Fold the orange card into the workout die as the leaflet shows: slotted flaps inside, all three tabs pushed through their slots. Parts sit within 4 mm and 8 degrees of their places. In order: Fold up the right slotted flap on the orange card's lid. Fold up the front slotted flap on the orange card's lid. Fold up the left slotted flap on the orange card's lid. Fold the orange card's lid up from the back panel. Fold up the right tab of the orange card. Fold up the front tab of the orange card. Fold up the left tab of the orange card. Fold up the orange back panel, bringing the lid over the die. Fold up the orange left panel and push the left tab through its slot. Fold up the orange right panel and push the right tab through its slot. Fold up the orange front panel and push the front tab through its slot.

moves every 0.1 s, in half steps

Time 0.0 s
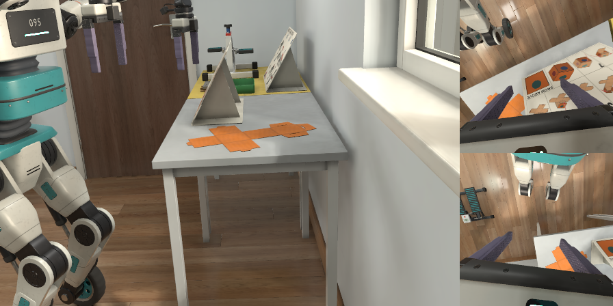C518 R412543592500600500532500595128e380486525 L457560698500600500532500595128e392488735

hold
hold
L496504504500498500500
L488508509500492502500
L479514515500488504500
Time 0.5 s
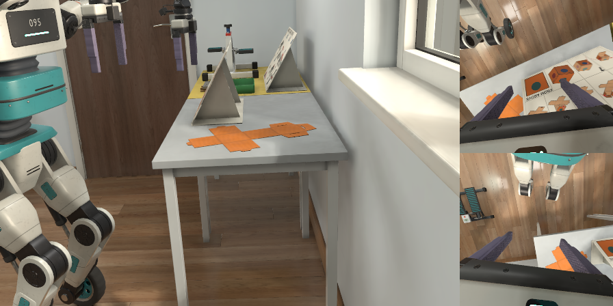C518 R412543592500600500532500595128e380486525 L456562699499600500528500596128e391489736

L471520519500486506500e481520517
L463528518500482506500e479526519
L457534514500480508500e479536521
L454540508498478510500e479544521
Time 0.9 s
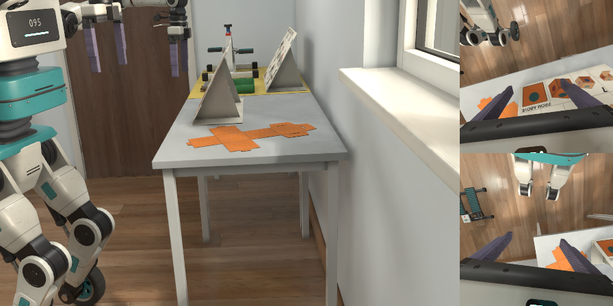C518 R412543592500600500532500595128e380486525 L447568703494600499514502599128e387496741

L450546496498478510500e481552519
L447550481497480512500e485560515
L446550467497484512500e494566510
Re500498500 L446548453497486512500e498572504
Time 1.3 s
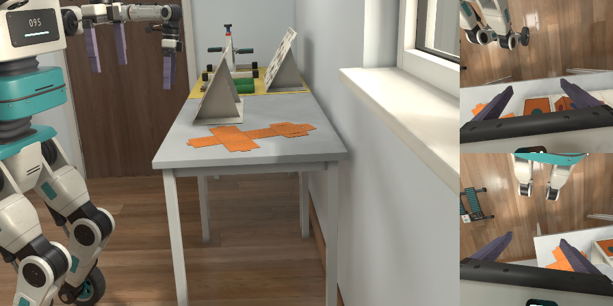C518 R412543592500600500532500595128e380486525 L437578699487599495501505600128e383509744

L451546438498490510500e506576496
L455540426498494508500e519576485
L460530412e529574475
L462524410e536566468
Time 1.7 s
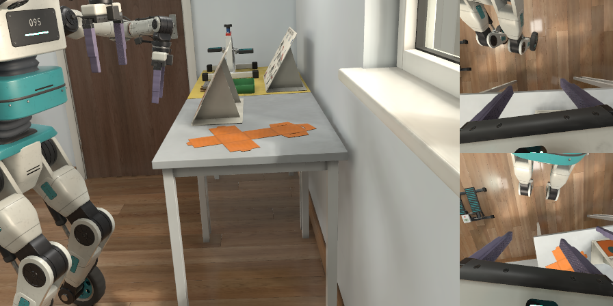C518 R412543592500600500532500595128e380485525 L426587680482598493495506600128e387526741

L468512410500504500500e542556464
L472504413500506496500e548546454
L476498419502508492500e548536454
L479492427502510490500e548526452
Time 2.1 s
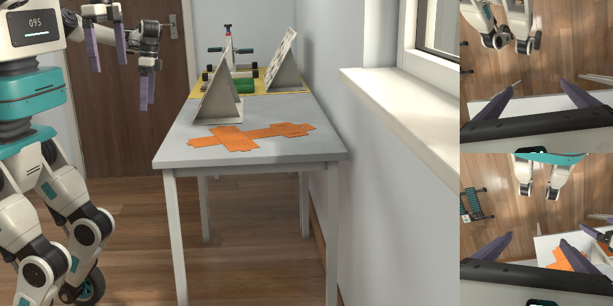C518 R412543592500600500532500595128e380485525 L420588661486599497500504600128e397537732

L483490435502510490500e546516454
L485488443503508488500e542510458
L488486453501506488500e534504464
L492488464500506490500e527500469
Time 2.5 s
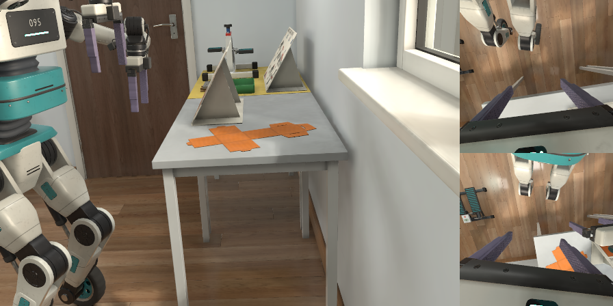C518 R412543592500600500532500595128e380485525 L417585649495600499506501600128e407540722

L493490474500506490500e521500475
L495492482500504492500e517496481
L496496490
hold
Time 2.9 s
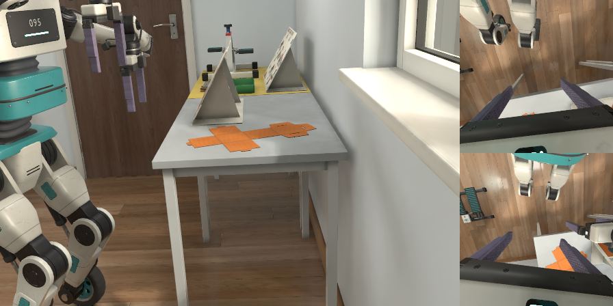C518 R412543592500600500532500595128e380485525 L416584646500600500509500600128e411539717

hold
L500500500
B500500509
B500500525
L500500502 B500500543
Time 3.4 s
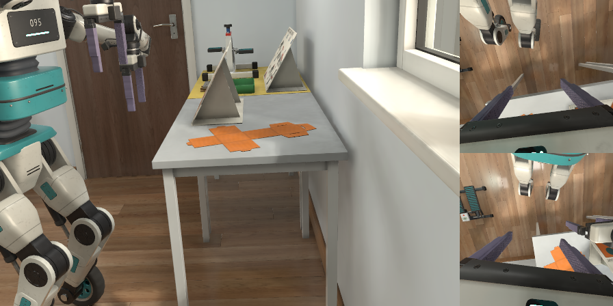C518 R413543595500600500529500596128e383485527 L415584649500600500505500600128e408539721

R500500504 B500500555
B500500559
B500500556
B500500547
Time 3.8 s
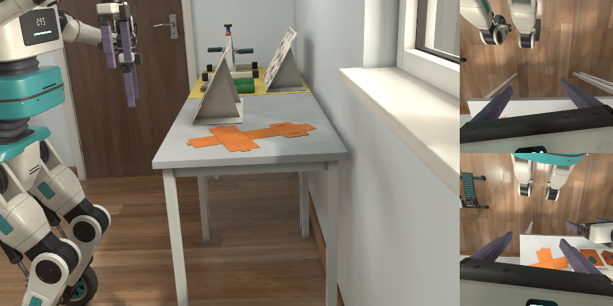C518 R415543610500600500514500599128e398485539 L409584663500600500490500600128e389539734

B500500532
R501500498 B501500515
R501500496 L501500498 B508500505
B523500505
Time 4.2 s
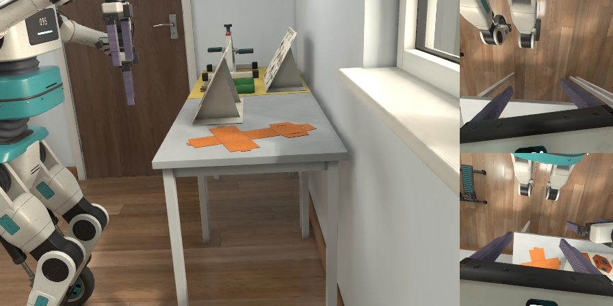C518 R416542618500600500505500600128e404485544 L406584670500600499482501598128e382539738

B537500510
B545501513
B544501513
B534500510
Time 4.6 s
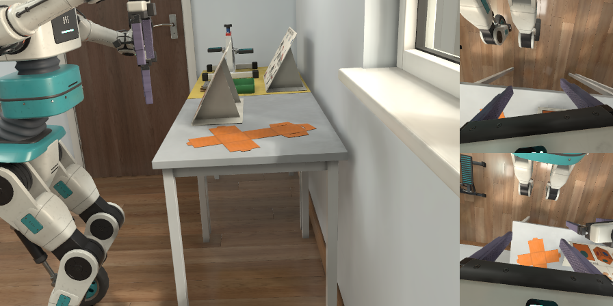C518 R433543620500600500503500600128e425485546 L421584672500600500479500598128e396539739

B518500505
hold
hold
B499500501
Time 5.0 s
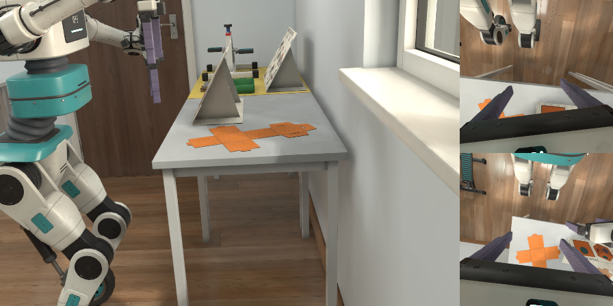C518 R439543621500600500501500600128e430486547 L427584673500600500477500597128e400539740

B502500501
B505500501
B506500501
B506500502
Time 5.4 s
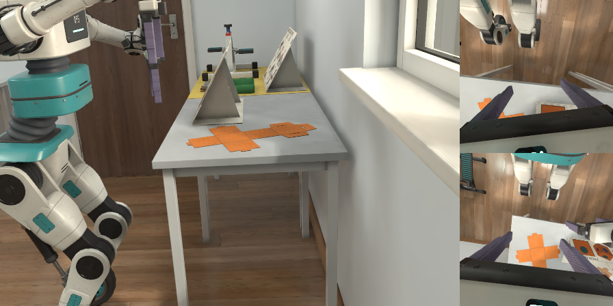C518 R441543621500600500501500600128e432485547 L428584673500600500477500597128e401539740

B506500502
B507500502
B508500502
B508500502
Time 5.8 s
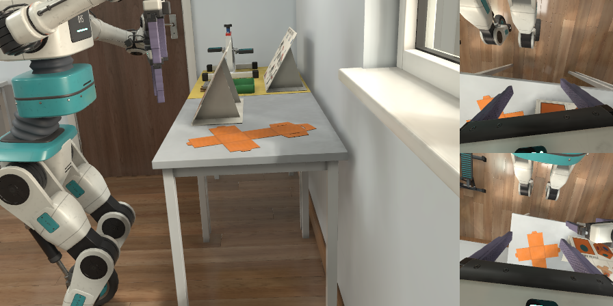C518 R444543622500600500500500600128e436485548 L431584674500600500476500597128e403539740

B508500503
B509500503
B510500503
B510500503
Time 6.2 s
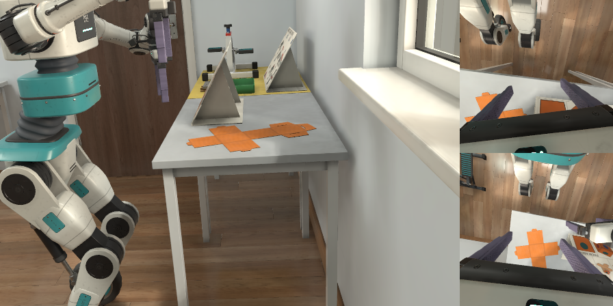C518 R448543623500600500499500600128e440485549 L435584674500600500476500597128e406539741

B510500503
B510500503
B510500503
B511500503
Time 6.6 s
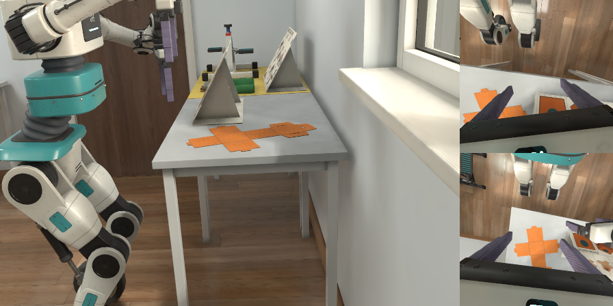C518 R453543623500600500498500600128e445485549 L439584675500600500475500597128e410539741

B511500503
B510500503
B510500503
B510500503
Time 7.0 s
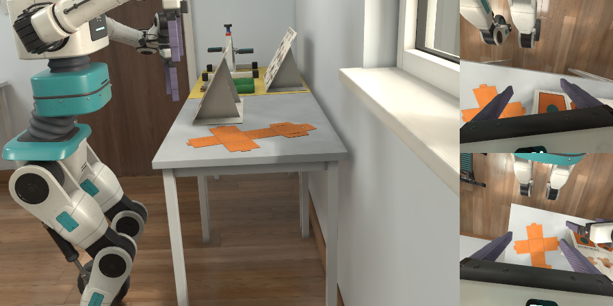C518 R457543624500600500497500600128e451485550 L443584676500600500474500596128e413539742

B509500502
B509500502
B508500503
B508500503
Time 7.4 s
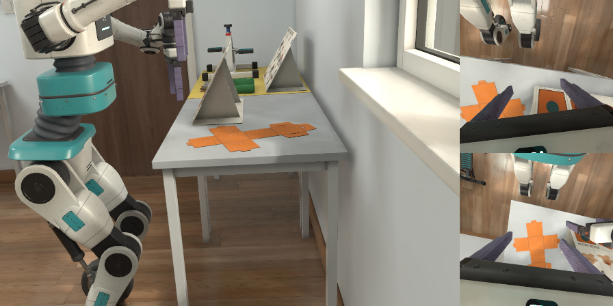C518 R461543625500600500497500600128e455485551 L446584677500600500473500596128e416539742

B507500502
B506500501
B506500501
B505500502
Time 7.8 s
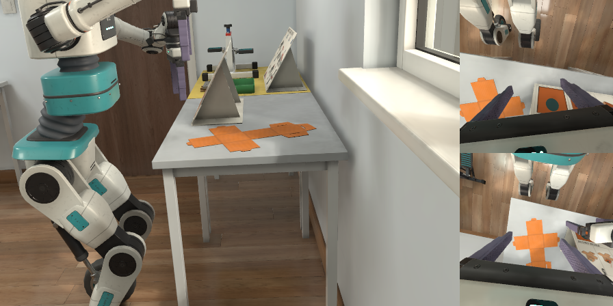C518 R464543626500600500496500600128e459485552 L449584677500600500472500596128e419539742

B504500502
B503500501
B502500500
B502500500
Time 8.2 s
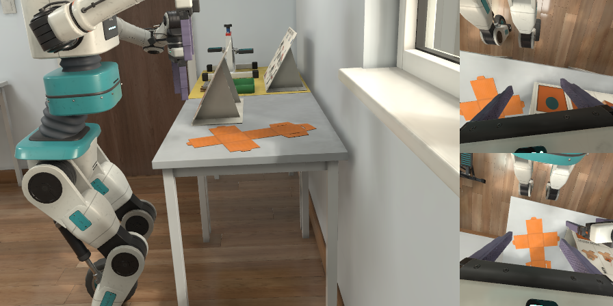C518 R466543626500600500496500600128e460485552 L450584678500600500472500596128e420539743

hold
hold
hold
hold
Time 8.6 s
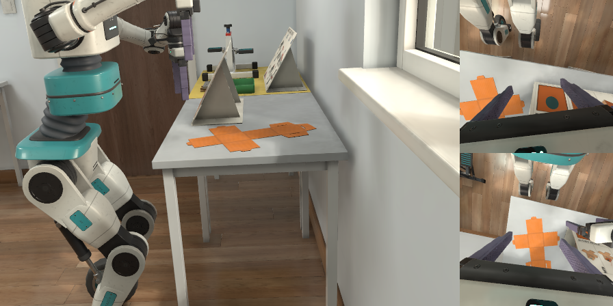C518 R466543626500600500496500600128e461485552 L451584678500600500472500596128e420539743

hold
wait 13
E498501
E481504
E452511
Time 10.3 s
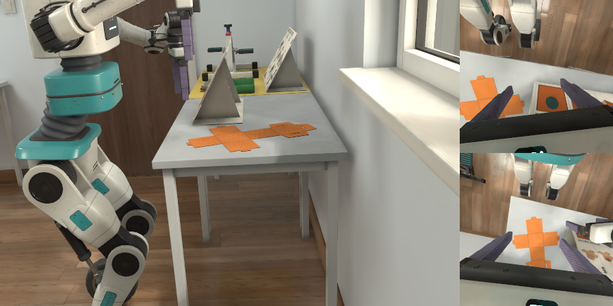C518 R466543626500600500496500600128e461485552 L451584678500600500472500596128e420539743

E422518
E406522
E411520
E437514
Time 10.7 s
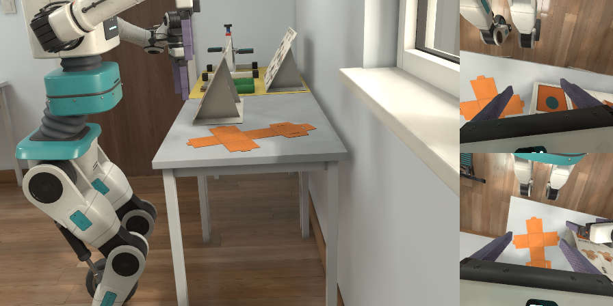C518 R466543626500600500496500600128e461485552 L451584678500600500472500596128e420539743

hold
hold
hold
hold
hold
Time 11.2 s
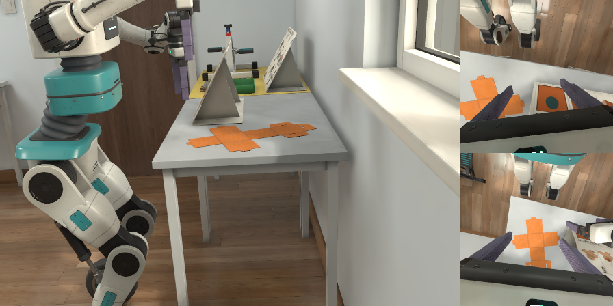C518 R466543626500600500496500600128e461485552 L451584678500600500472500596128e420539743

hold
hold
Le502482506
Le503460514
Le503448516
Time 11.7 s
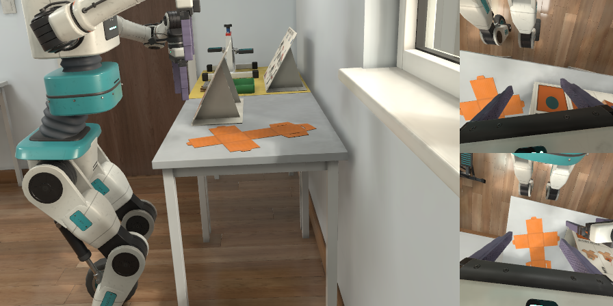C518 R466543626500600500496500600128e461486552 L451584678500600500472500596128e420535744

Le503446514
Le503450510
Le501450510
Le502450506
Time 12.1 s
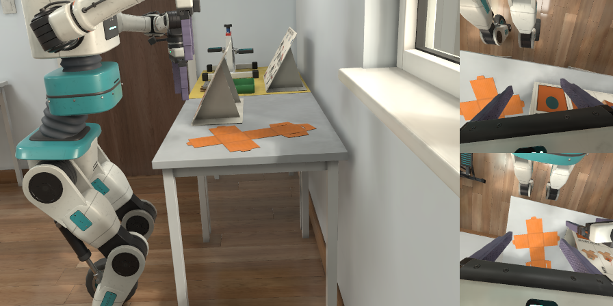C518 R466543626500600500496500600128e461485552 L451584678500600500472500596128e421524747

Le502454504
Le502456502
Le502454502
Re500500502 Le502452500
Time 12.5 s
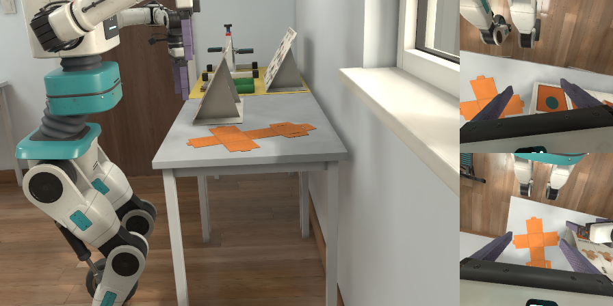C518 R466543626500600500496500600128e461485552 L451584678500600500472500596128e422513747

Le502452498
Le504454494
Le503452492
Le503450490
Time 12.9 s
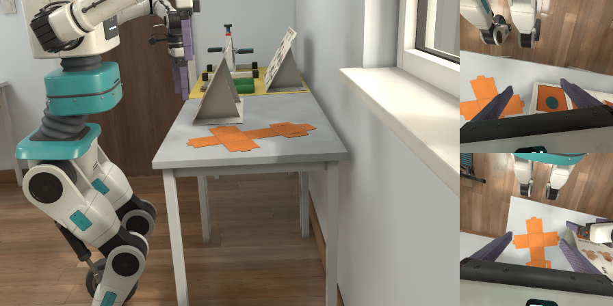C518 R466543626500600500496500600128e461486552 L451584678500600500472500596128e422503746

Le503448488
Le503446484
Le503444482
Le502442478
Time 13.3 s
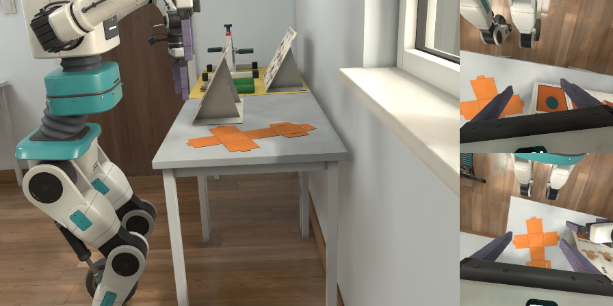C518 R466543626500600500496500600128e461485552 L451584678500600500472500596128e423491743

Le502440474
Le502458480
hold
hold
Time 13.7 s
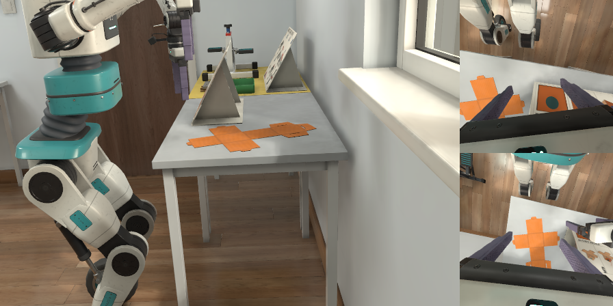C518 R466543626500600500496500600128e461485552 L451584678500600500472500596128e423482739

hold
hold
R511510485 L507502481500500500496e519506488
R522524468 L513504457e542514475
R536540447500502500500 L520508430e567522455
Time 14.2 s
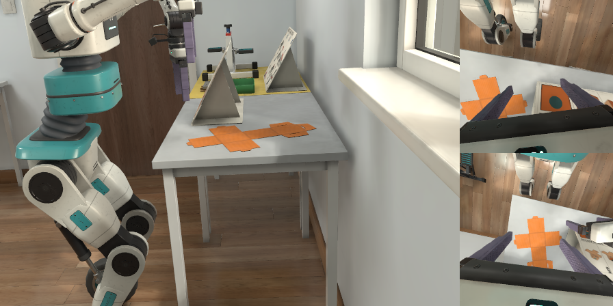C518 R468545623500600500496500600128e461487549 L452584673500600500472500596124e428483736

R547550432498502500500 L527508412e579514429
R552554426498502500500 L532510401
R554556425498502500500 L538512401
R554556425498502500500 L555512411
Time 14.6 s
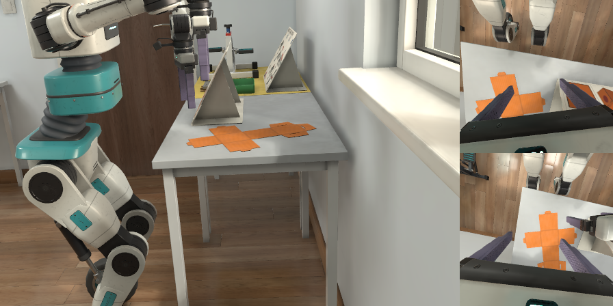C518 R478556609500600499497501600128e460495536 L458586655499600500472499596124e445486718

R552556426498502498500 L572512428
R552556424498502498500 L590514451e533522441
R554556423498502500500 L602514470
R554556425498502500500 L607512481500498498500
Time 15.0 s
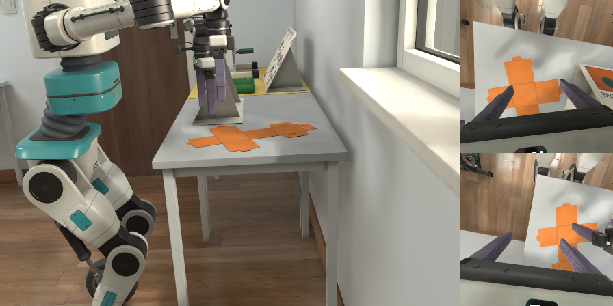C518 R492570590499600498499502600128e457503525 L478590640499600500472500596124e454491704

R552556426498502498500 L607512485
R552556424498504498500 L607514487
R552558426 L607518489e519540442
R547566436498502498500 L600532490e517548436
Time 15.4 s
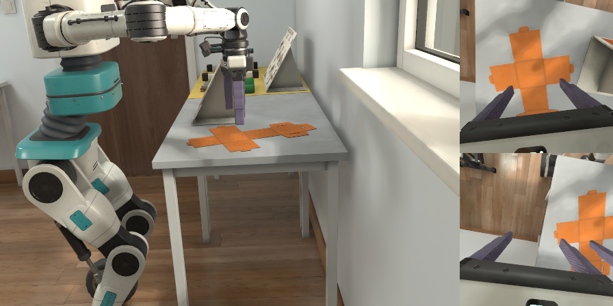C518 R502581575499600497501503600128e454510519 L498592637499600500471500596124e459500692

R538572447 L584544491e511554441
R522564470 L552548498
R507550491 L520544504
R500526502 L504528506
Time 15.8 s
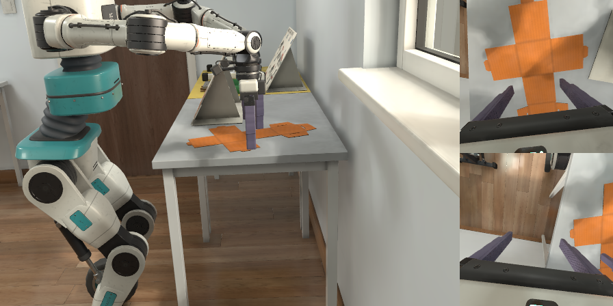C518 R509597566500600496501504600128e454516519 L513603635499600500471500596124e461511682

hold
hold
hold
hold
hold
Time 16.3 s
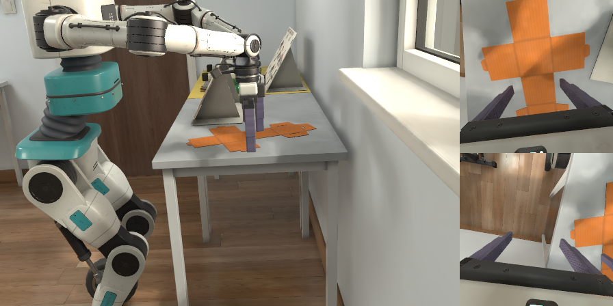C518 R509598566500600496501504600128e454516519 L513604635500600500471500596124e461511683

L500508502
L500516504500502500500
L498530506
L498536506
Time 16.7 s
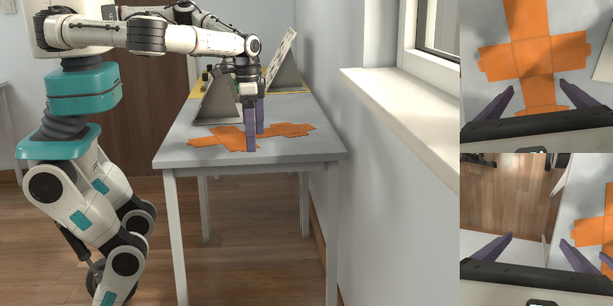C518 R509598566500600496501504600128e454516519 L513608636500600500472500596124e461514683

L500532504
L500522500
L500510500
L500506500
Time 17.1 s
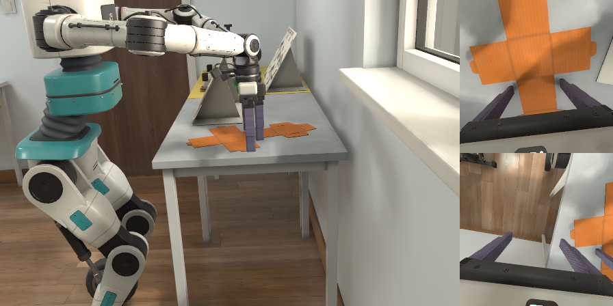C518 R509598566500600496501504600128e454516519 L513612637500600500472500596124e460517683

hold
hold
L500504500500500500461
L500502500
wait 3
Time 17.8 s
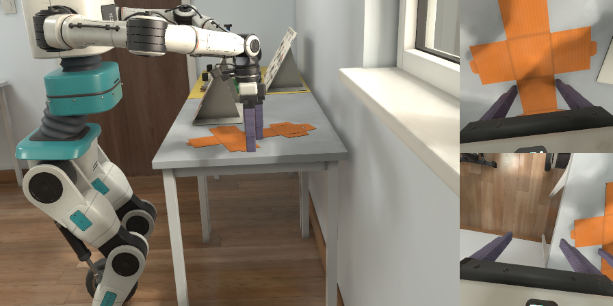C518 R509598566500600496501504600128e454516519 L513612637500600500472500596099e460517683

L496502498
L487502493500502500500
L477502486500506500500
L462502473500510502500e500484498
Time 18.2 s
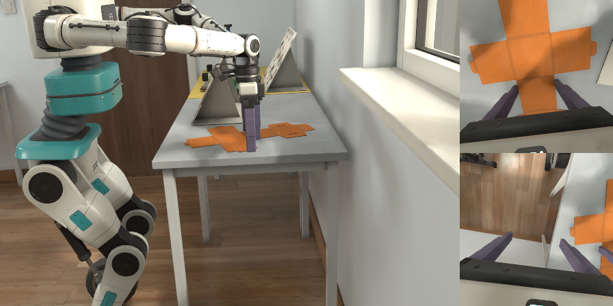C518 R509598566500600496501504600128e454516519 L511612635501600500474500597099e460516683

L447502462500514502500
L440502457500516500500
L436502455500518500500
L434502455500518500500
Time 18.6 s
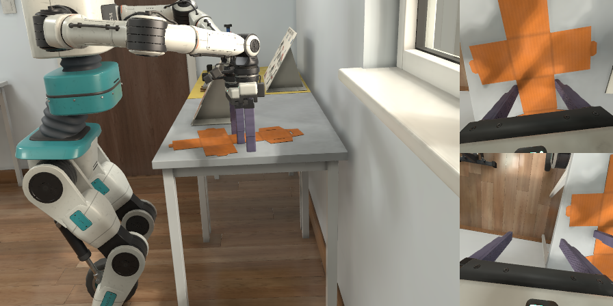C518 R509598566500600496501504600128e454516519 L498612626501600500486500599099e461512682

L434502453498518502500e501488482
L438502457500516502500
L445502460500514502500
L458502471500512500500
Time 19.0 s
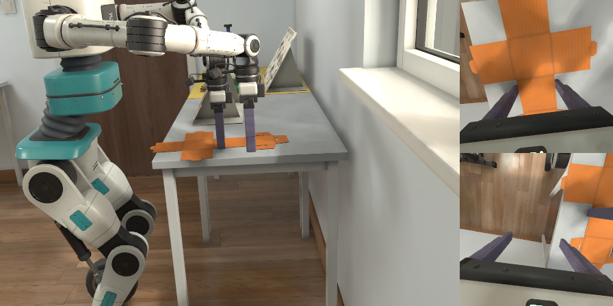C518 R509598566500600496501504600128e454516519 L486612617500600500497500600099e460509678

L470502478498508500530
hold
L496502496
hold
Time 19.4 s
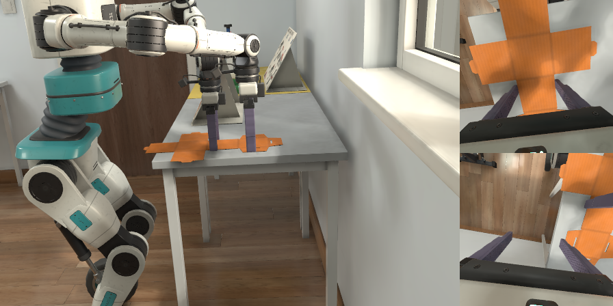C518 R509598566500600496501504600128e454516519 L481612614500600500502500600099e460509677

hold
hold
hold
L502502502500500500500
L502498502
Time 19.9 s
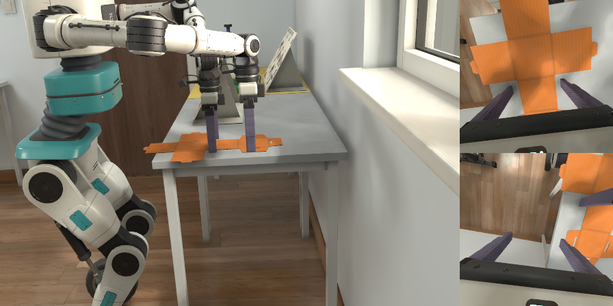C518 R509598566500600496501504600128e454516519 L480612613500600500502500600128e460509677

R500504502 L504486504
R498506504 L509474507
R494510506 L528474528502500500500
R493516509498500500500 L550480554e499484532
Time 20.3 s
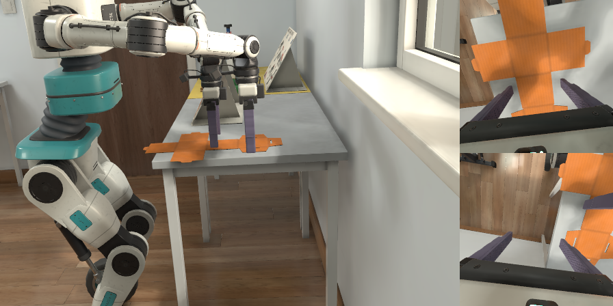C518 R508599567500600496501504600128e454517519 L483608617500600501502499600128e460507680

R493520513 L562488567504500502500
R491522515e505504508 L564494569
R491520513e505502508 L562496567504500500500
R493516511 L559496563
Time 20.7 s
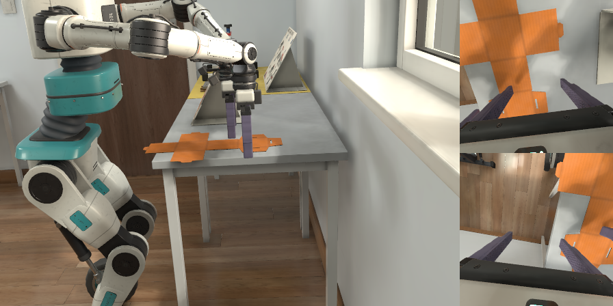C518 R506604570500600495501505600128e455518521 L497606632500600503502497600128e460507687

R495512508 L544498549504500500500
R496508506 L529500532
L513498515
hold
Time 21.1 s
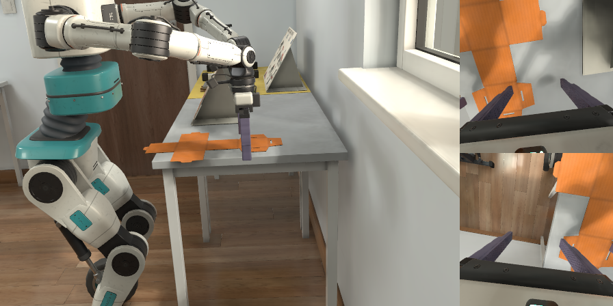C518 R505606571500600495501505600128e456519521 L504605640499600504502496600128e460508689

hold
hold
R498510500500502500500 L500514500502498498500
R496520500 L498526500
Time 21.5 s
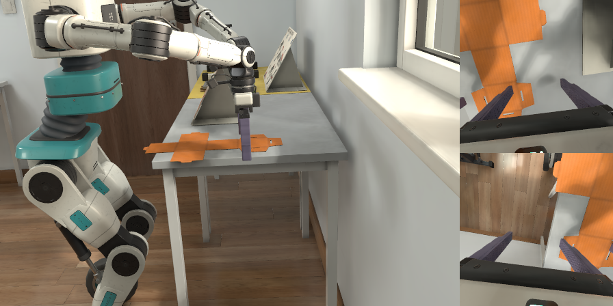C518 R505606571500600495502505600128e456519521 L504606640500600505502495600128e460509689

R496526502 L498534500
R500526504 L500534500
R501518510 L500522500
R501506514
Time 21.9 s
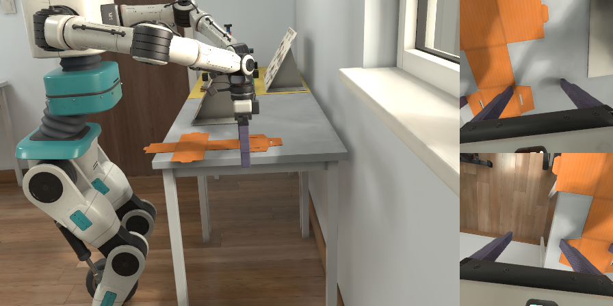C518 R505611572500600495502505600127e456522523 L504611639501600504502496600128e460512689

R501494512
R501486512
R501476516
R502472520
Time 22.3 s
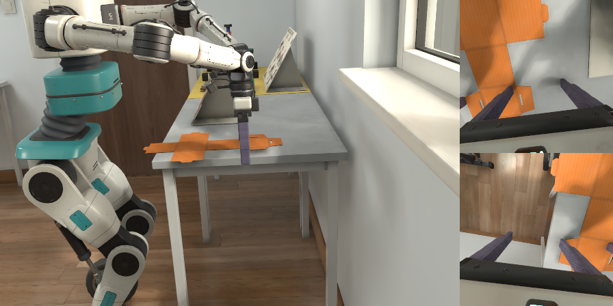C518 R505608572500600494502506600127e456520523 L504611639501600503502497600127e460512690

R502472528
R503476534
R501484540
R502494544
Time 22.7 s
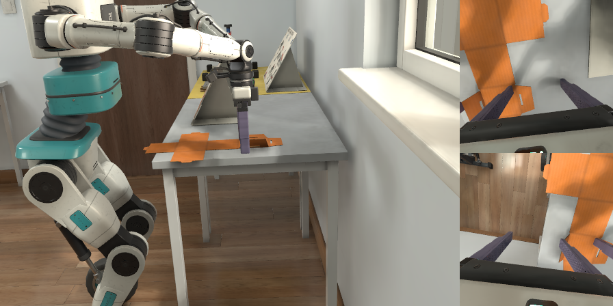C518 R505602578500600495502505600127e458518525 L504611639501600503502497600127e460512690

R501504542
R503506538
R503512532
R502518528
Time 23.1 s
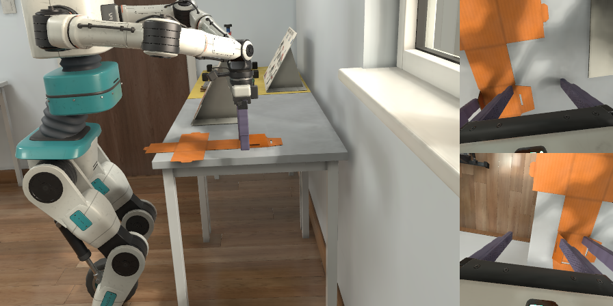C518 R505604586500600495502505600128e460519532 L504611639501600503502497600128e460512690

R502522522
R501526516
R501526508
R502522502
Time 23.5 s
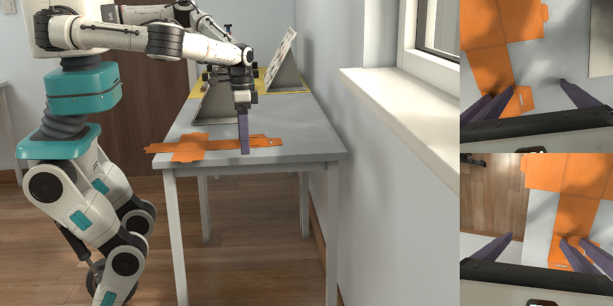C518 R505609590500600495502505600128e461522535 L504611639501600503502497600128e460512690

R502514498
R502504498
R500488498
R504468498
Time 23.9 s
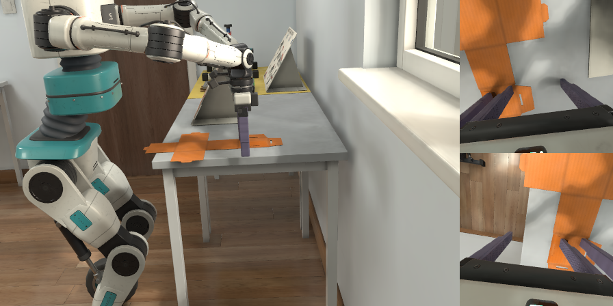C518 R505609590500600496502504600128e461522535 L504611639501600503502497600127e460512690

R518448501500498500500
R536440503500496500500
R564464503500492500500
R591494503500488498500
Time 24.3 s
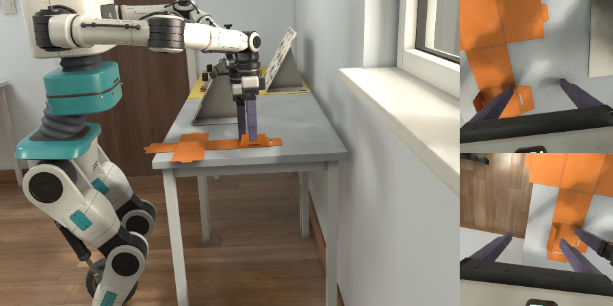C518 R511598590501600496500504600128e463518539 L504611639501600503502497600128e460512690

R595510506500488496500
R589512507500488494500
R582520520501490488500
R578534542502492478500
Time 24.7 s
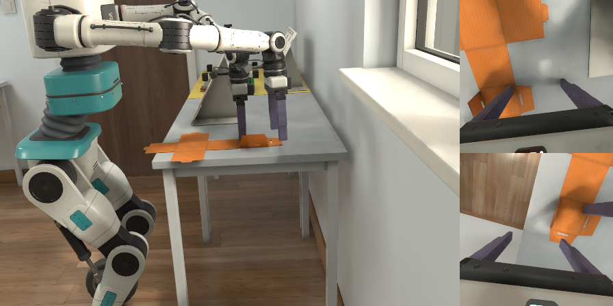C518 R532600593505600497490504599128e465521558 L504611639501600503502497600128e460512690

R560544549500496476500
R534546543500498480500
R518538529501498486500
R507528511
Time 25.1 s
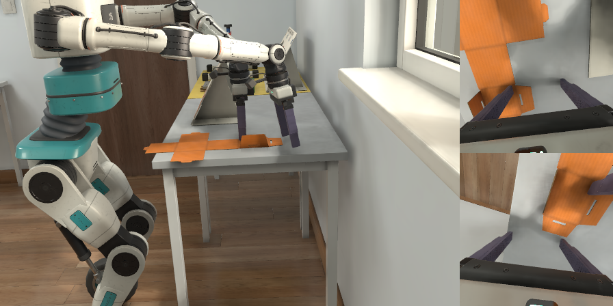C518 R541609602518598498488505599128e464526568 L504611639501600503502497600127e460512690

R496516504
R484508501
R482498499
R488490499
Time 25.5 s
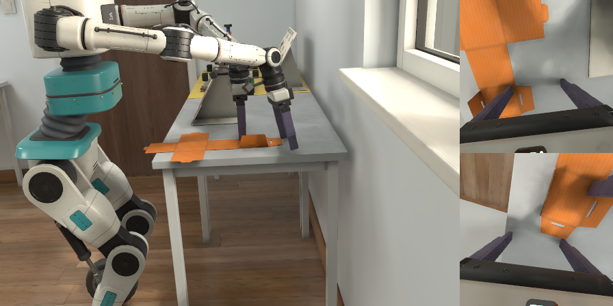C518 R539610602521598498489505599128e465526563 L504611639500600503502497600128e460512690

R488484501 L500516502508498499500
R486478503
R478478502501498508500
R472480502499502512500
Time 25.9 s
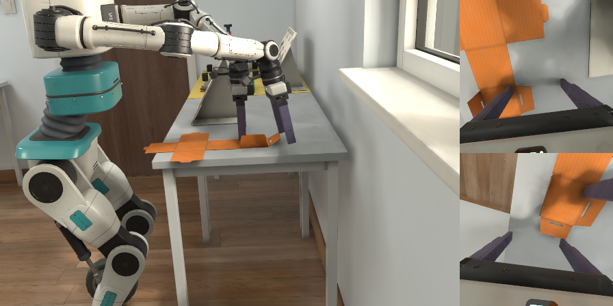C518 R537605602520598498490504599128e465523560 L504611639501600503502497600127e460512689

R464486501497506518500
R456492502498512520500
R452502500500514522500
R452512500500510526500
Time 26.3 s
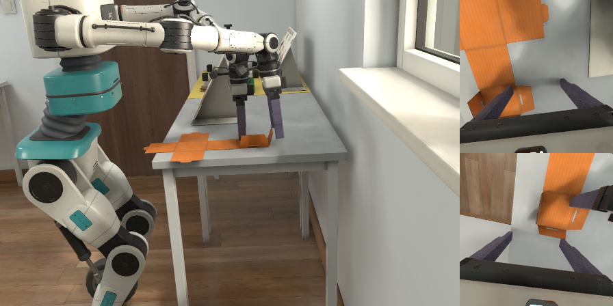C518 R529601602507600496500504600128e465521560 L504611639501600503502497600127e460512689

R456524502498506526500
R464534501496502526500
R472542500496500520500
R480548500495502512500
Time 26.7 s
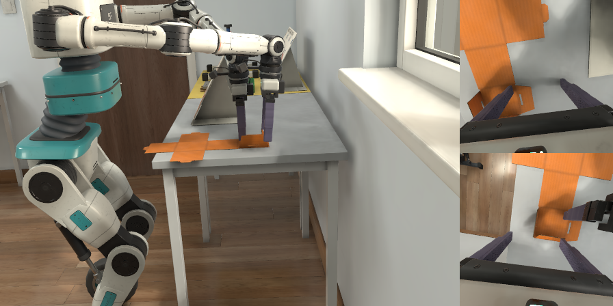C518 R521604602490599499502502600128e465524567 L504611639501600503502497600127e460512689

R488542499
R494524498
R500514498496500500500
R502508498
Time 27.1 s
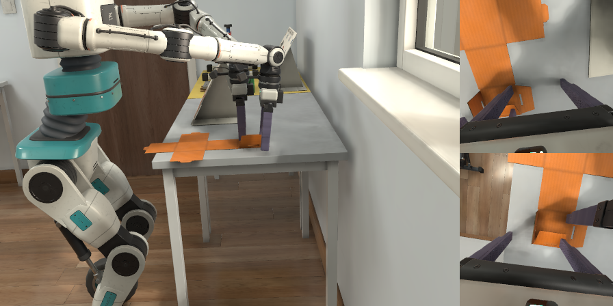C518 R519610602487599496502504600128e464527570 L504611639501600503502497600127e460512689

R502494500
R502478500
R502454500
R500432500
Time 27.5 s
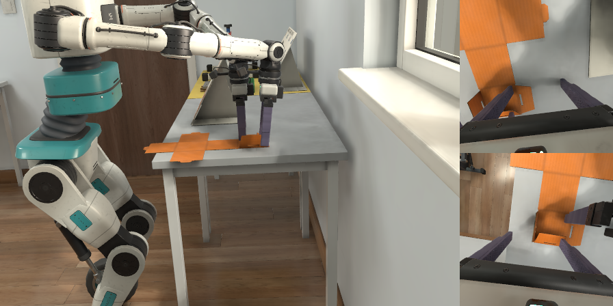C518 R520604602487599495503505600128e464524568 L504611639501600503502497600127e460512689

R497444490 L500510502
R492478479500500498500 L500500502506498500488
R485500459502500496500 L503486514508498499500
R473506440502500494500 L508470529510498499500e498472502
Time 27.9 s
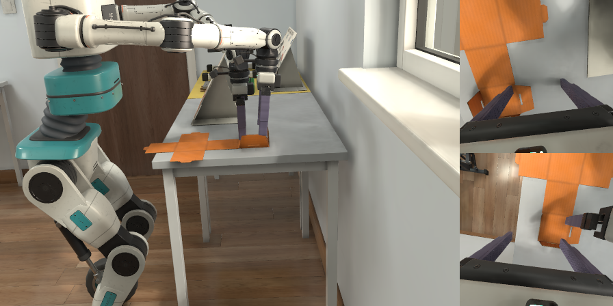C518 R518597597489599496503505600128e465520555 L504610640501600505502495600124e460511690

R463518439499500492500e486492397 L514468545512500499500e498472506
R452534456499498488500 L516480555512500501500e497484510
R456536475499498490500 L516492553510500501500
R467530489500500494500 L511496535506500500500
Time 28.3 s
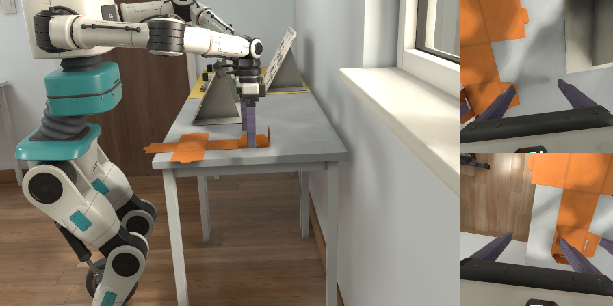C518 R509603587498600495502505600128e462519535 L507605651500599513502487599115e459507692

R482518497500500496500 L506496520504500500500
L503500508
R498502500
hold
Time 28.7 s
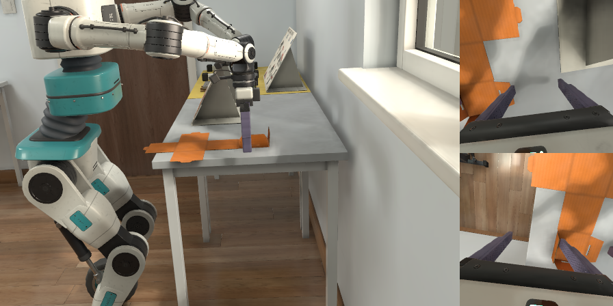C518 R506605586500600495502505600128e461520533 L508605654500599514502486599115e459507692

hold
R500508500 L500506500
R500522498 L500514498
R498532498 L500522498
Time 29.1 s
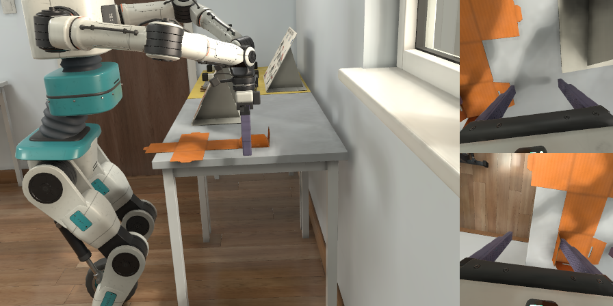C518 R506609586500600495503505600128e461521533 L508607653501599514502486599115e459508692

R500536500 L500526498
R500528500 L500520494
L501510486498500500500
R498518498496500502500 L501500486
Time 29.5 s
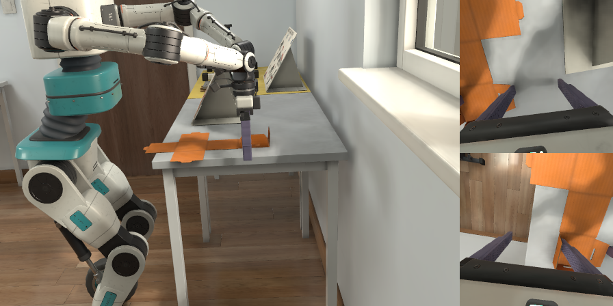C518 R506611586500600497502503600127e460523533 L508609653500599514502486599114e460510691

R498516498 L501490486
L501480486
L501474484
L500474476492500501500
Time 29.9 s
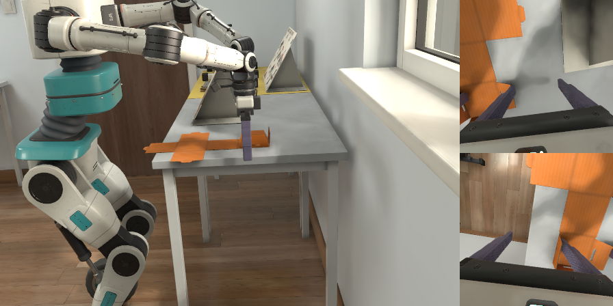C518 R506611586500600497502503600127e460523533 L508605651500599515502485599115e460509690

L502478470490500501500e496484504
L501486464488500499500e502490496
L501496460488500499500
L499506458490500501500
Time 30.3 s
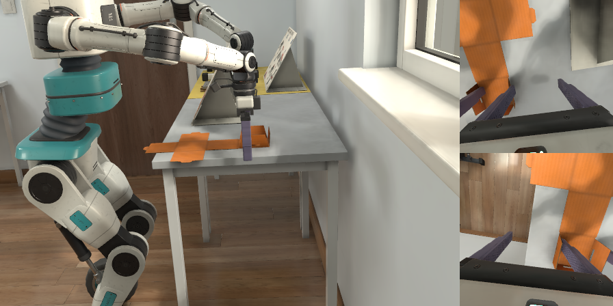C518 R506611586500600497502503600127e460523533 L508602644501600506502493600115e460506691

L499508462494500500500
L501512466
L502518470
L500522476
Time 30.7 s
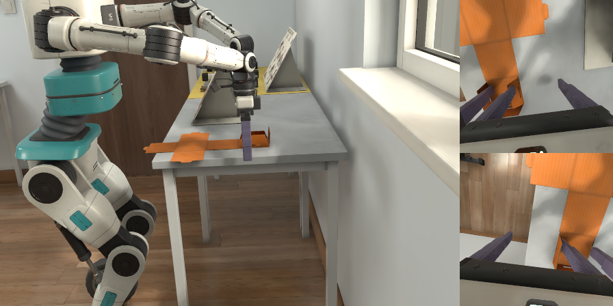C518 R506611586500600497502503600127e460523533 L508605637501600505502495600115e460509686

L501524482
L501526490
L502524496
L502518500
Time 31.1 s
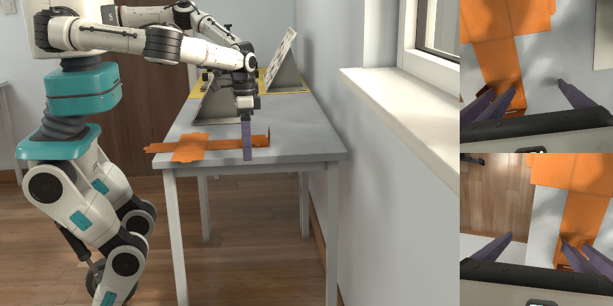C518 R506611586500600497502503600127e460523533 L507609634501600505502495600116e461513683

hold
L502498502
Re503506512 L502484502e500482498
L500460500
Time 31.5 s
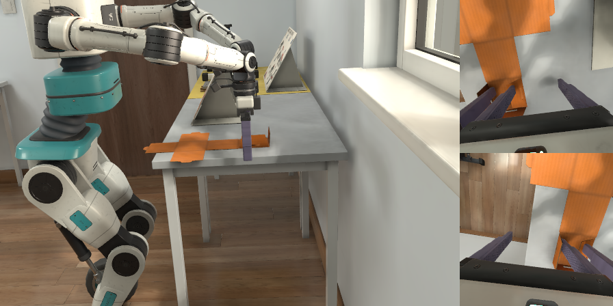C518 R506611586500600497502503600127e460523533 L508607635501600504502496600115e461512683

L496438500
R498504498 L474446504
R498486498 L443474509500500502513
R500456500 L423498514e490464545
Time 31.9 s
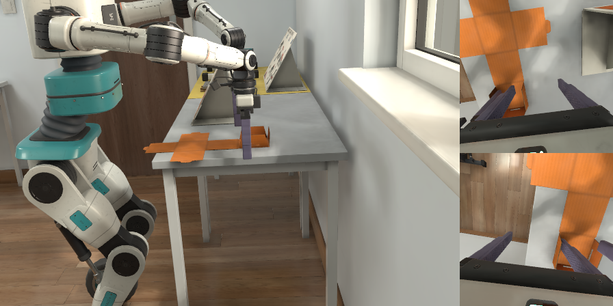C518 R506610586499600496502504600128e461523533 L501598635501600505502495600115e459503689

R506420502 L415508519
R531426508499496492500 L416510525
R570456517501490482500 L420508532
R594482527500486476500 L425506538e484478545
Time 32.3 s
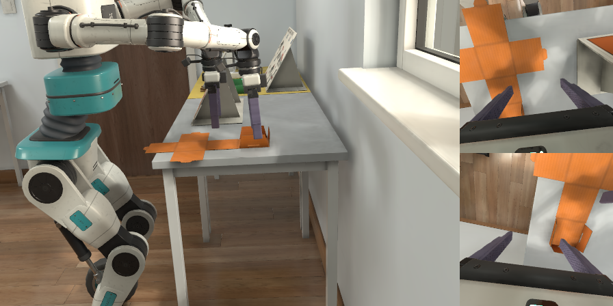C518 R517596589509600496498505600128e462516535 L480600642501600504502496600128e457498700

R605492532500486474500 L423506540e483478539
R591512537502488472500 L425508538
R570538547504492470500 L431514536
R544546545502494474500 L450520526
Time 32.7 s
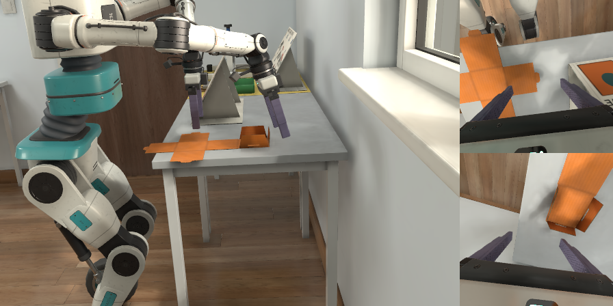C518 R534600598528596498491505599128e464519545 L465602650501600504503496600128e453494709

R521540534502496480500 L477526510
R508526521503498488500 L494522502
R503512508 L500510500
hold
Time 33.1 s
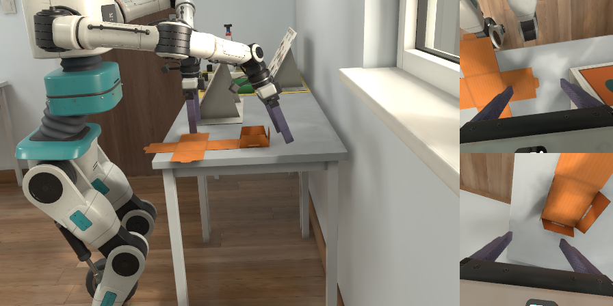C518 R536605602535594499490505599128e464522548 L463606651500600505502495600128e453496709

hold
R500502500 L500502500
R500508500 L500512500
R498516500500502498500 L500524502e504524502
R494524500 L500534502e505540508
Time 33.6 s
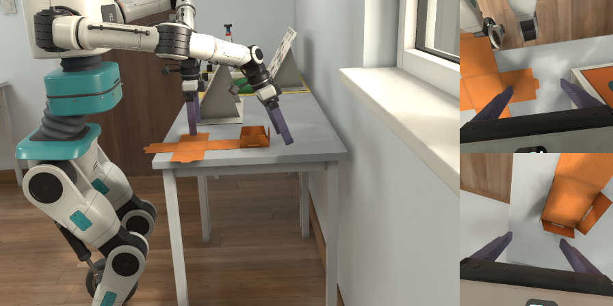C518 R536606602536593499491505599128e464523548 L463608651500600505503495600128e454499709

R488526501 L500536500
R478516502 L500522500
R470508500
R470506498
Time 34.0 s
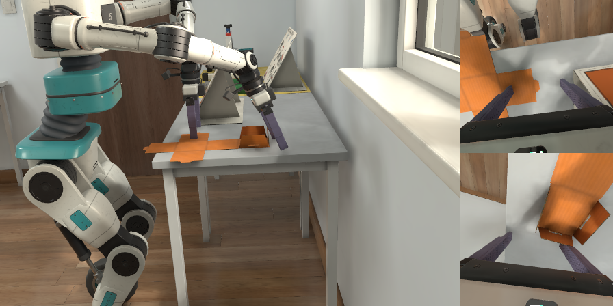C518 R531610602537593499491504599128e464524546 L463611651500600502503498600127e453503712

R474502498
R486486499498500502500
R490470503498500506500
R484452505499498514500 L500516502
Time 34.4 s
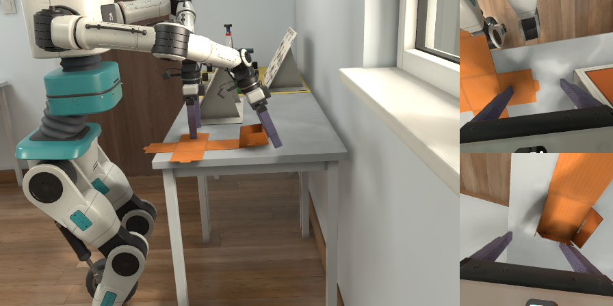C518 R528606601536593498492505600128e464522543 L463611651500600501503499600127e453503712

R472442504500500522500
R454444504498506526500
R438448503498512522500
R424458504500512502500
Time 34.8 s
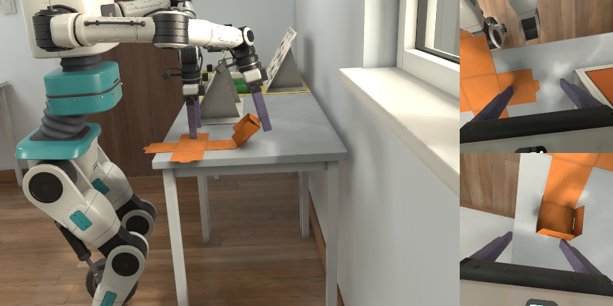C518 R520593602521598496498505600128e464515543 L463611651500600501503499600127e453503712

R418468503500508480500
R411482497498504470500
R407498497497500468500
R438508497498498478500
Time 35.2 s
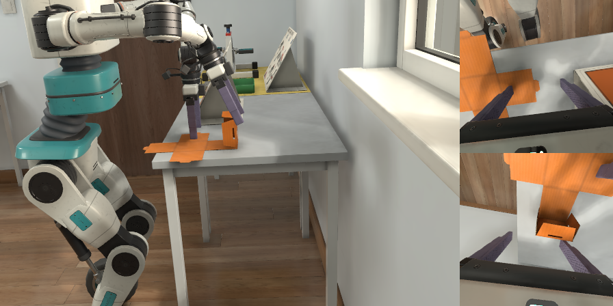C518 R503588602538592494503505600128e461511533 L463611651500600501503499600127e453503712

R480512496499500492500
R514534495499500512500
R532558493500500530500
R532566493501502538500
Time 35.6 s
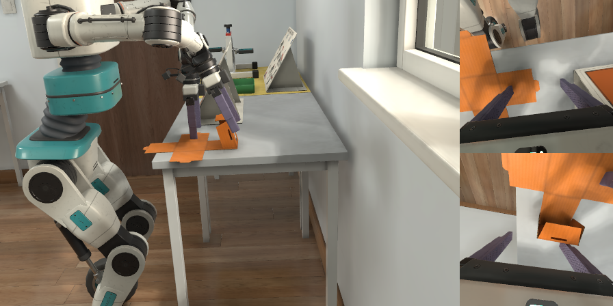C518 R501596601536593494503505600128e461514533 L463611651500600501503499600127e453503712

R521564490501502538500
R507552489501500538500
R495530488501502536500
R491496489501502534500
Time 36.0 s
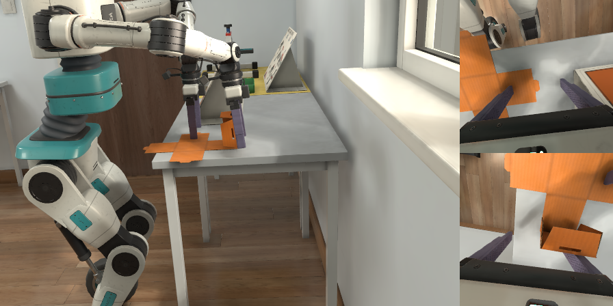C518 R502606598507600495503505600128e463520538 L463611651500600501503499600127e453503712

R491464491500502530500
R477436492501500514500
R457422493500498498500
R437426495499500488500
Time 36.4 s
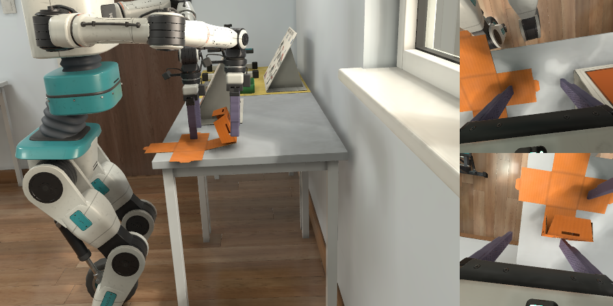C518 R498596597494600496503505600128e462515536 L463611651500600501503499600127e453503712

R422440498499500486500e482456453
R408462501499498490500e483462461
R400482502500498494500e488482477
R408502501499500492500e493498487
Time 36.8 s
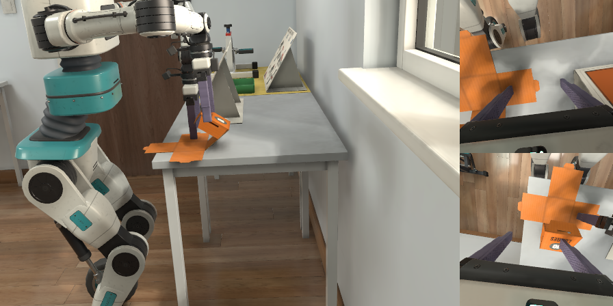C518 R477584597506600495503504600128e458507527 L463611651500600501503499600127e453503712

R426516502499500488500e498500496
R464510501
R506496500498500502500
R540484495499500508500
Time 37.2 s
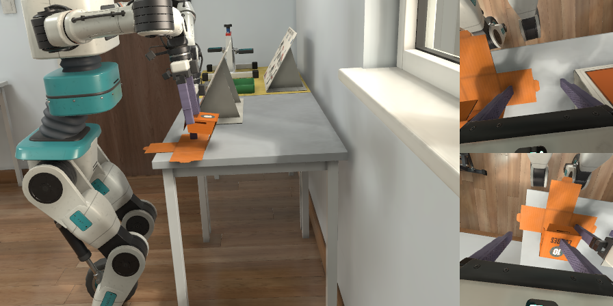C518 R467585597512599495503504600128e458506526 L463611651500600501503499600127e453503712

R561478489499500512500
R568486470501500510500
R562500451500500506500
R539512431500500504500
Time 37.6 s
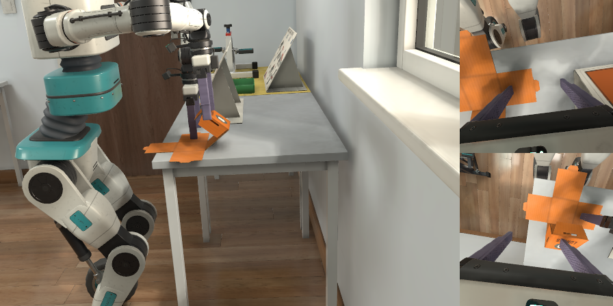C518 R481581590504600495503505600128e456506522 L463611651500600501503499600127e453503712

R514518421500500506500 L498514502
R488526423500500506500 L498500502
R466534430 L498480498
R453536438498500500500 L499468464
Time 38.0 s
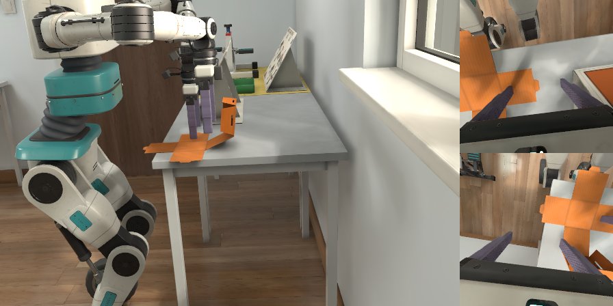C518 R480587574500600496503504600128e447510509 L463610650500600503503497600128e453502711

R443536444 L498470424
R442540447e450508454 L496486400e529498407
R444542448 L497498392e526510396
R448544454 L497502392e518516400
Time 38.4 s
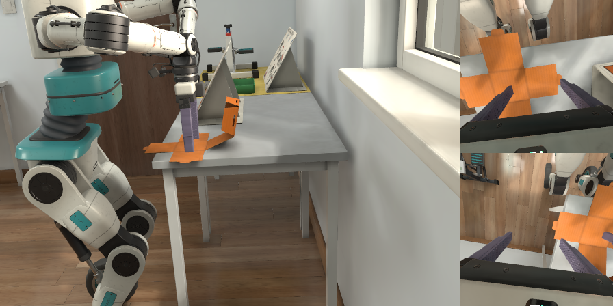C518 R467596561501600495503505600128e436512498 L463606630500600505503495600128e459502692

R455548461 L497502394e511520407
R472544476 L497502414e504518425
R489536491 L497502440e500512446
R498522498 L499502468
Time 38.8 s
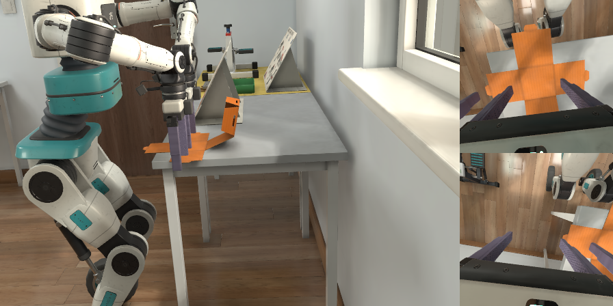C518 R460605556500600495503505600128e430515494 L462606611500600505502495600128e460505675

L501500490
hold
hold
hold
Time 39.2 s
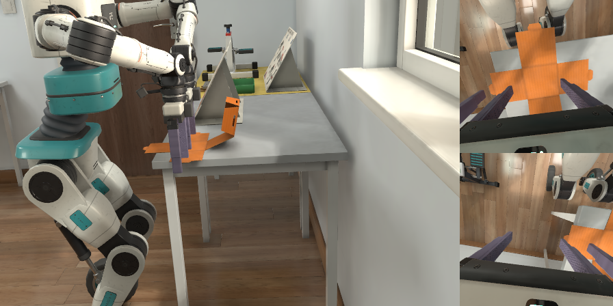C518 R460606556500600495503505600128e430516494 L462606610500600505502495600128e460506674

hold
R498508500 L500512500
R498518500502502502500 L500526498500502500500
R498526500 L498534498
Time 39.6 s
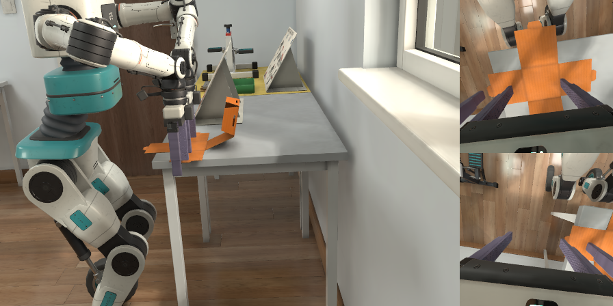C518 R460609556499600496504504600128e430516494 L462610610500600505503495600128e460507674

R498526502 L500532500
R499516508 L500520500
R501506512 L500520502
R503498510
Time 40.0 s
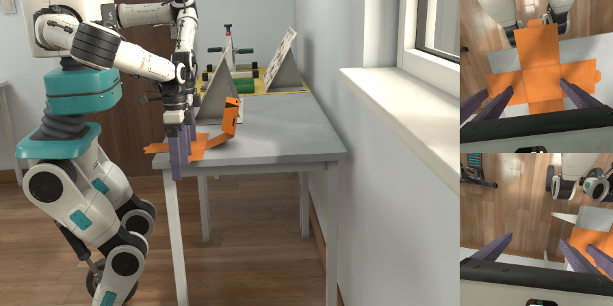C518 R460612557499600495504505600127e432518496 L462611609500600502504498600127e460509675

R503492508
R503490508
R503488510
R503488516
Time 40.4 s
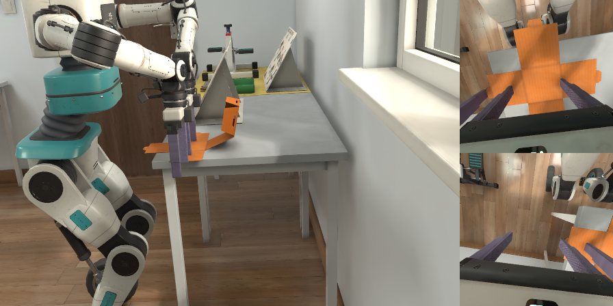C518 R460610557499600494504506600127e432518496 L462611609500600501504499600127e460509675

R504490520
R504496524
R502504526
R503518516
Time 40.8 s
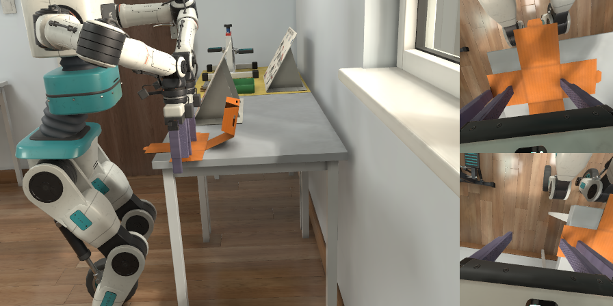C518 R460609562500600497503503600128e434517497 L462611609500600501504499600127e460509675

R503524510
R502518502
hold
hold
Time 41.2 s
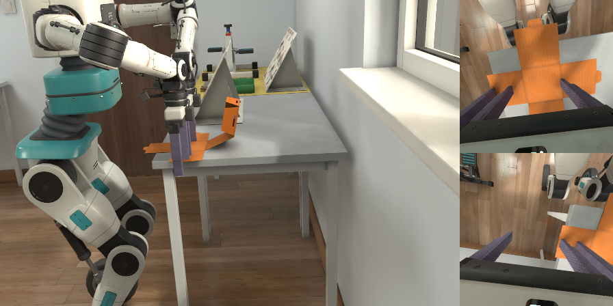C518 R460610563500600498503502600127e435519498 L462611609500600501504499600127e460509675

hold
R504510500 L502516502 B499500500
R508510499 L506516504 B497500500
R512508499 L510516503 B495500500
R516510501 L514516503 B493500500
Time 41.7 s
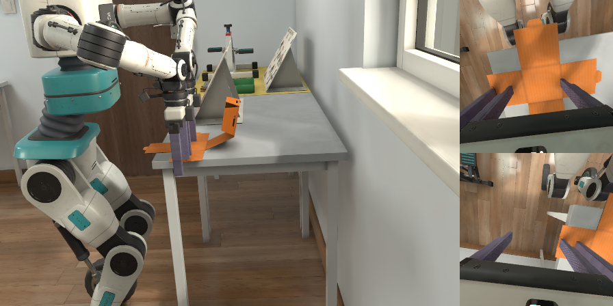C518 R460610563500600498503502600127e434519498 L462611609500600501504499600127e459510675

R520510500 L518516503 B492500500
R522510500 L520516502 B490500500
R526510500 L524516504 B489500500
R528510500 L526516504 B487500500
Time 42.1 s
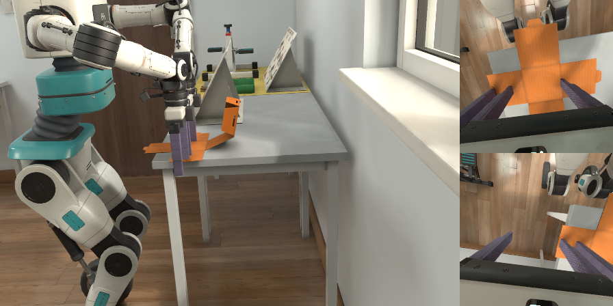C518 R460610563499600498503502600127e432519499 L462611609500600501504499600127e455511675

R530510502 L530516504 B486500500
R532510501 L530516504e500510480 B485500500
R534510501 L532516503e498506478 B485500500
R534510501 L532516503 B485500500
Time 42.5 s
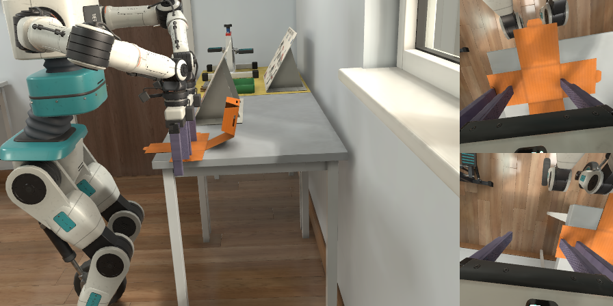C518 R460610563499600498503502600127e428519501 L462611609500600501504499600127e448511675

R534510501 L532516503 B485500500
R534510501 L532516503506498500500 B485500501
R534512501 L532516503 B485500501
R532512501 L530516504 B486500500
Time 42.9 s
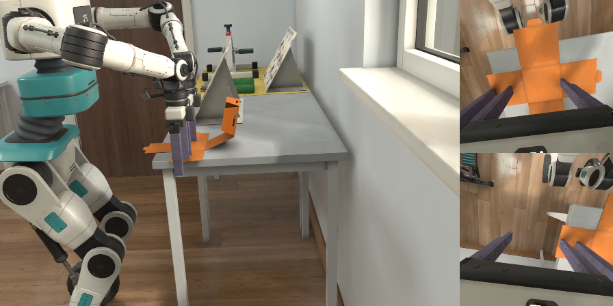C518 R460610563499600498503502600127e424519504 L462611609500600501504499600128e441513674

R530510502 L528516504 B487500500
R528510502 L526516504 B488500500
R526512502 L524516504 B489500500
R522512502 L520516504 B490500500
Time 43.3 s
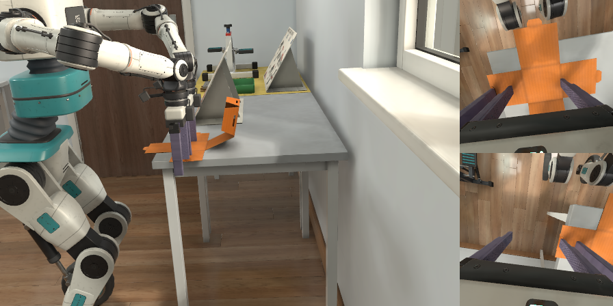C518 R460610563499600498503502600127e420519506 L462611609500600501504499600128e436515672

R518512501 L516516503 B492500500
R514512501 L512516503 B495500500
R510512501 L508516503 B497500500
B498500500
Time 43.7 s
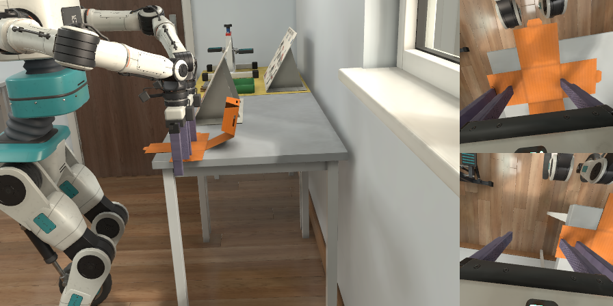C518 R460610563499600498503502600127e419520507 L462611609500600501504499600128e433516672

hold
hold
hold
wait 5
R502492500
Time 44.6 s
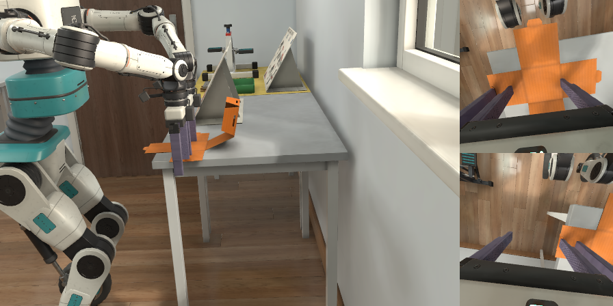C518 R460610563500600498503502600127e419520507 L462611609500600501504499600127e433516672

R498472502 L500514502
R471462514496500496500 L500506504
R440468523496500494500 L500494506
R420486532497500492500 L493476517508498499500
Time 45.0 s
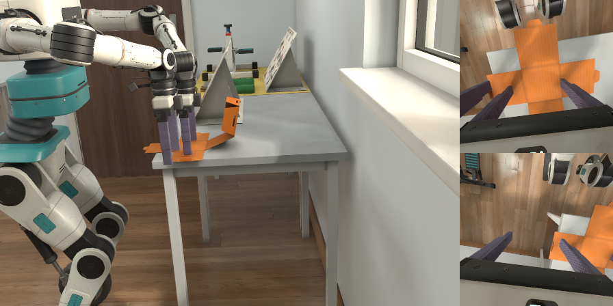C518 R451603567503600495503505600128e417517505 L462610610500600503504497600128e433515672

R411502537497500490500 L484464529
R405508540497500490500 L476476548504500500500
R405508540499500492500 L467496563504500500500
R407510543499502492500e527518532 L461506569504498502500e498476556
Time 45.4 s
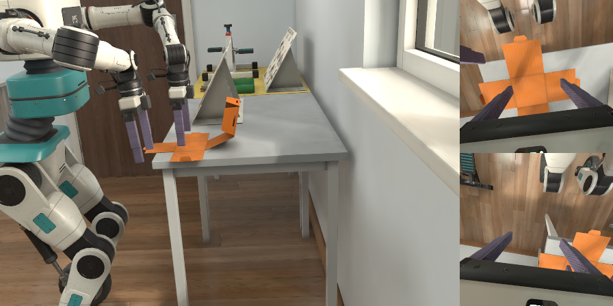C518 R430604576511599494504506600128e418519506 L455606622501600506503494600128e433509681

R416512553498502494500 L459508565504498502500
R444514573500500496500 L454508550504500502500
R473514586 L449508534
R488512575 L459506519
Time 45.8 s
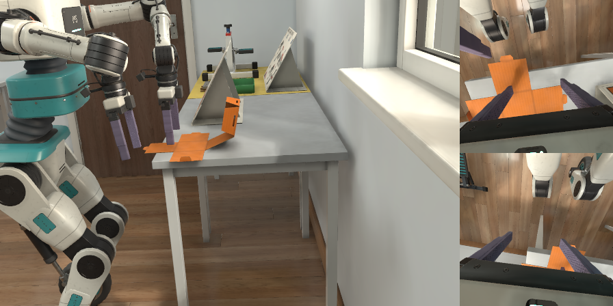C518 R419607592514599493504506600128e429526523 L445608631500600507503493600128e432506691

R494508553500500502500 L473504510
R498504526 L486502505
hold
hold
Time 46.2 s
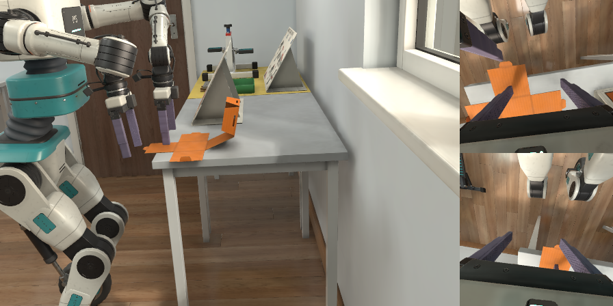C518 R419608597514599493504507600128e432528531 L443608632500600508503492600128e432505693

hold
R500508498502498500500 L498508498496500500500
R498514498504498500500 L498516496494500500500
R498520498504498500500 L498524498
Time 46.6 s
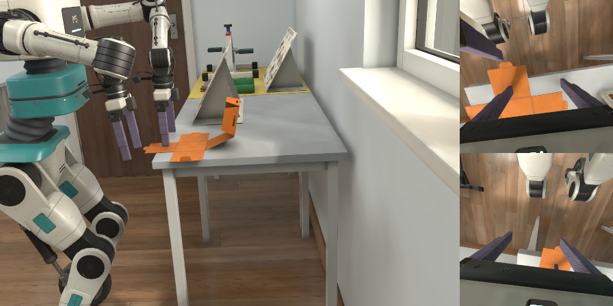C518 R418610597514599495503505600128e431529530 L442610632500600505503495600128e432507694

R502522500 L500528500
R510516499 L500522500500500500500
R516506499 L498520502502500500500
R514494499
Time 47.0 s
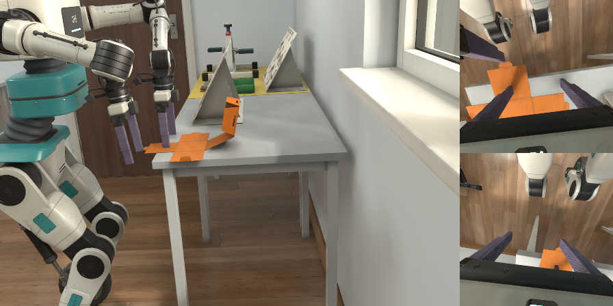C518 R420612597513599495502504600128e431530529 L442611632501600501503499600127e431508696

R510486499 L498518502
R512486499
R516488499
R520492500
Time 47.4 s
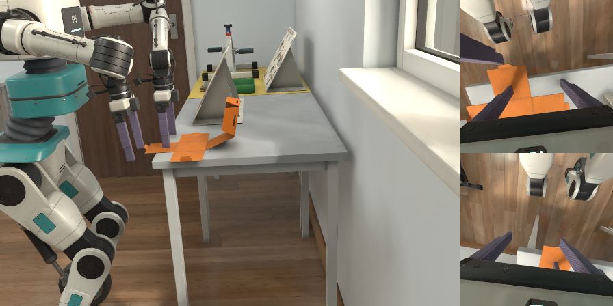C518 R422610597513599496502504600128e431528528 L442611632501600501503499600127e431508696

R522498500
R522510498
R520516496
R514512497
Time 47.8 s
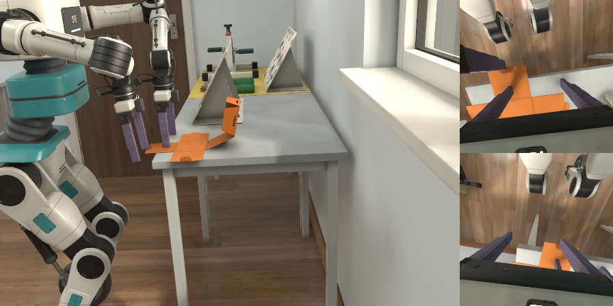C518 R425611597513599496502504600128e430528527 L442611632501600501503499600127e431508696

hold
hold
R508506493 L498516498
R507506487 L497516492
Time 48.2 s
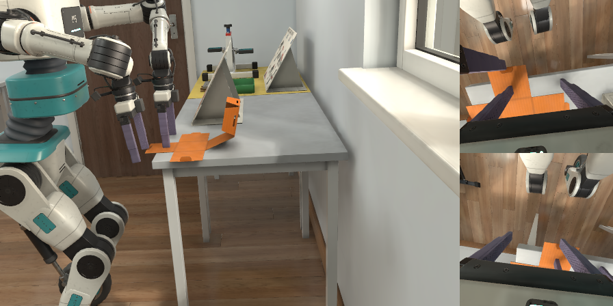C518 R425611596514599497501503600128e430528526 L443611631501600501503499600127e431508696

R506504479 L497518484
R504504474 L494518476
R504506470 L494518472e508508451
R501506468 L492518473e508508449
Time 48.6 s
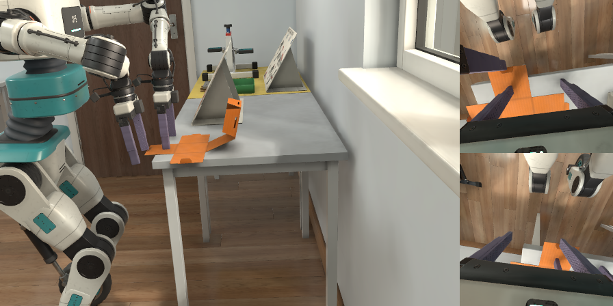C518 R425611592514599497502502600128e428527522 L443611626501600501503499600127e432509692

R501506468 L492518473e506508451
R500506470 L492518475e505510457
R500506474 L492518479
R501506482 L495518486
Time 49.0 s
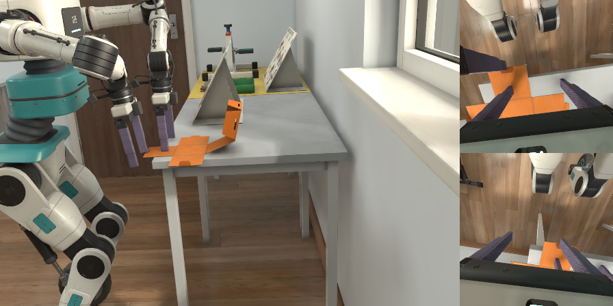C518 R425611587514599498502502600128e425526516 L443611622501600501502499600127e433509687

R501506492 L494518496
R502506498 L494518502
hold
hold
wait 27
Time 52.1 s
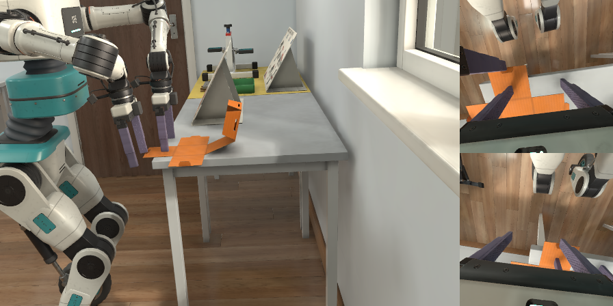C518 R425611586514599497502503600128e425526516 L443611621501600501502499600127e433509687

R502486498
R502468500 L494514504
R500460504 L496498504
R505464510 L501480512
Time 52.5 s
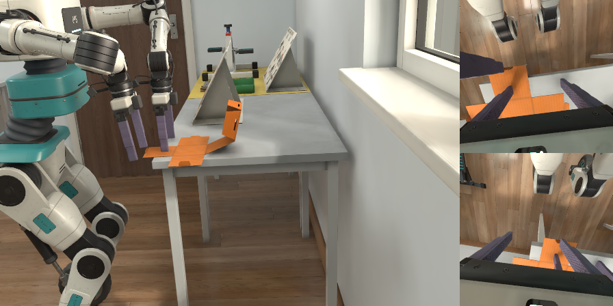C518 R426605587514599496503504600128e426523517 L442611622500600502503498600128e433509687

R526482522500500502500 L523468538
R549500532500500504500 L546470569504500500460
R559508535499500508500 L555484586502500502460
R561508535501500510500 L557496590500500500460e485490561
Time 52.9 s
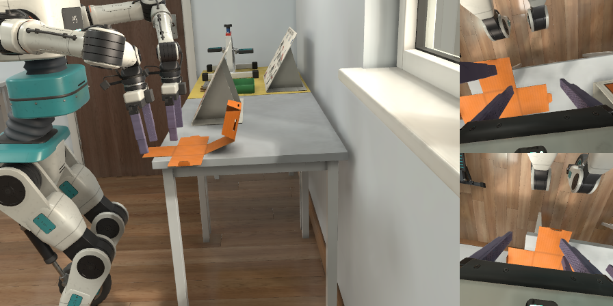C518 R435603593510599495503504600128e429522522 L450605635500600504503496600115e431506697

R563506533501500510500 L555504590500500500461
R563504531501500508500 L551506586
R563504531501502508500 L538508569
R561506529501502508500 L526506546
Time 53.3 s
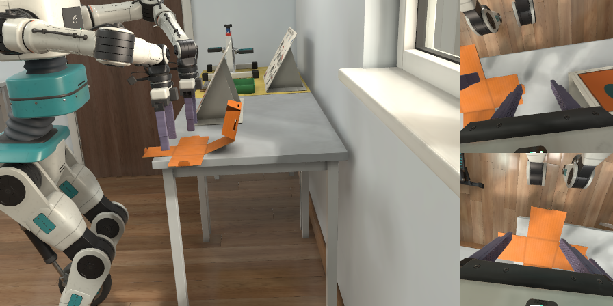C518 R447604599503600495503505600128e433522531 L460606652500600504503496600076e427506709

R558508521 L514502523
R553508514502500502500
R541506509
R526506504
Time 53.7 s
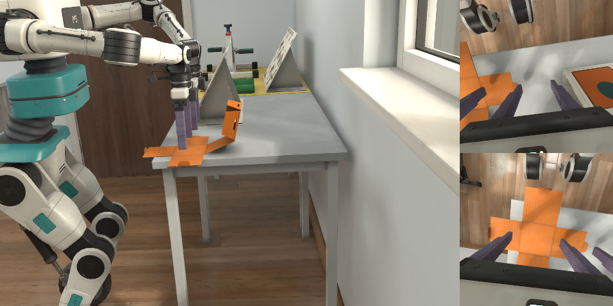C518 R459606604499600496503504600128e435523537 L463606656500600504503496600076e426506710

R512504501
hold
R500500500
hold
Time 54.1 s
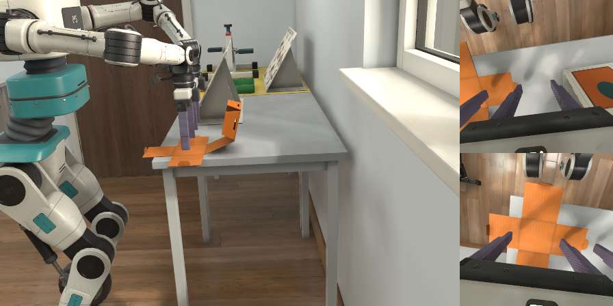C518 R461606604500600496503504600128e435524538 L463606656500600504503496600076e426506710

R500502500 L500502500
R500512500498500498500 L502510500
R502524500 L504518500
R502532500 L504524498500502500500
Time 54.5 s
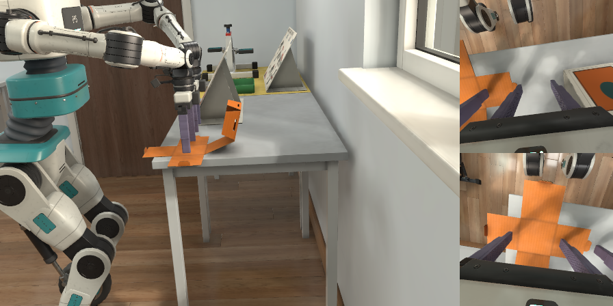C518 R462610604500600495503505600128e435525539 L464609656500600504503496600076e427507710

R500532500 L502526496
R500520500 L501516490
L501506488
L501502490
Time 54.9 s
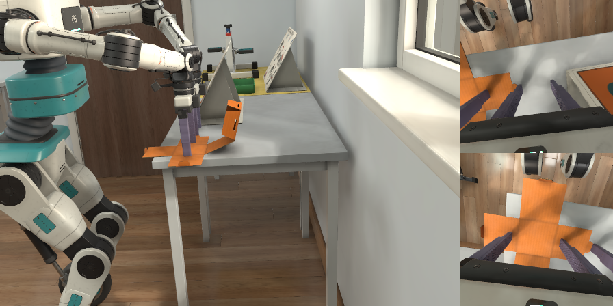C518 R462611604501600498503502600127e435526538 L463611655500600505504495600076e428510708

L501498492
L501494490
L501490488
L501488484e502486494
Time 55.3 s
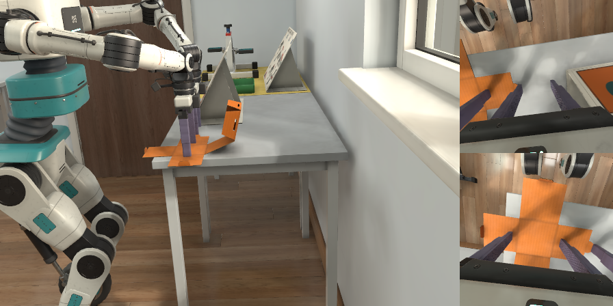C518 R462611604501600498503502600127e435526538 L463610655500600506504494600075e428509707

L500488480
L500494474
L500504472
L500520480
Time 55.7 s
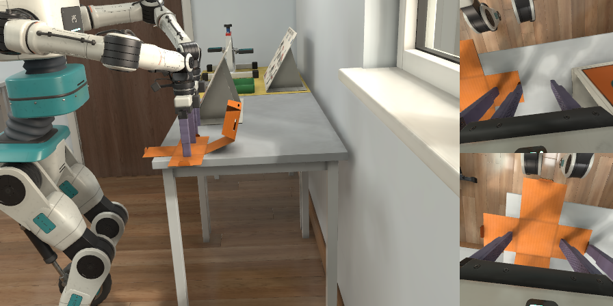C518 R462611604501600498503502600127e435526538 L463609650500600504504496600077e429508705

L501526490
L502520498
hold
hold
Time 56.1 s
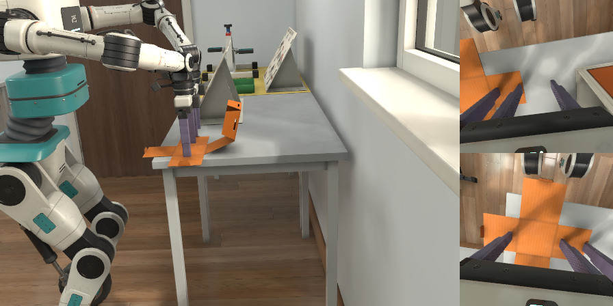C518 R462611604501600498503502600127e435526538 L463610649500600503504497600076e429509704

R498496498
R498476494
R500460474
R500458452
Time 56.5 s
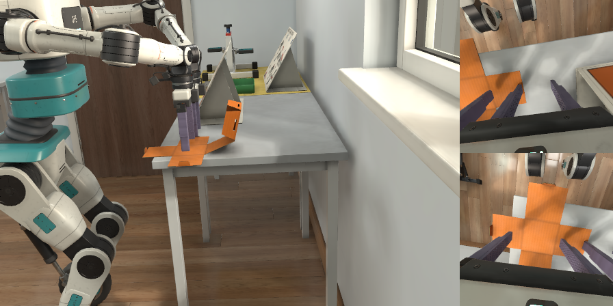C518 R461605600501600496503504600128e435523536 L463610649500600503504497600076e429509704

R497466438
R495474432
R494478430
R496480430
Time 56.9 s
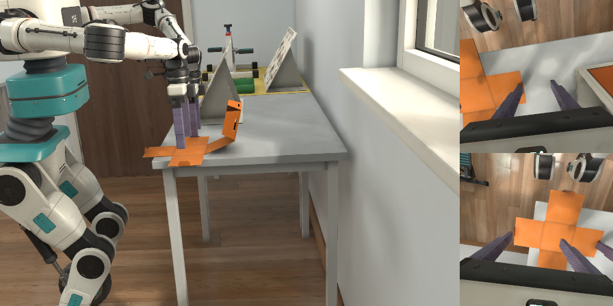C518 R460599585501600496503504600128e430519522 L463610648500600503504497600076e429509704

R496480430e472480450
R498480430e470476452
R511482435e471486458
R527486442498500500500
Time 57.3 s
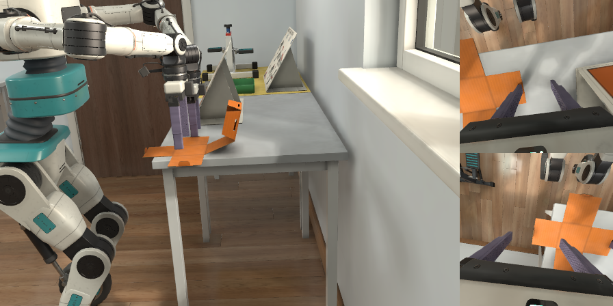C518 R461595570501600496503504600128e423515511 L463610648500600503504497600076e429509704

R549494458498500498500 L500512502
R566500477
R573506490500500498500
R574506494500500496500
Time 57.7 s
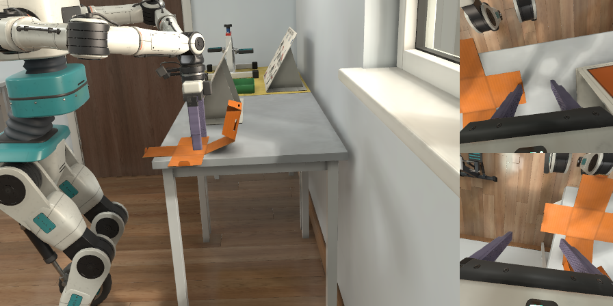C518 R476595565502600496503504600128e424515513 L463610648500600503504497600076e429509704

R576506494
R576506494500500496500
R576508494500500494500
R576508494
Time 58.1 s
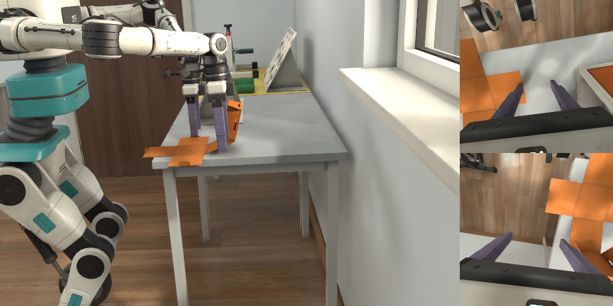C518 R492596564504600495503504600128e429517521 L463610648500600503504497600076e429509704

R576506496500498496500
R574506498500498494500
R567506513
R559506533498500496500
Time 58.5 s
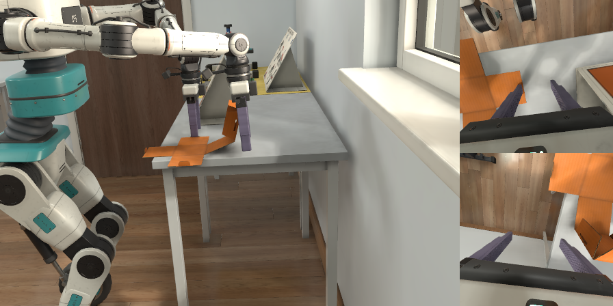C518 R507597565506600496502504600128e435519535 L463610648500600503504497600076e429509704

R536504555498502496500
R515502565
R505502560
R500502548 L500510504
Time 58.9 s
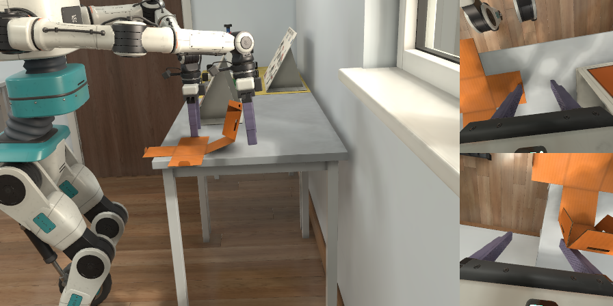C518 R510597578508600495503505600128e438520550 L463610648500600503504497600076e429509704

R500502528 L501500508
L501490512
L499488518
L499488516
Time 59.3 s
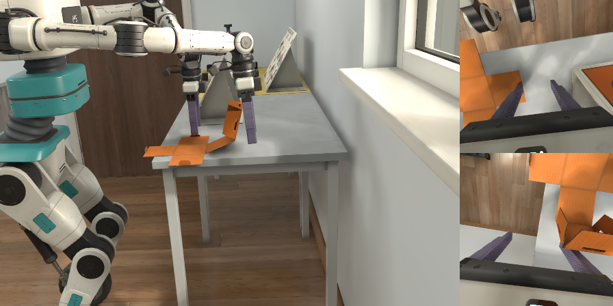C518 R510597580508600494503505600128e438520552 L463608651500600504504496600076e428508706

L501482508
L501476490
L499486460
L497500436
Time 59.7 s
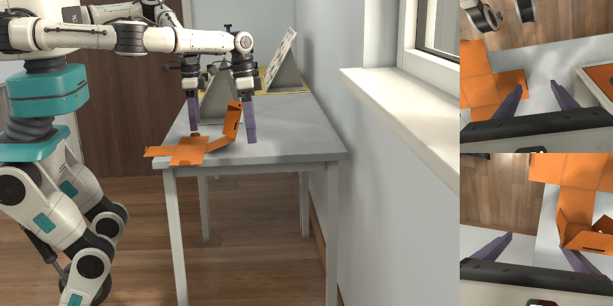C518 R510597581508600495503505600128e438520552 L463605646500600504504496600076e429506704

L498508444e514502451
L497506462e509502465
L499502482e503504488
Le502498494
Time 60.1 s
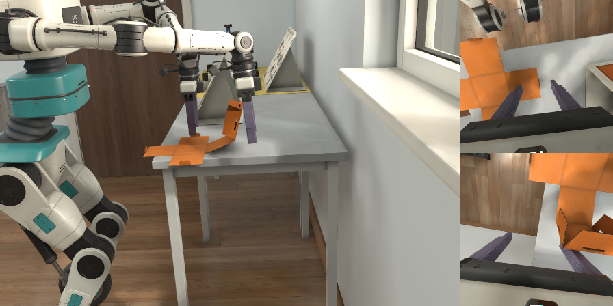C518 R510597581508600495503505600128e438520552 L463606639500600505504495600076e431507696

hold
hold
R496502502 L500512504
R494504504 L503526508
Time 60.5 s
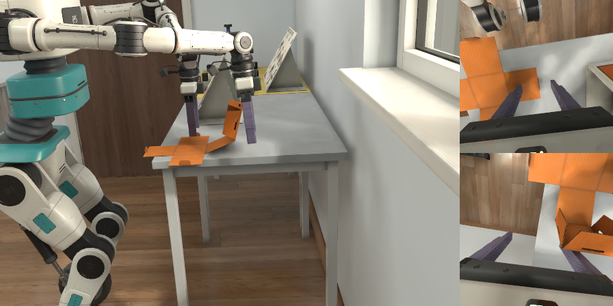C518 R510597581508600495503505600128e438520552 L463608639500600504504496600076e431507696

R492506507502500500500 L501534508
R487504509 L500534506500498498500
R468490507500500506500 L500522502
R454478504501500512500 L500520502
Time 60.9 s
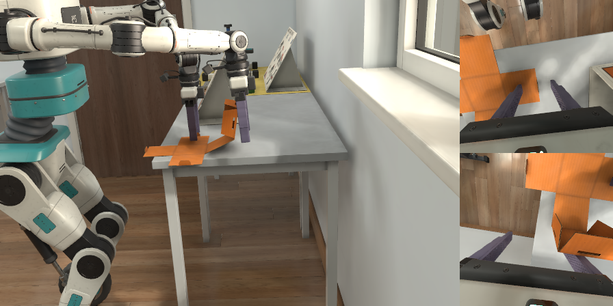C518 R504596583505600495503505600128e438519548 L463611640501600503503497600076e431510697

R448472500501500514500
R446470500501500512500
R448470502501500508500
R450474502
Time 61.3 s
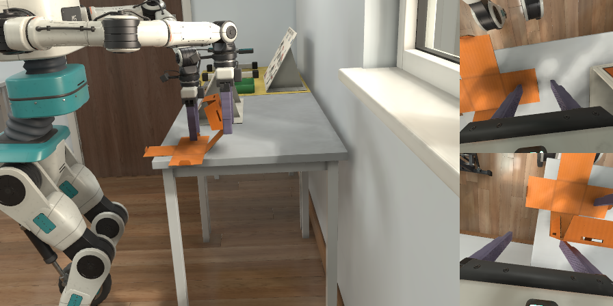C518 R492589583499600496503504600128e436516539 L463611640501600502503498600076e431510698

R450474502e491476463
R446476502
R426484502
R410494503
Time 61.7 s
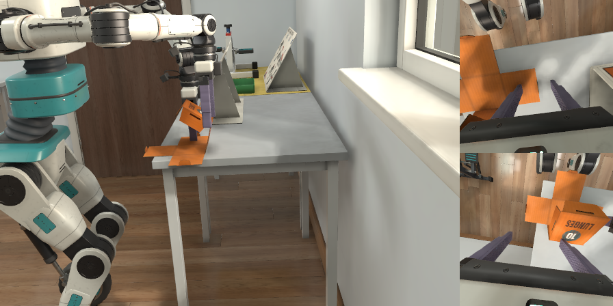C518 R480584583499600496503504600128e433512529 L463611640501600502503498600076e431510698

R440506501500500506500
R480514500501500508500
R498520500
R502522500 L500516502
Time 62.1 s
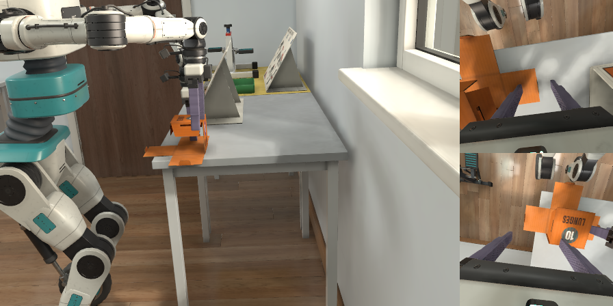C518 R472586584497600497503503600127e431512525 L463611640501600502503498600076e431510698

R500518500498500502500 L500504502
R500518500 L502490504
L511468517
L525454532502500500500
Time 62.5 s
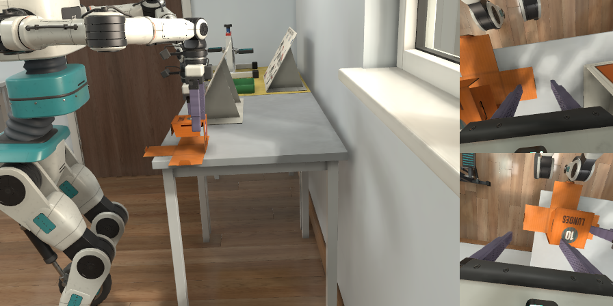C518 R472586584497600498504502600127e431513524 L465607642501600504503496600076e431508698

L536470549
L543494559
L530510548
L514516529
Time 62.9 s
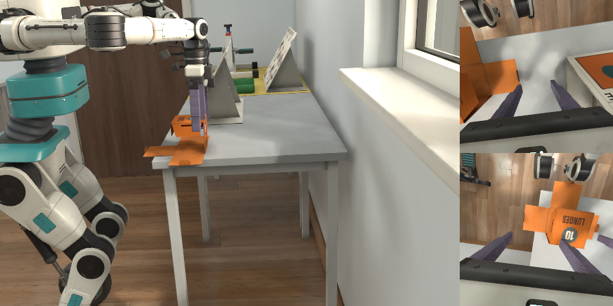C518 R472586584497600498504502600127e431513524 L471605653500600504503496600076e429508704

L507512513
hold
hold
hold
L500510500
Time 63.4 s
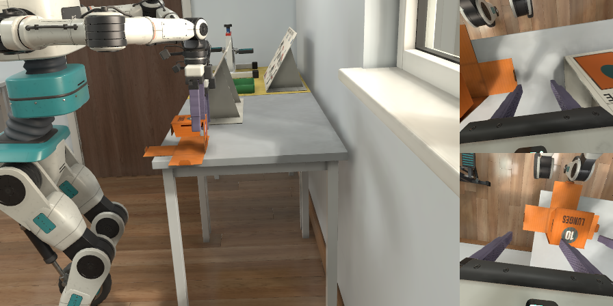C518 R472586584497600499504502600127e431513524 L472606654501600504503496600076e429509705

R496516498 L500520500e503504492
L502526500
R496516498 L504526496
L499518490
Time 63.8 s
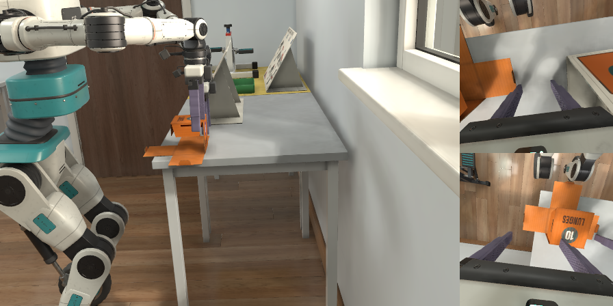C518 R472586584497600499504501600127e431513524 L472610654501600504503496600076e429511703

R496516498 L499504486
L501498486500502502500
L501488492
L501472490
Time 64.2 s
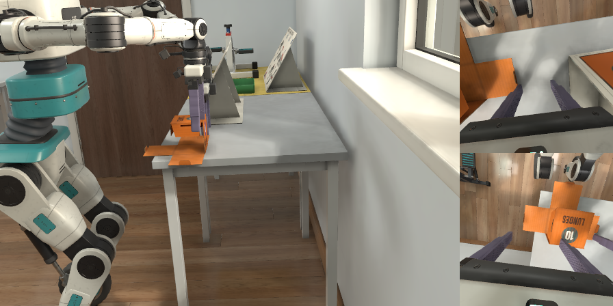C518 R472586584497600499504502600127e431513524 L472610653500600505504495600076e430511702

L499460484
L500450474
L499444464498500500500
L498446448e504470476
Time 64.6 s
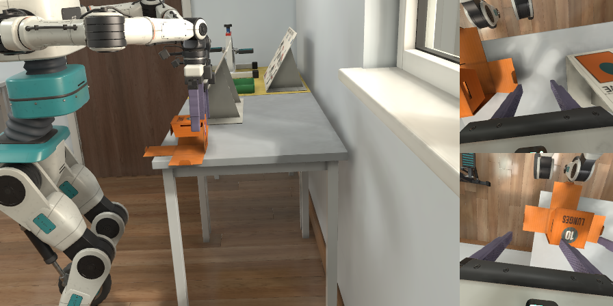C518 R472586584497600498504502600127e431513524 L472600649500600506503494600075e430506701

L499456438e509474459
L499472432
L497488438
L499494466
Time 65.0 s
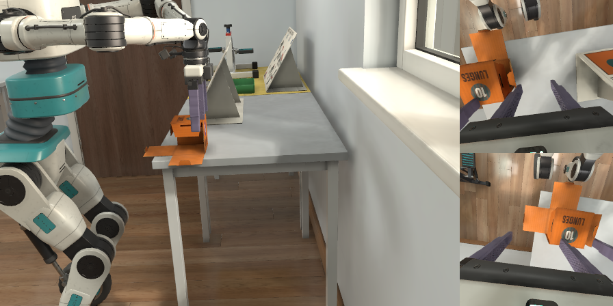C518 R472586584497600499504501600128e431513524 L472592636500600505504495600076e431502692

hold
hold
hold
hold
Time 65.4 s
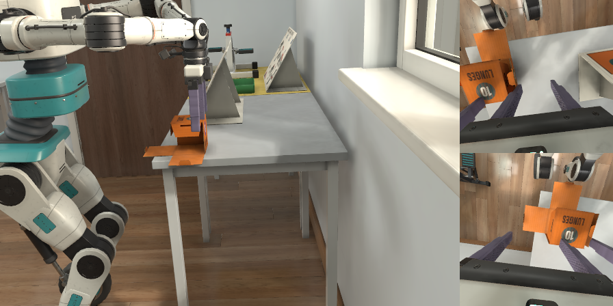C518 R472586584497600499504501600127e431513524 L471592635500600505504495600076e432502691

hold
hold
hold
L504502500
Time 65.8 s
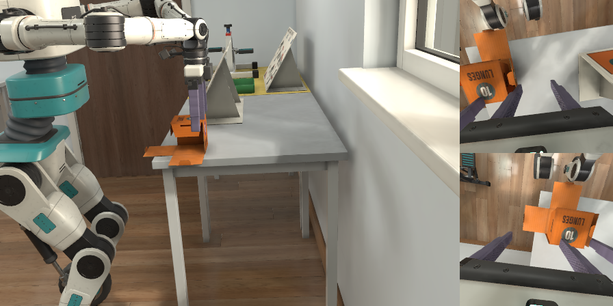C518 R472586584497600499504501600128e431513524 L472592635500600505504495600076e432502692

hold
R498516498494500504500
hold
hold
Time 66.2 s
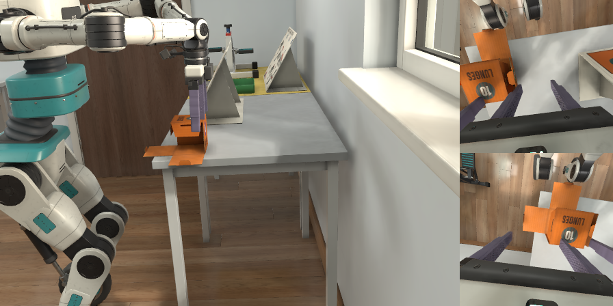C518 R472586584496600499504501600128e431513524 L472592635500600505504495600076e432502691

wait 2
R498516498492498505500
hold
R496516498
R496516498
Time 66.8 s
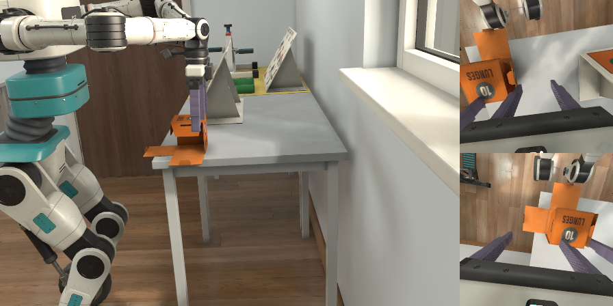C518 R472586584495600499503501600127e431513524 L472592635500600505504495600076e432502691

hold
L500500498
L499500490
L499498482
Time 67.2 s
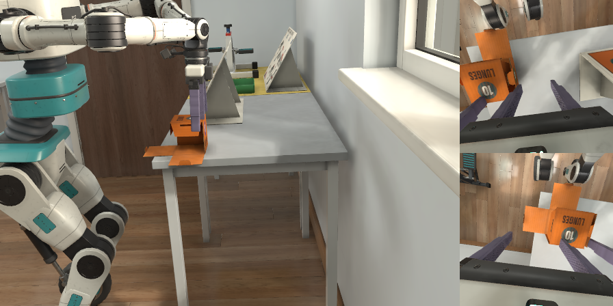C518 R472586584495600499503501600127e431513524 L472592634500600505504495600076e432502691

L499500482
L501500486
L501502488
L501502490
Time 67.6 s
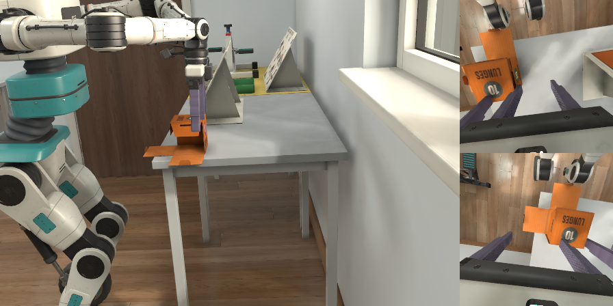C518 R472586584495600499503502600127e431513525 L471591631500600505504495600076e432503688

L501502492
hold
hold
hold
L500500502
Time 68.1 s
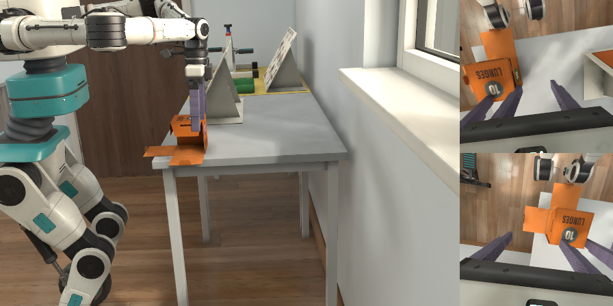C518 R472586584495600499503502600127e431513525 L471591630500600505504495600076e432503687

R498514498 L500498506500500500540
R498500496 L503490514500500500540
R497486490494500500500 L506482522500500500540
R497480460496500496500 L506472524500500500540
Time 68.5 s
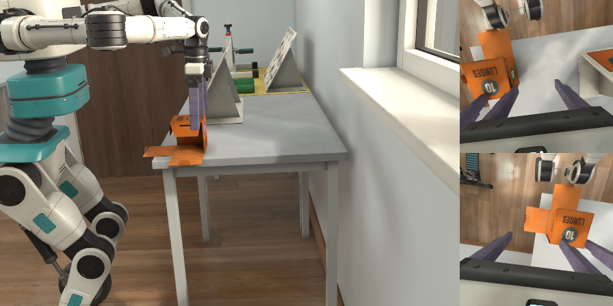C518 R471584582495600497503503600128e431512524 L472588634500600505504495600109e432501690

R496486428497500492500 L505464518500500500530e495478512
R495508414497500492500 L506466498500500504500e497480492
R495530414 L506476477501498508500
R494550420500500498500 L507488461501498508500
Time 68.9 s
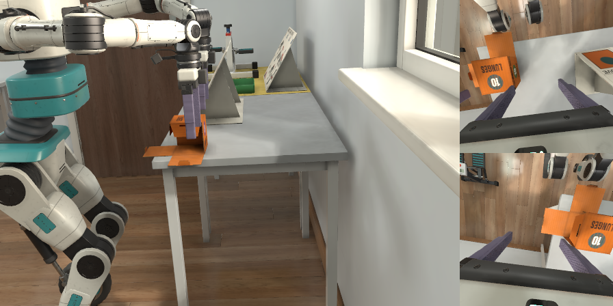C518 R470588563500600496503504600128e423512511 L473582632496600505503495600125e431498689

R492562426 L504498456501500508500
R491566435 L501502460501500508500
R494566446 L502502470500500506500
R498556470 L502502478
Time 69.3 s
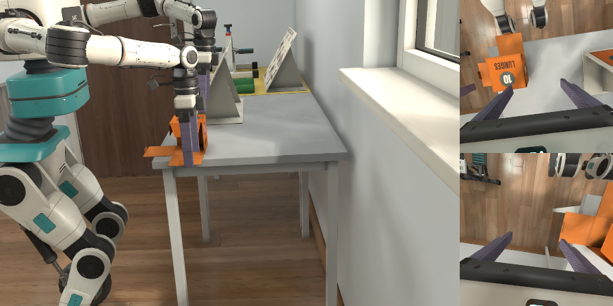C518 R469602550500600496504504600128e415518503 L474582624491599505503495600128e432501678

R499540490 L501502486500500502500
R500520500
hold
R500500500
hold
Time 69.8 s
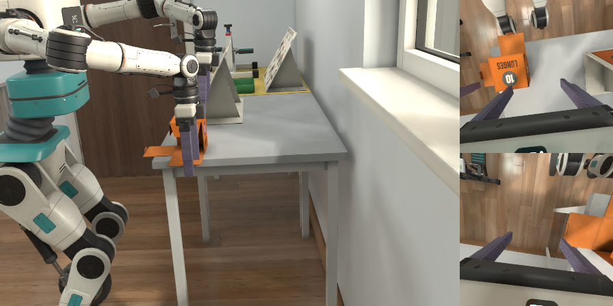C518 R468606550500600496503504600128e415520503 L474582623490599505503495600128e433502676

L500502500
R500508498 L500512496
R498518498 L498524494498500498500
R498524498 L496530496
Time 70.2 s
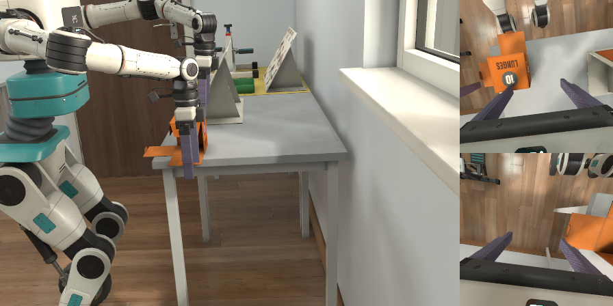C518 R468609549500600496504504600128e415521503 L474585622491599504503496600128e433504676

R498524502 L494530500
R499516510 L496522500
R501506516
R503496512 L496520500
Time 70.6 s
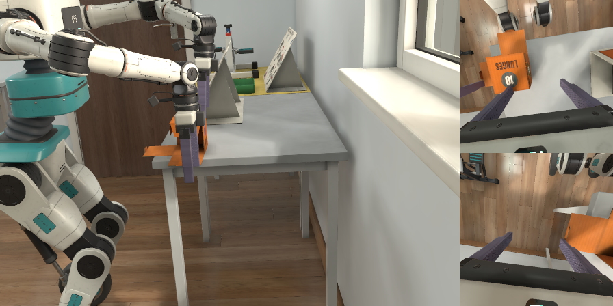C518 R468611551500600495504505600127e416522504 L474586622492600502503499600127e433505678

R503486510500500500500
R503472512
R503460516e504480502
R504450526e508474505
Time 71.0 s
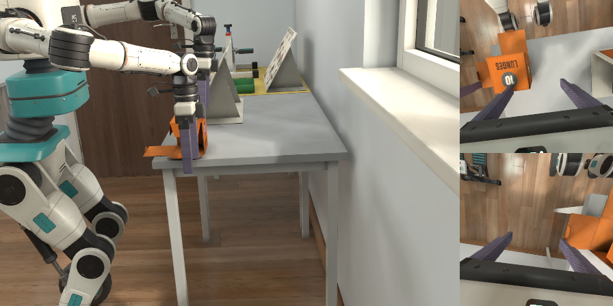C518 R468604552500600494504506600127e417520505 L474586622492600501503499600127e433505678

R503446536
R504448550
R505456560
R505470566
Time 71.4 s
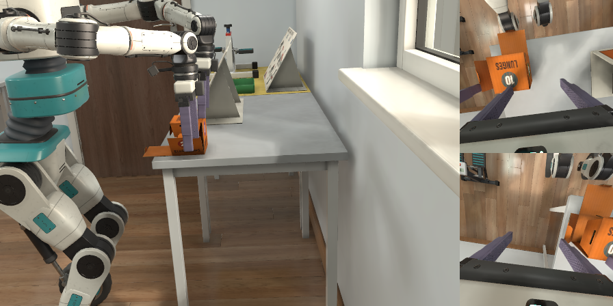C518 R468593560500600495504505600127e420515508 L473586622492600501503499600127e433505678

R503488562
R502502546
R502510528
R503510518
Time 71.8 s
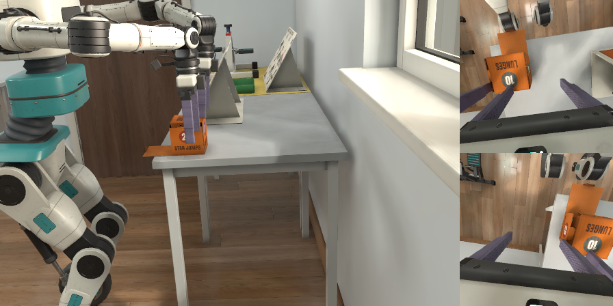C518 R469591571500600496504504600128e424515513 L474586622492600501503499600127e433505678

R503500514
R501500512
R501500512
hold
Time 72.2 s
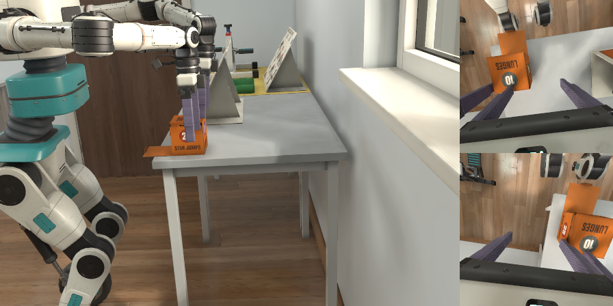C518 R469591573500600495504505600127e426515516 L474586622492600501503499600127e433505678

hold
R502502504
hold
R500502502
R497502488
R488504475
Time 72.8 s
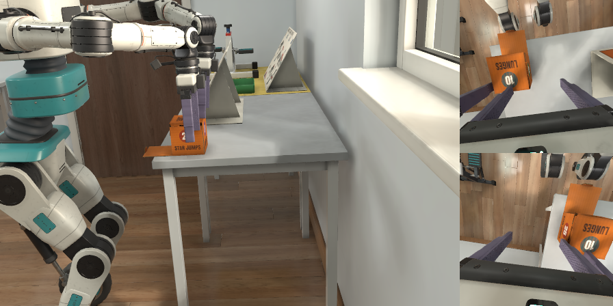C518 R468591572500600495504505600128e425514515 L474586622492600501503499600127e433505678

R458508475
R425514486
R407516497 L496518502508502501500
R404518504e474500470
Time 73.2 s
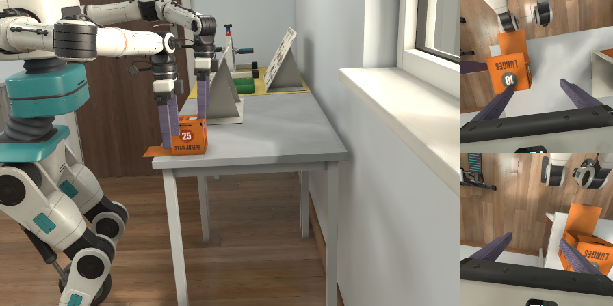C518 R451594569501600495504505600128e419516506 L474586622492600501504499600127e433505678

R407520511500500500500 Le500502480
R409520521500500498500
R417522537500500494500
R426526552499498492500
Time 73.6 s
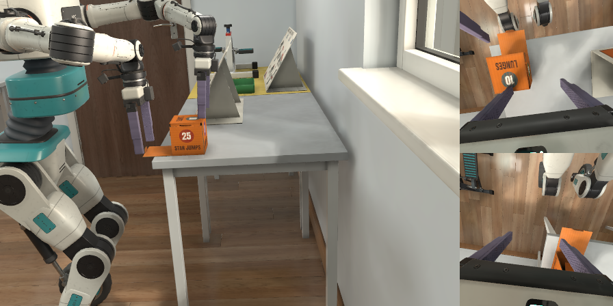C518 R431598576505600495504505600128e417517505 L474586622492600501504499600127e433504678

R433532562499498490500
R443538561501500488500
R465546545501500492500
R490552527500500496500
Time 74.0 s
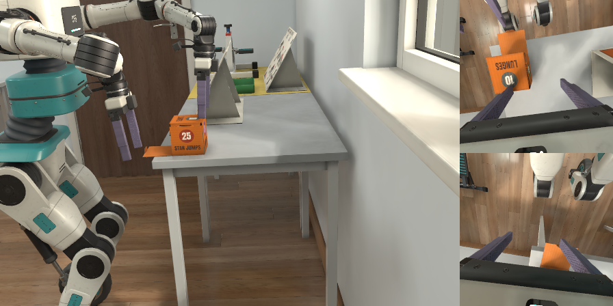C518 R421607587513599494504505600128e425526517 L474586622492600501504499600127e433504678

R501542512500500498500
R504526504
R512512499
R518502499
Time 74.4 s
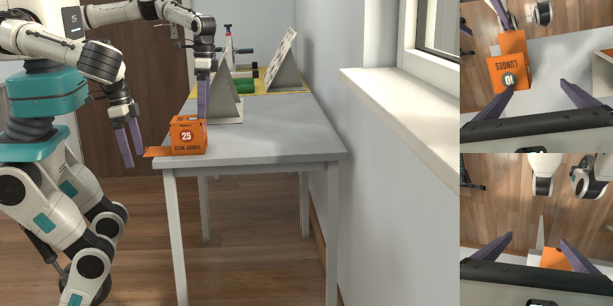C518 R423612588514599494504505600128e426529520 L474586621492600501504499600127e433504678

R516492499
R508482499
R510470499
R512460499
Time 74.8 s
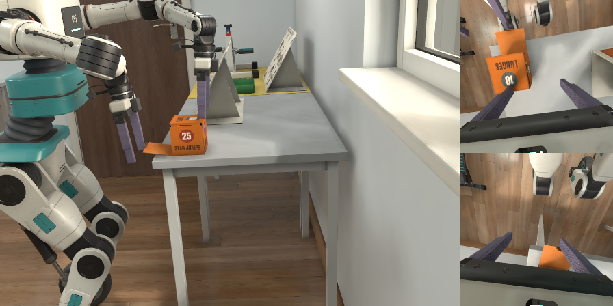C518 R424607588513599495503505600128e426527519 L474586621492600501504500600127e433504678

R522450498500502504500
R532444497500502506500
R548446496500502506500
R558454497500502504500
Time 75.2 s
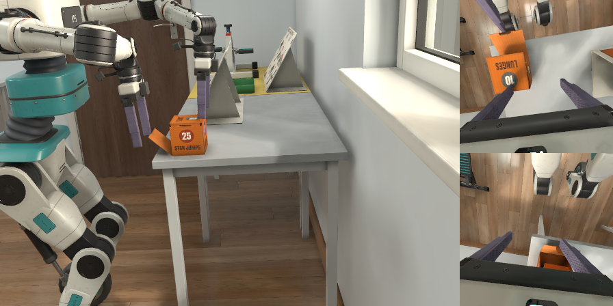C518 R431595588508600496502504600128e426519516 L474586621492600501504500600127e433504678

R562468497500502502500
R556480496
R536490497
R512498499500502500500
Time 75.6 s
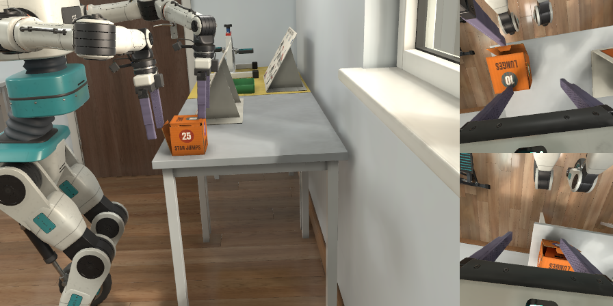C518 R440592587507600495503504600128e426516516 L474586621492600501504500600127e433504678

hold
hold
L490522505
L486526505
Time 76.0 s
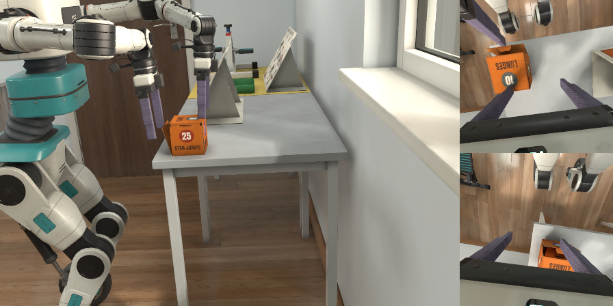C518 R440592587507600495503504600128e426516516 L474587621493600500503500600127e433504678

L486528505
L486526505
hold
hold
hold
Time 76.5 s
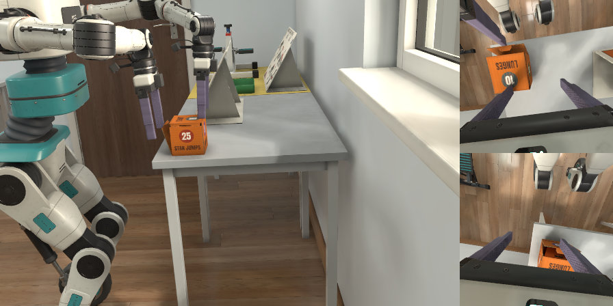C518 R440592587507600496503504600128e426516516 L473587621493600499502501600127e433504680

L488526505512504503500
hold
hold
L488526505510504501500
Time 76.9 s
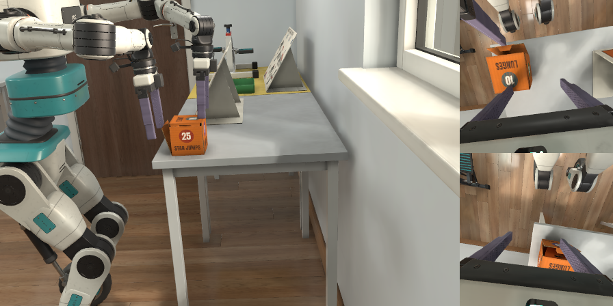C518 R440592587507600496503504600128e426516516 L473587621494600499503501600127e433504680

hold
L488526505512502503500
hold
hold
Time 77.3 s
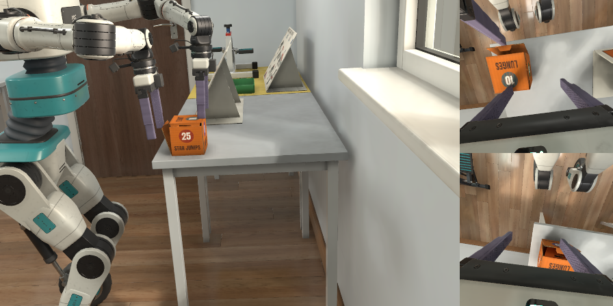C518 R440592587507600496503504600128e426516516 L473587621495600499502501600127e433503681

L488526505512504503500
L488526505512504501500
hold
hold
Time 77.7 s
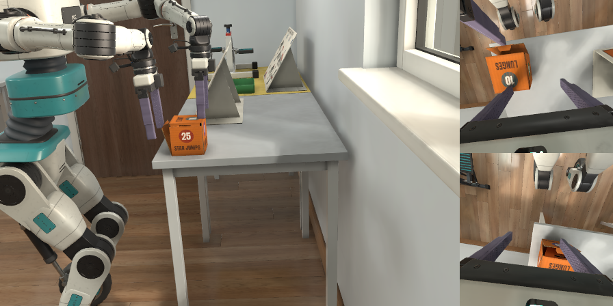C518 R440592587507600495503504600128e426516516 L473587621497600499502501600127e433503681

L489526507510504503500
hold
L488526505512504503500
hold
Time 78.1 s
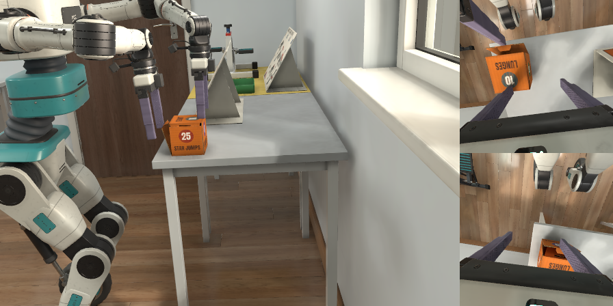C518 R440592587507600496503504600128e426516516 L473587621498600499502501600127e433503682

hold
R512500497
R522498494
R522500494
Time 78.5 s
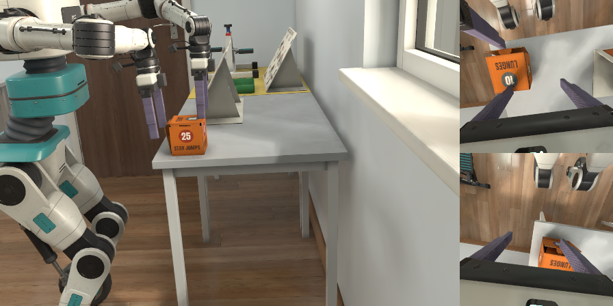C518 R443591587507600496503504600128e426516516 L473587621498600499502501600127e433503682

R520502496
R518502499498502500500
R514502499
R512500499 L489526507
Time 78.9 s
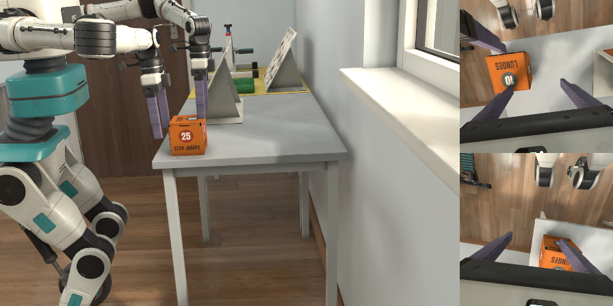C518 R445591586506600495503505600128e426516517 L473587621498600499502501600127e433503682

R510500499
hold
hold
R496500500
R486498497 L489524507
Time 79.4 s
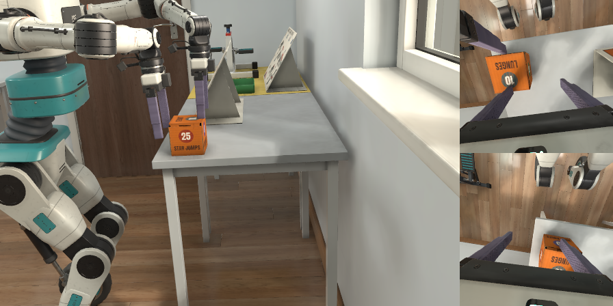C518 R445591586507600495503505600128e427516517 L473587621498600499502501600127e433503682

R475484484 L489512507
R473468468 L489494511
R478456456 L490470529
R486450449 L496446546
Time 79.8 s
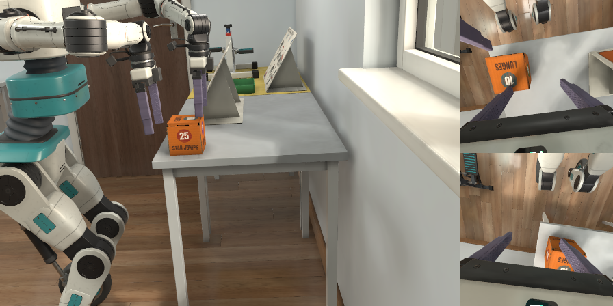C518 R440585580507600495504505600128e422513510 L472584624496600503504498600128e432501683

R490450451 L493444563504500500500e488458551
R492456454 L493456569e483462560
R495468466 L494470555
R498480480 L497480536
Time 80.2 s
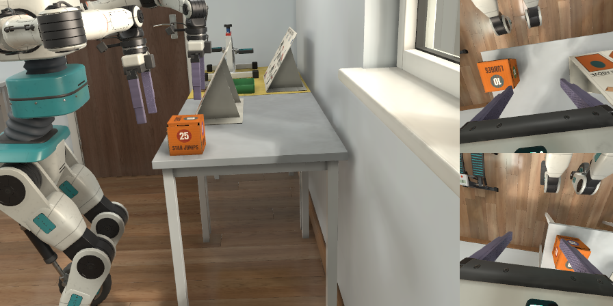C518 R438575570507600495504505600128e413509501 L470574637497600504504496600128e429493695

R499492490 L499490518
hold
hold
hold
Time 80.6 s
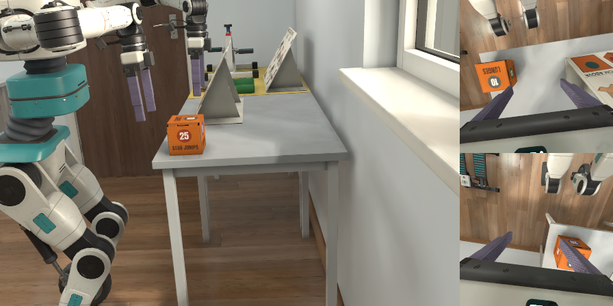C518 R438574569507600495504505600128e413508500 L470572640496600504504496600128e429493696

hold
hold
L498502500
hold
hold
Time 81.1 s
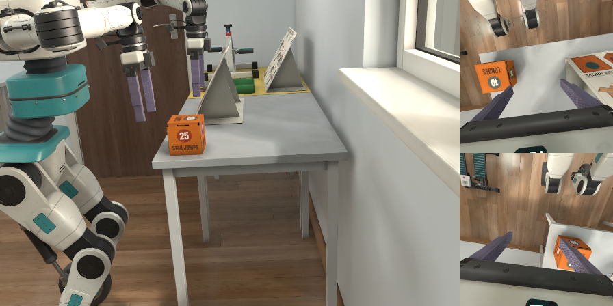C518 R438574569507600495504505600128e413508500 L470573640496600504504496600128e429493696

hold
hold
hold
hold
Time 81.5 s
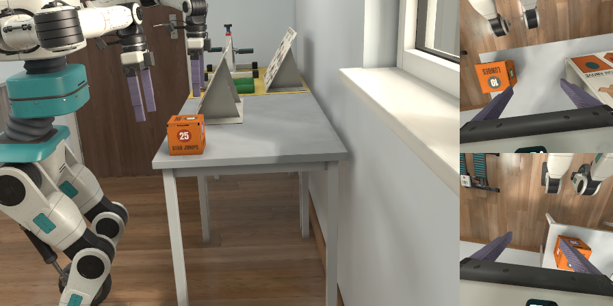C518 R438574569507600495504505600128e413508501 L470573640496600504504496600128e429493696

hold
hold
hold
hold
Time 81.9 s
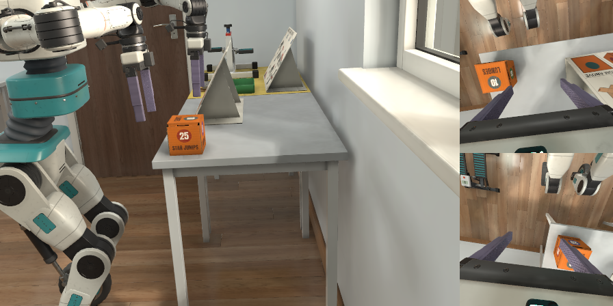C518 R438574569507600495504505600128e413508501 L470573640496600504504496600128e429493696

done
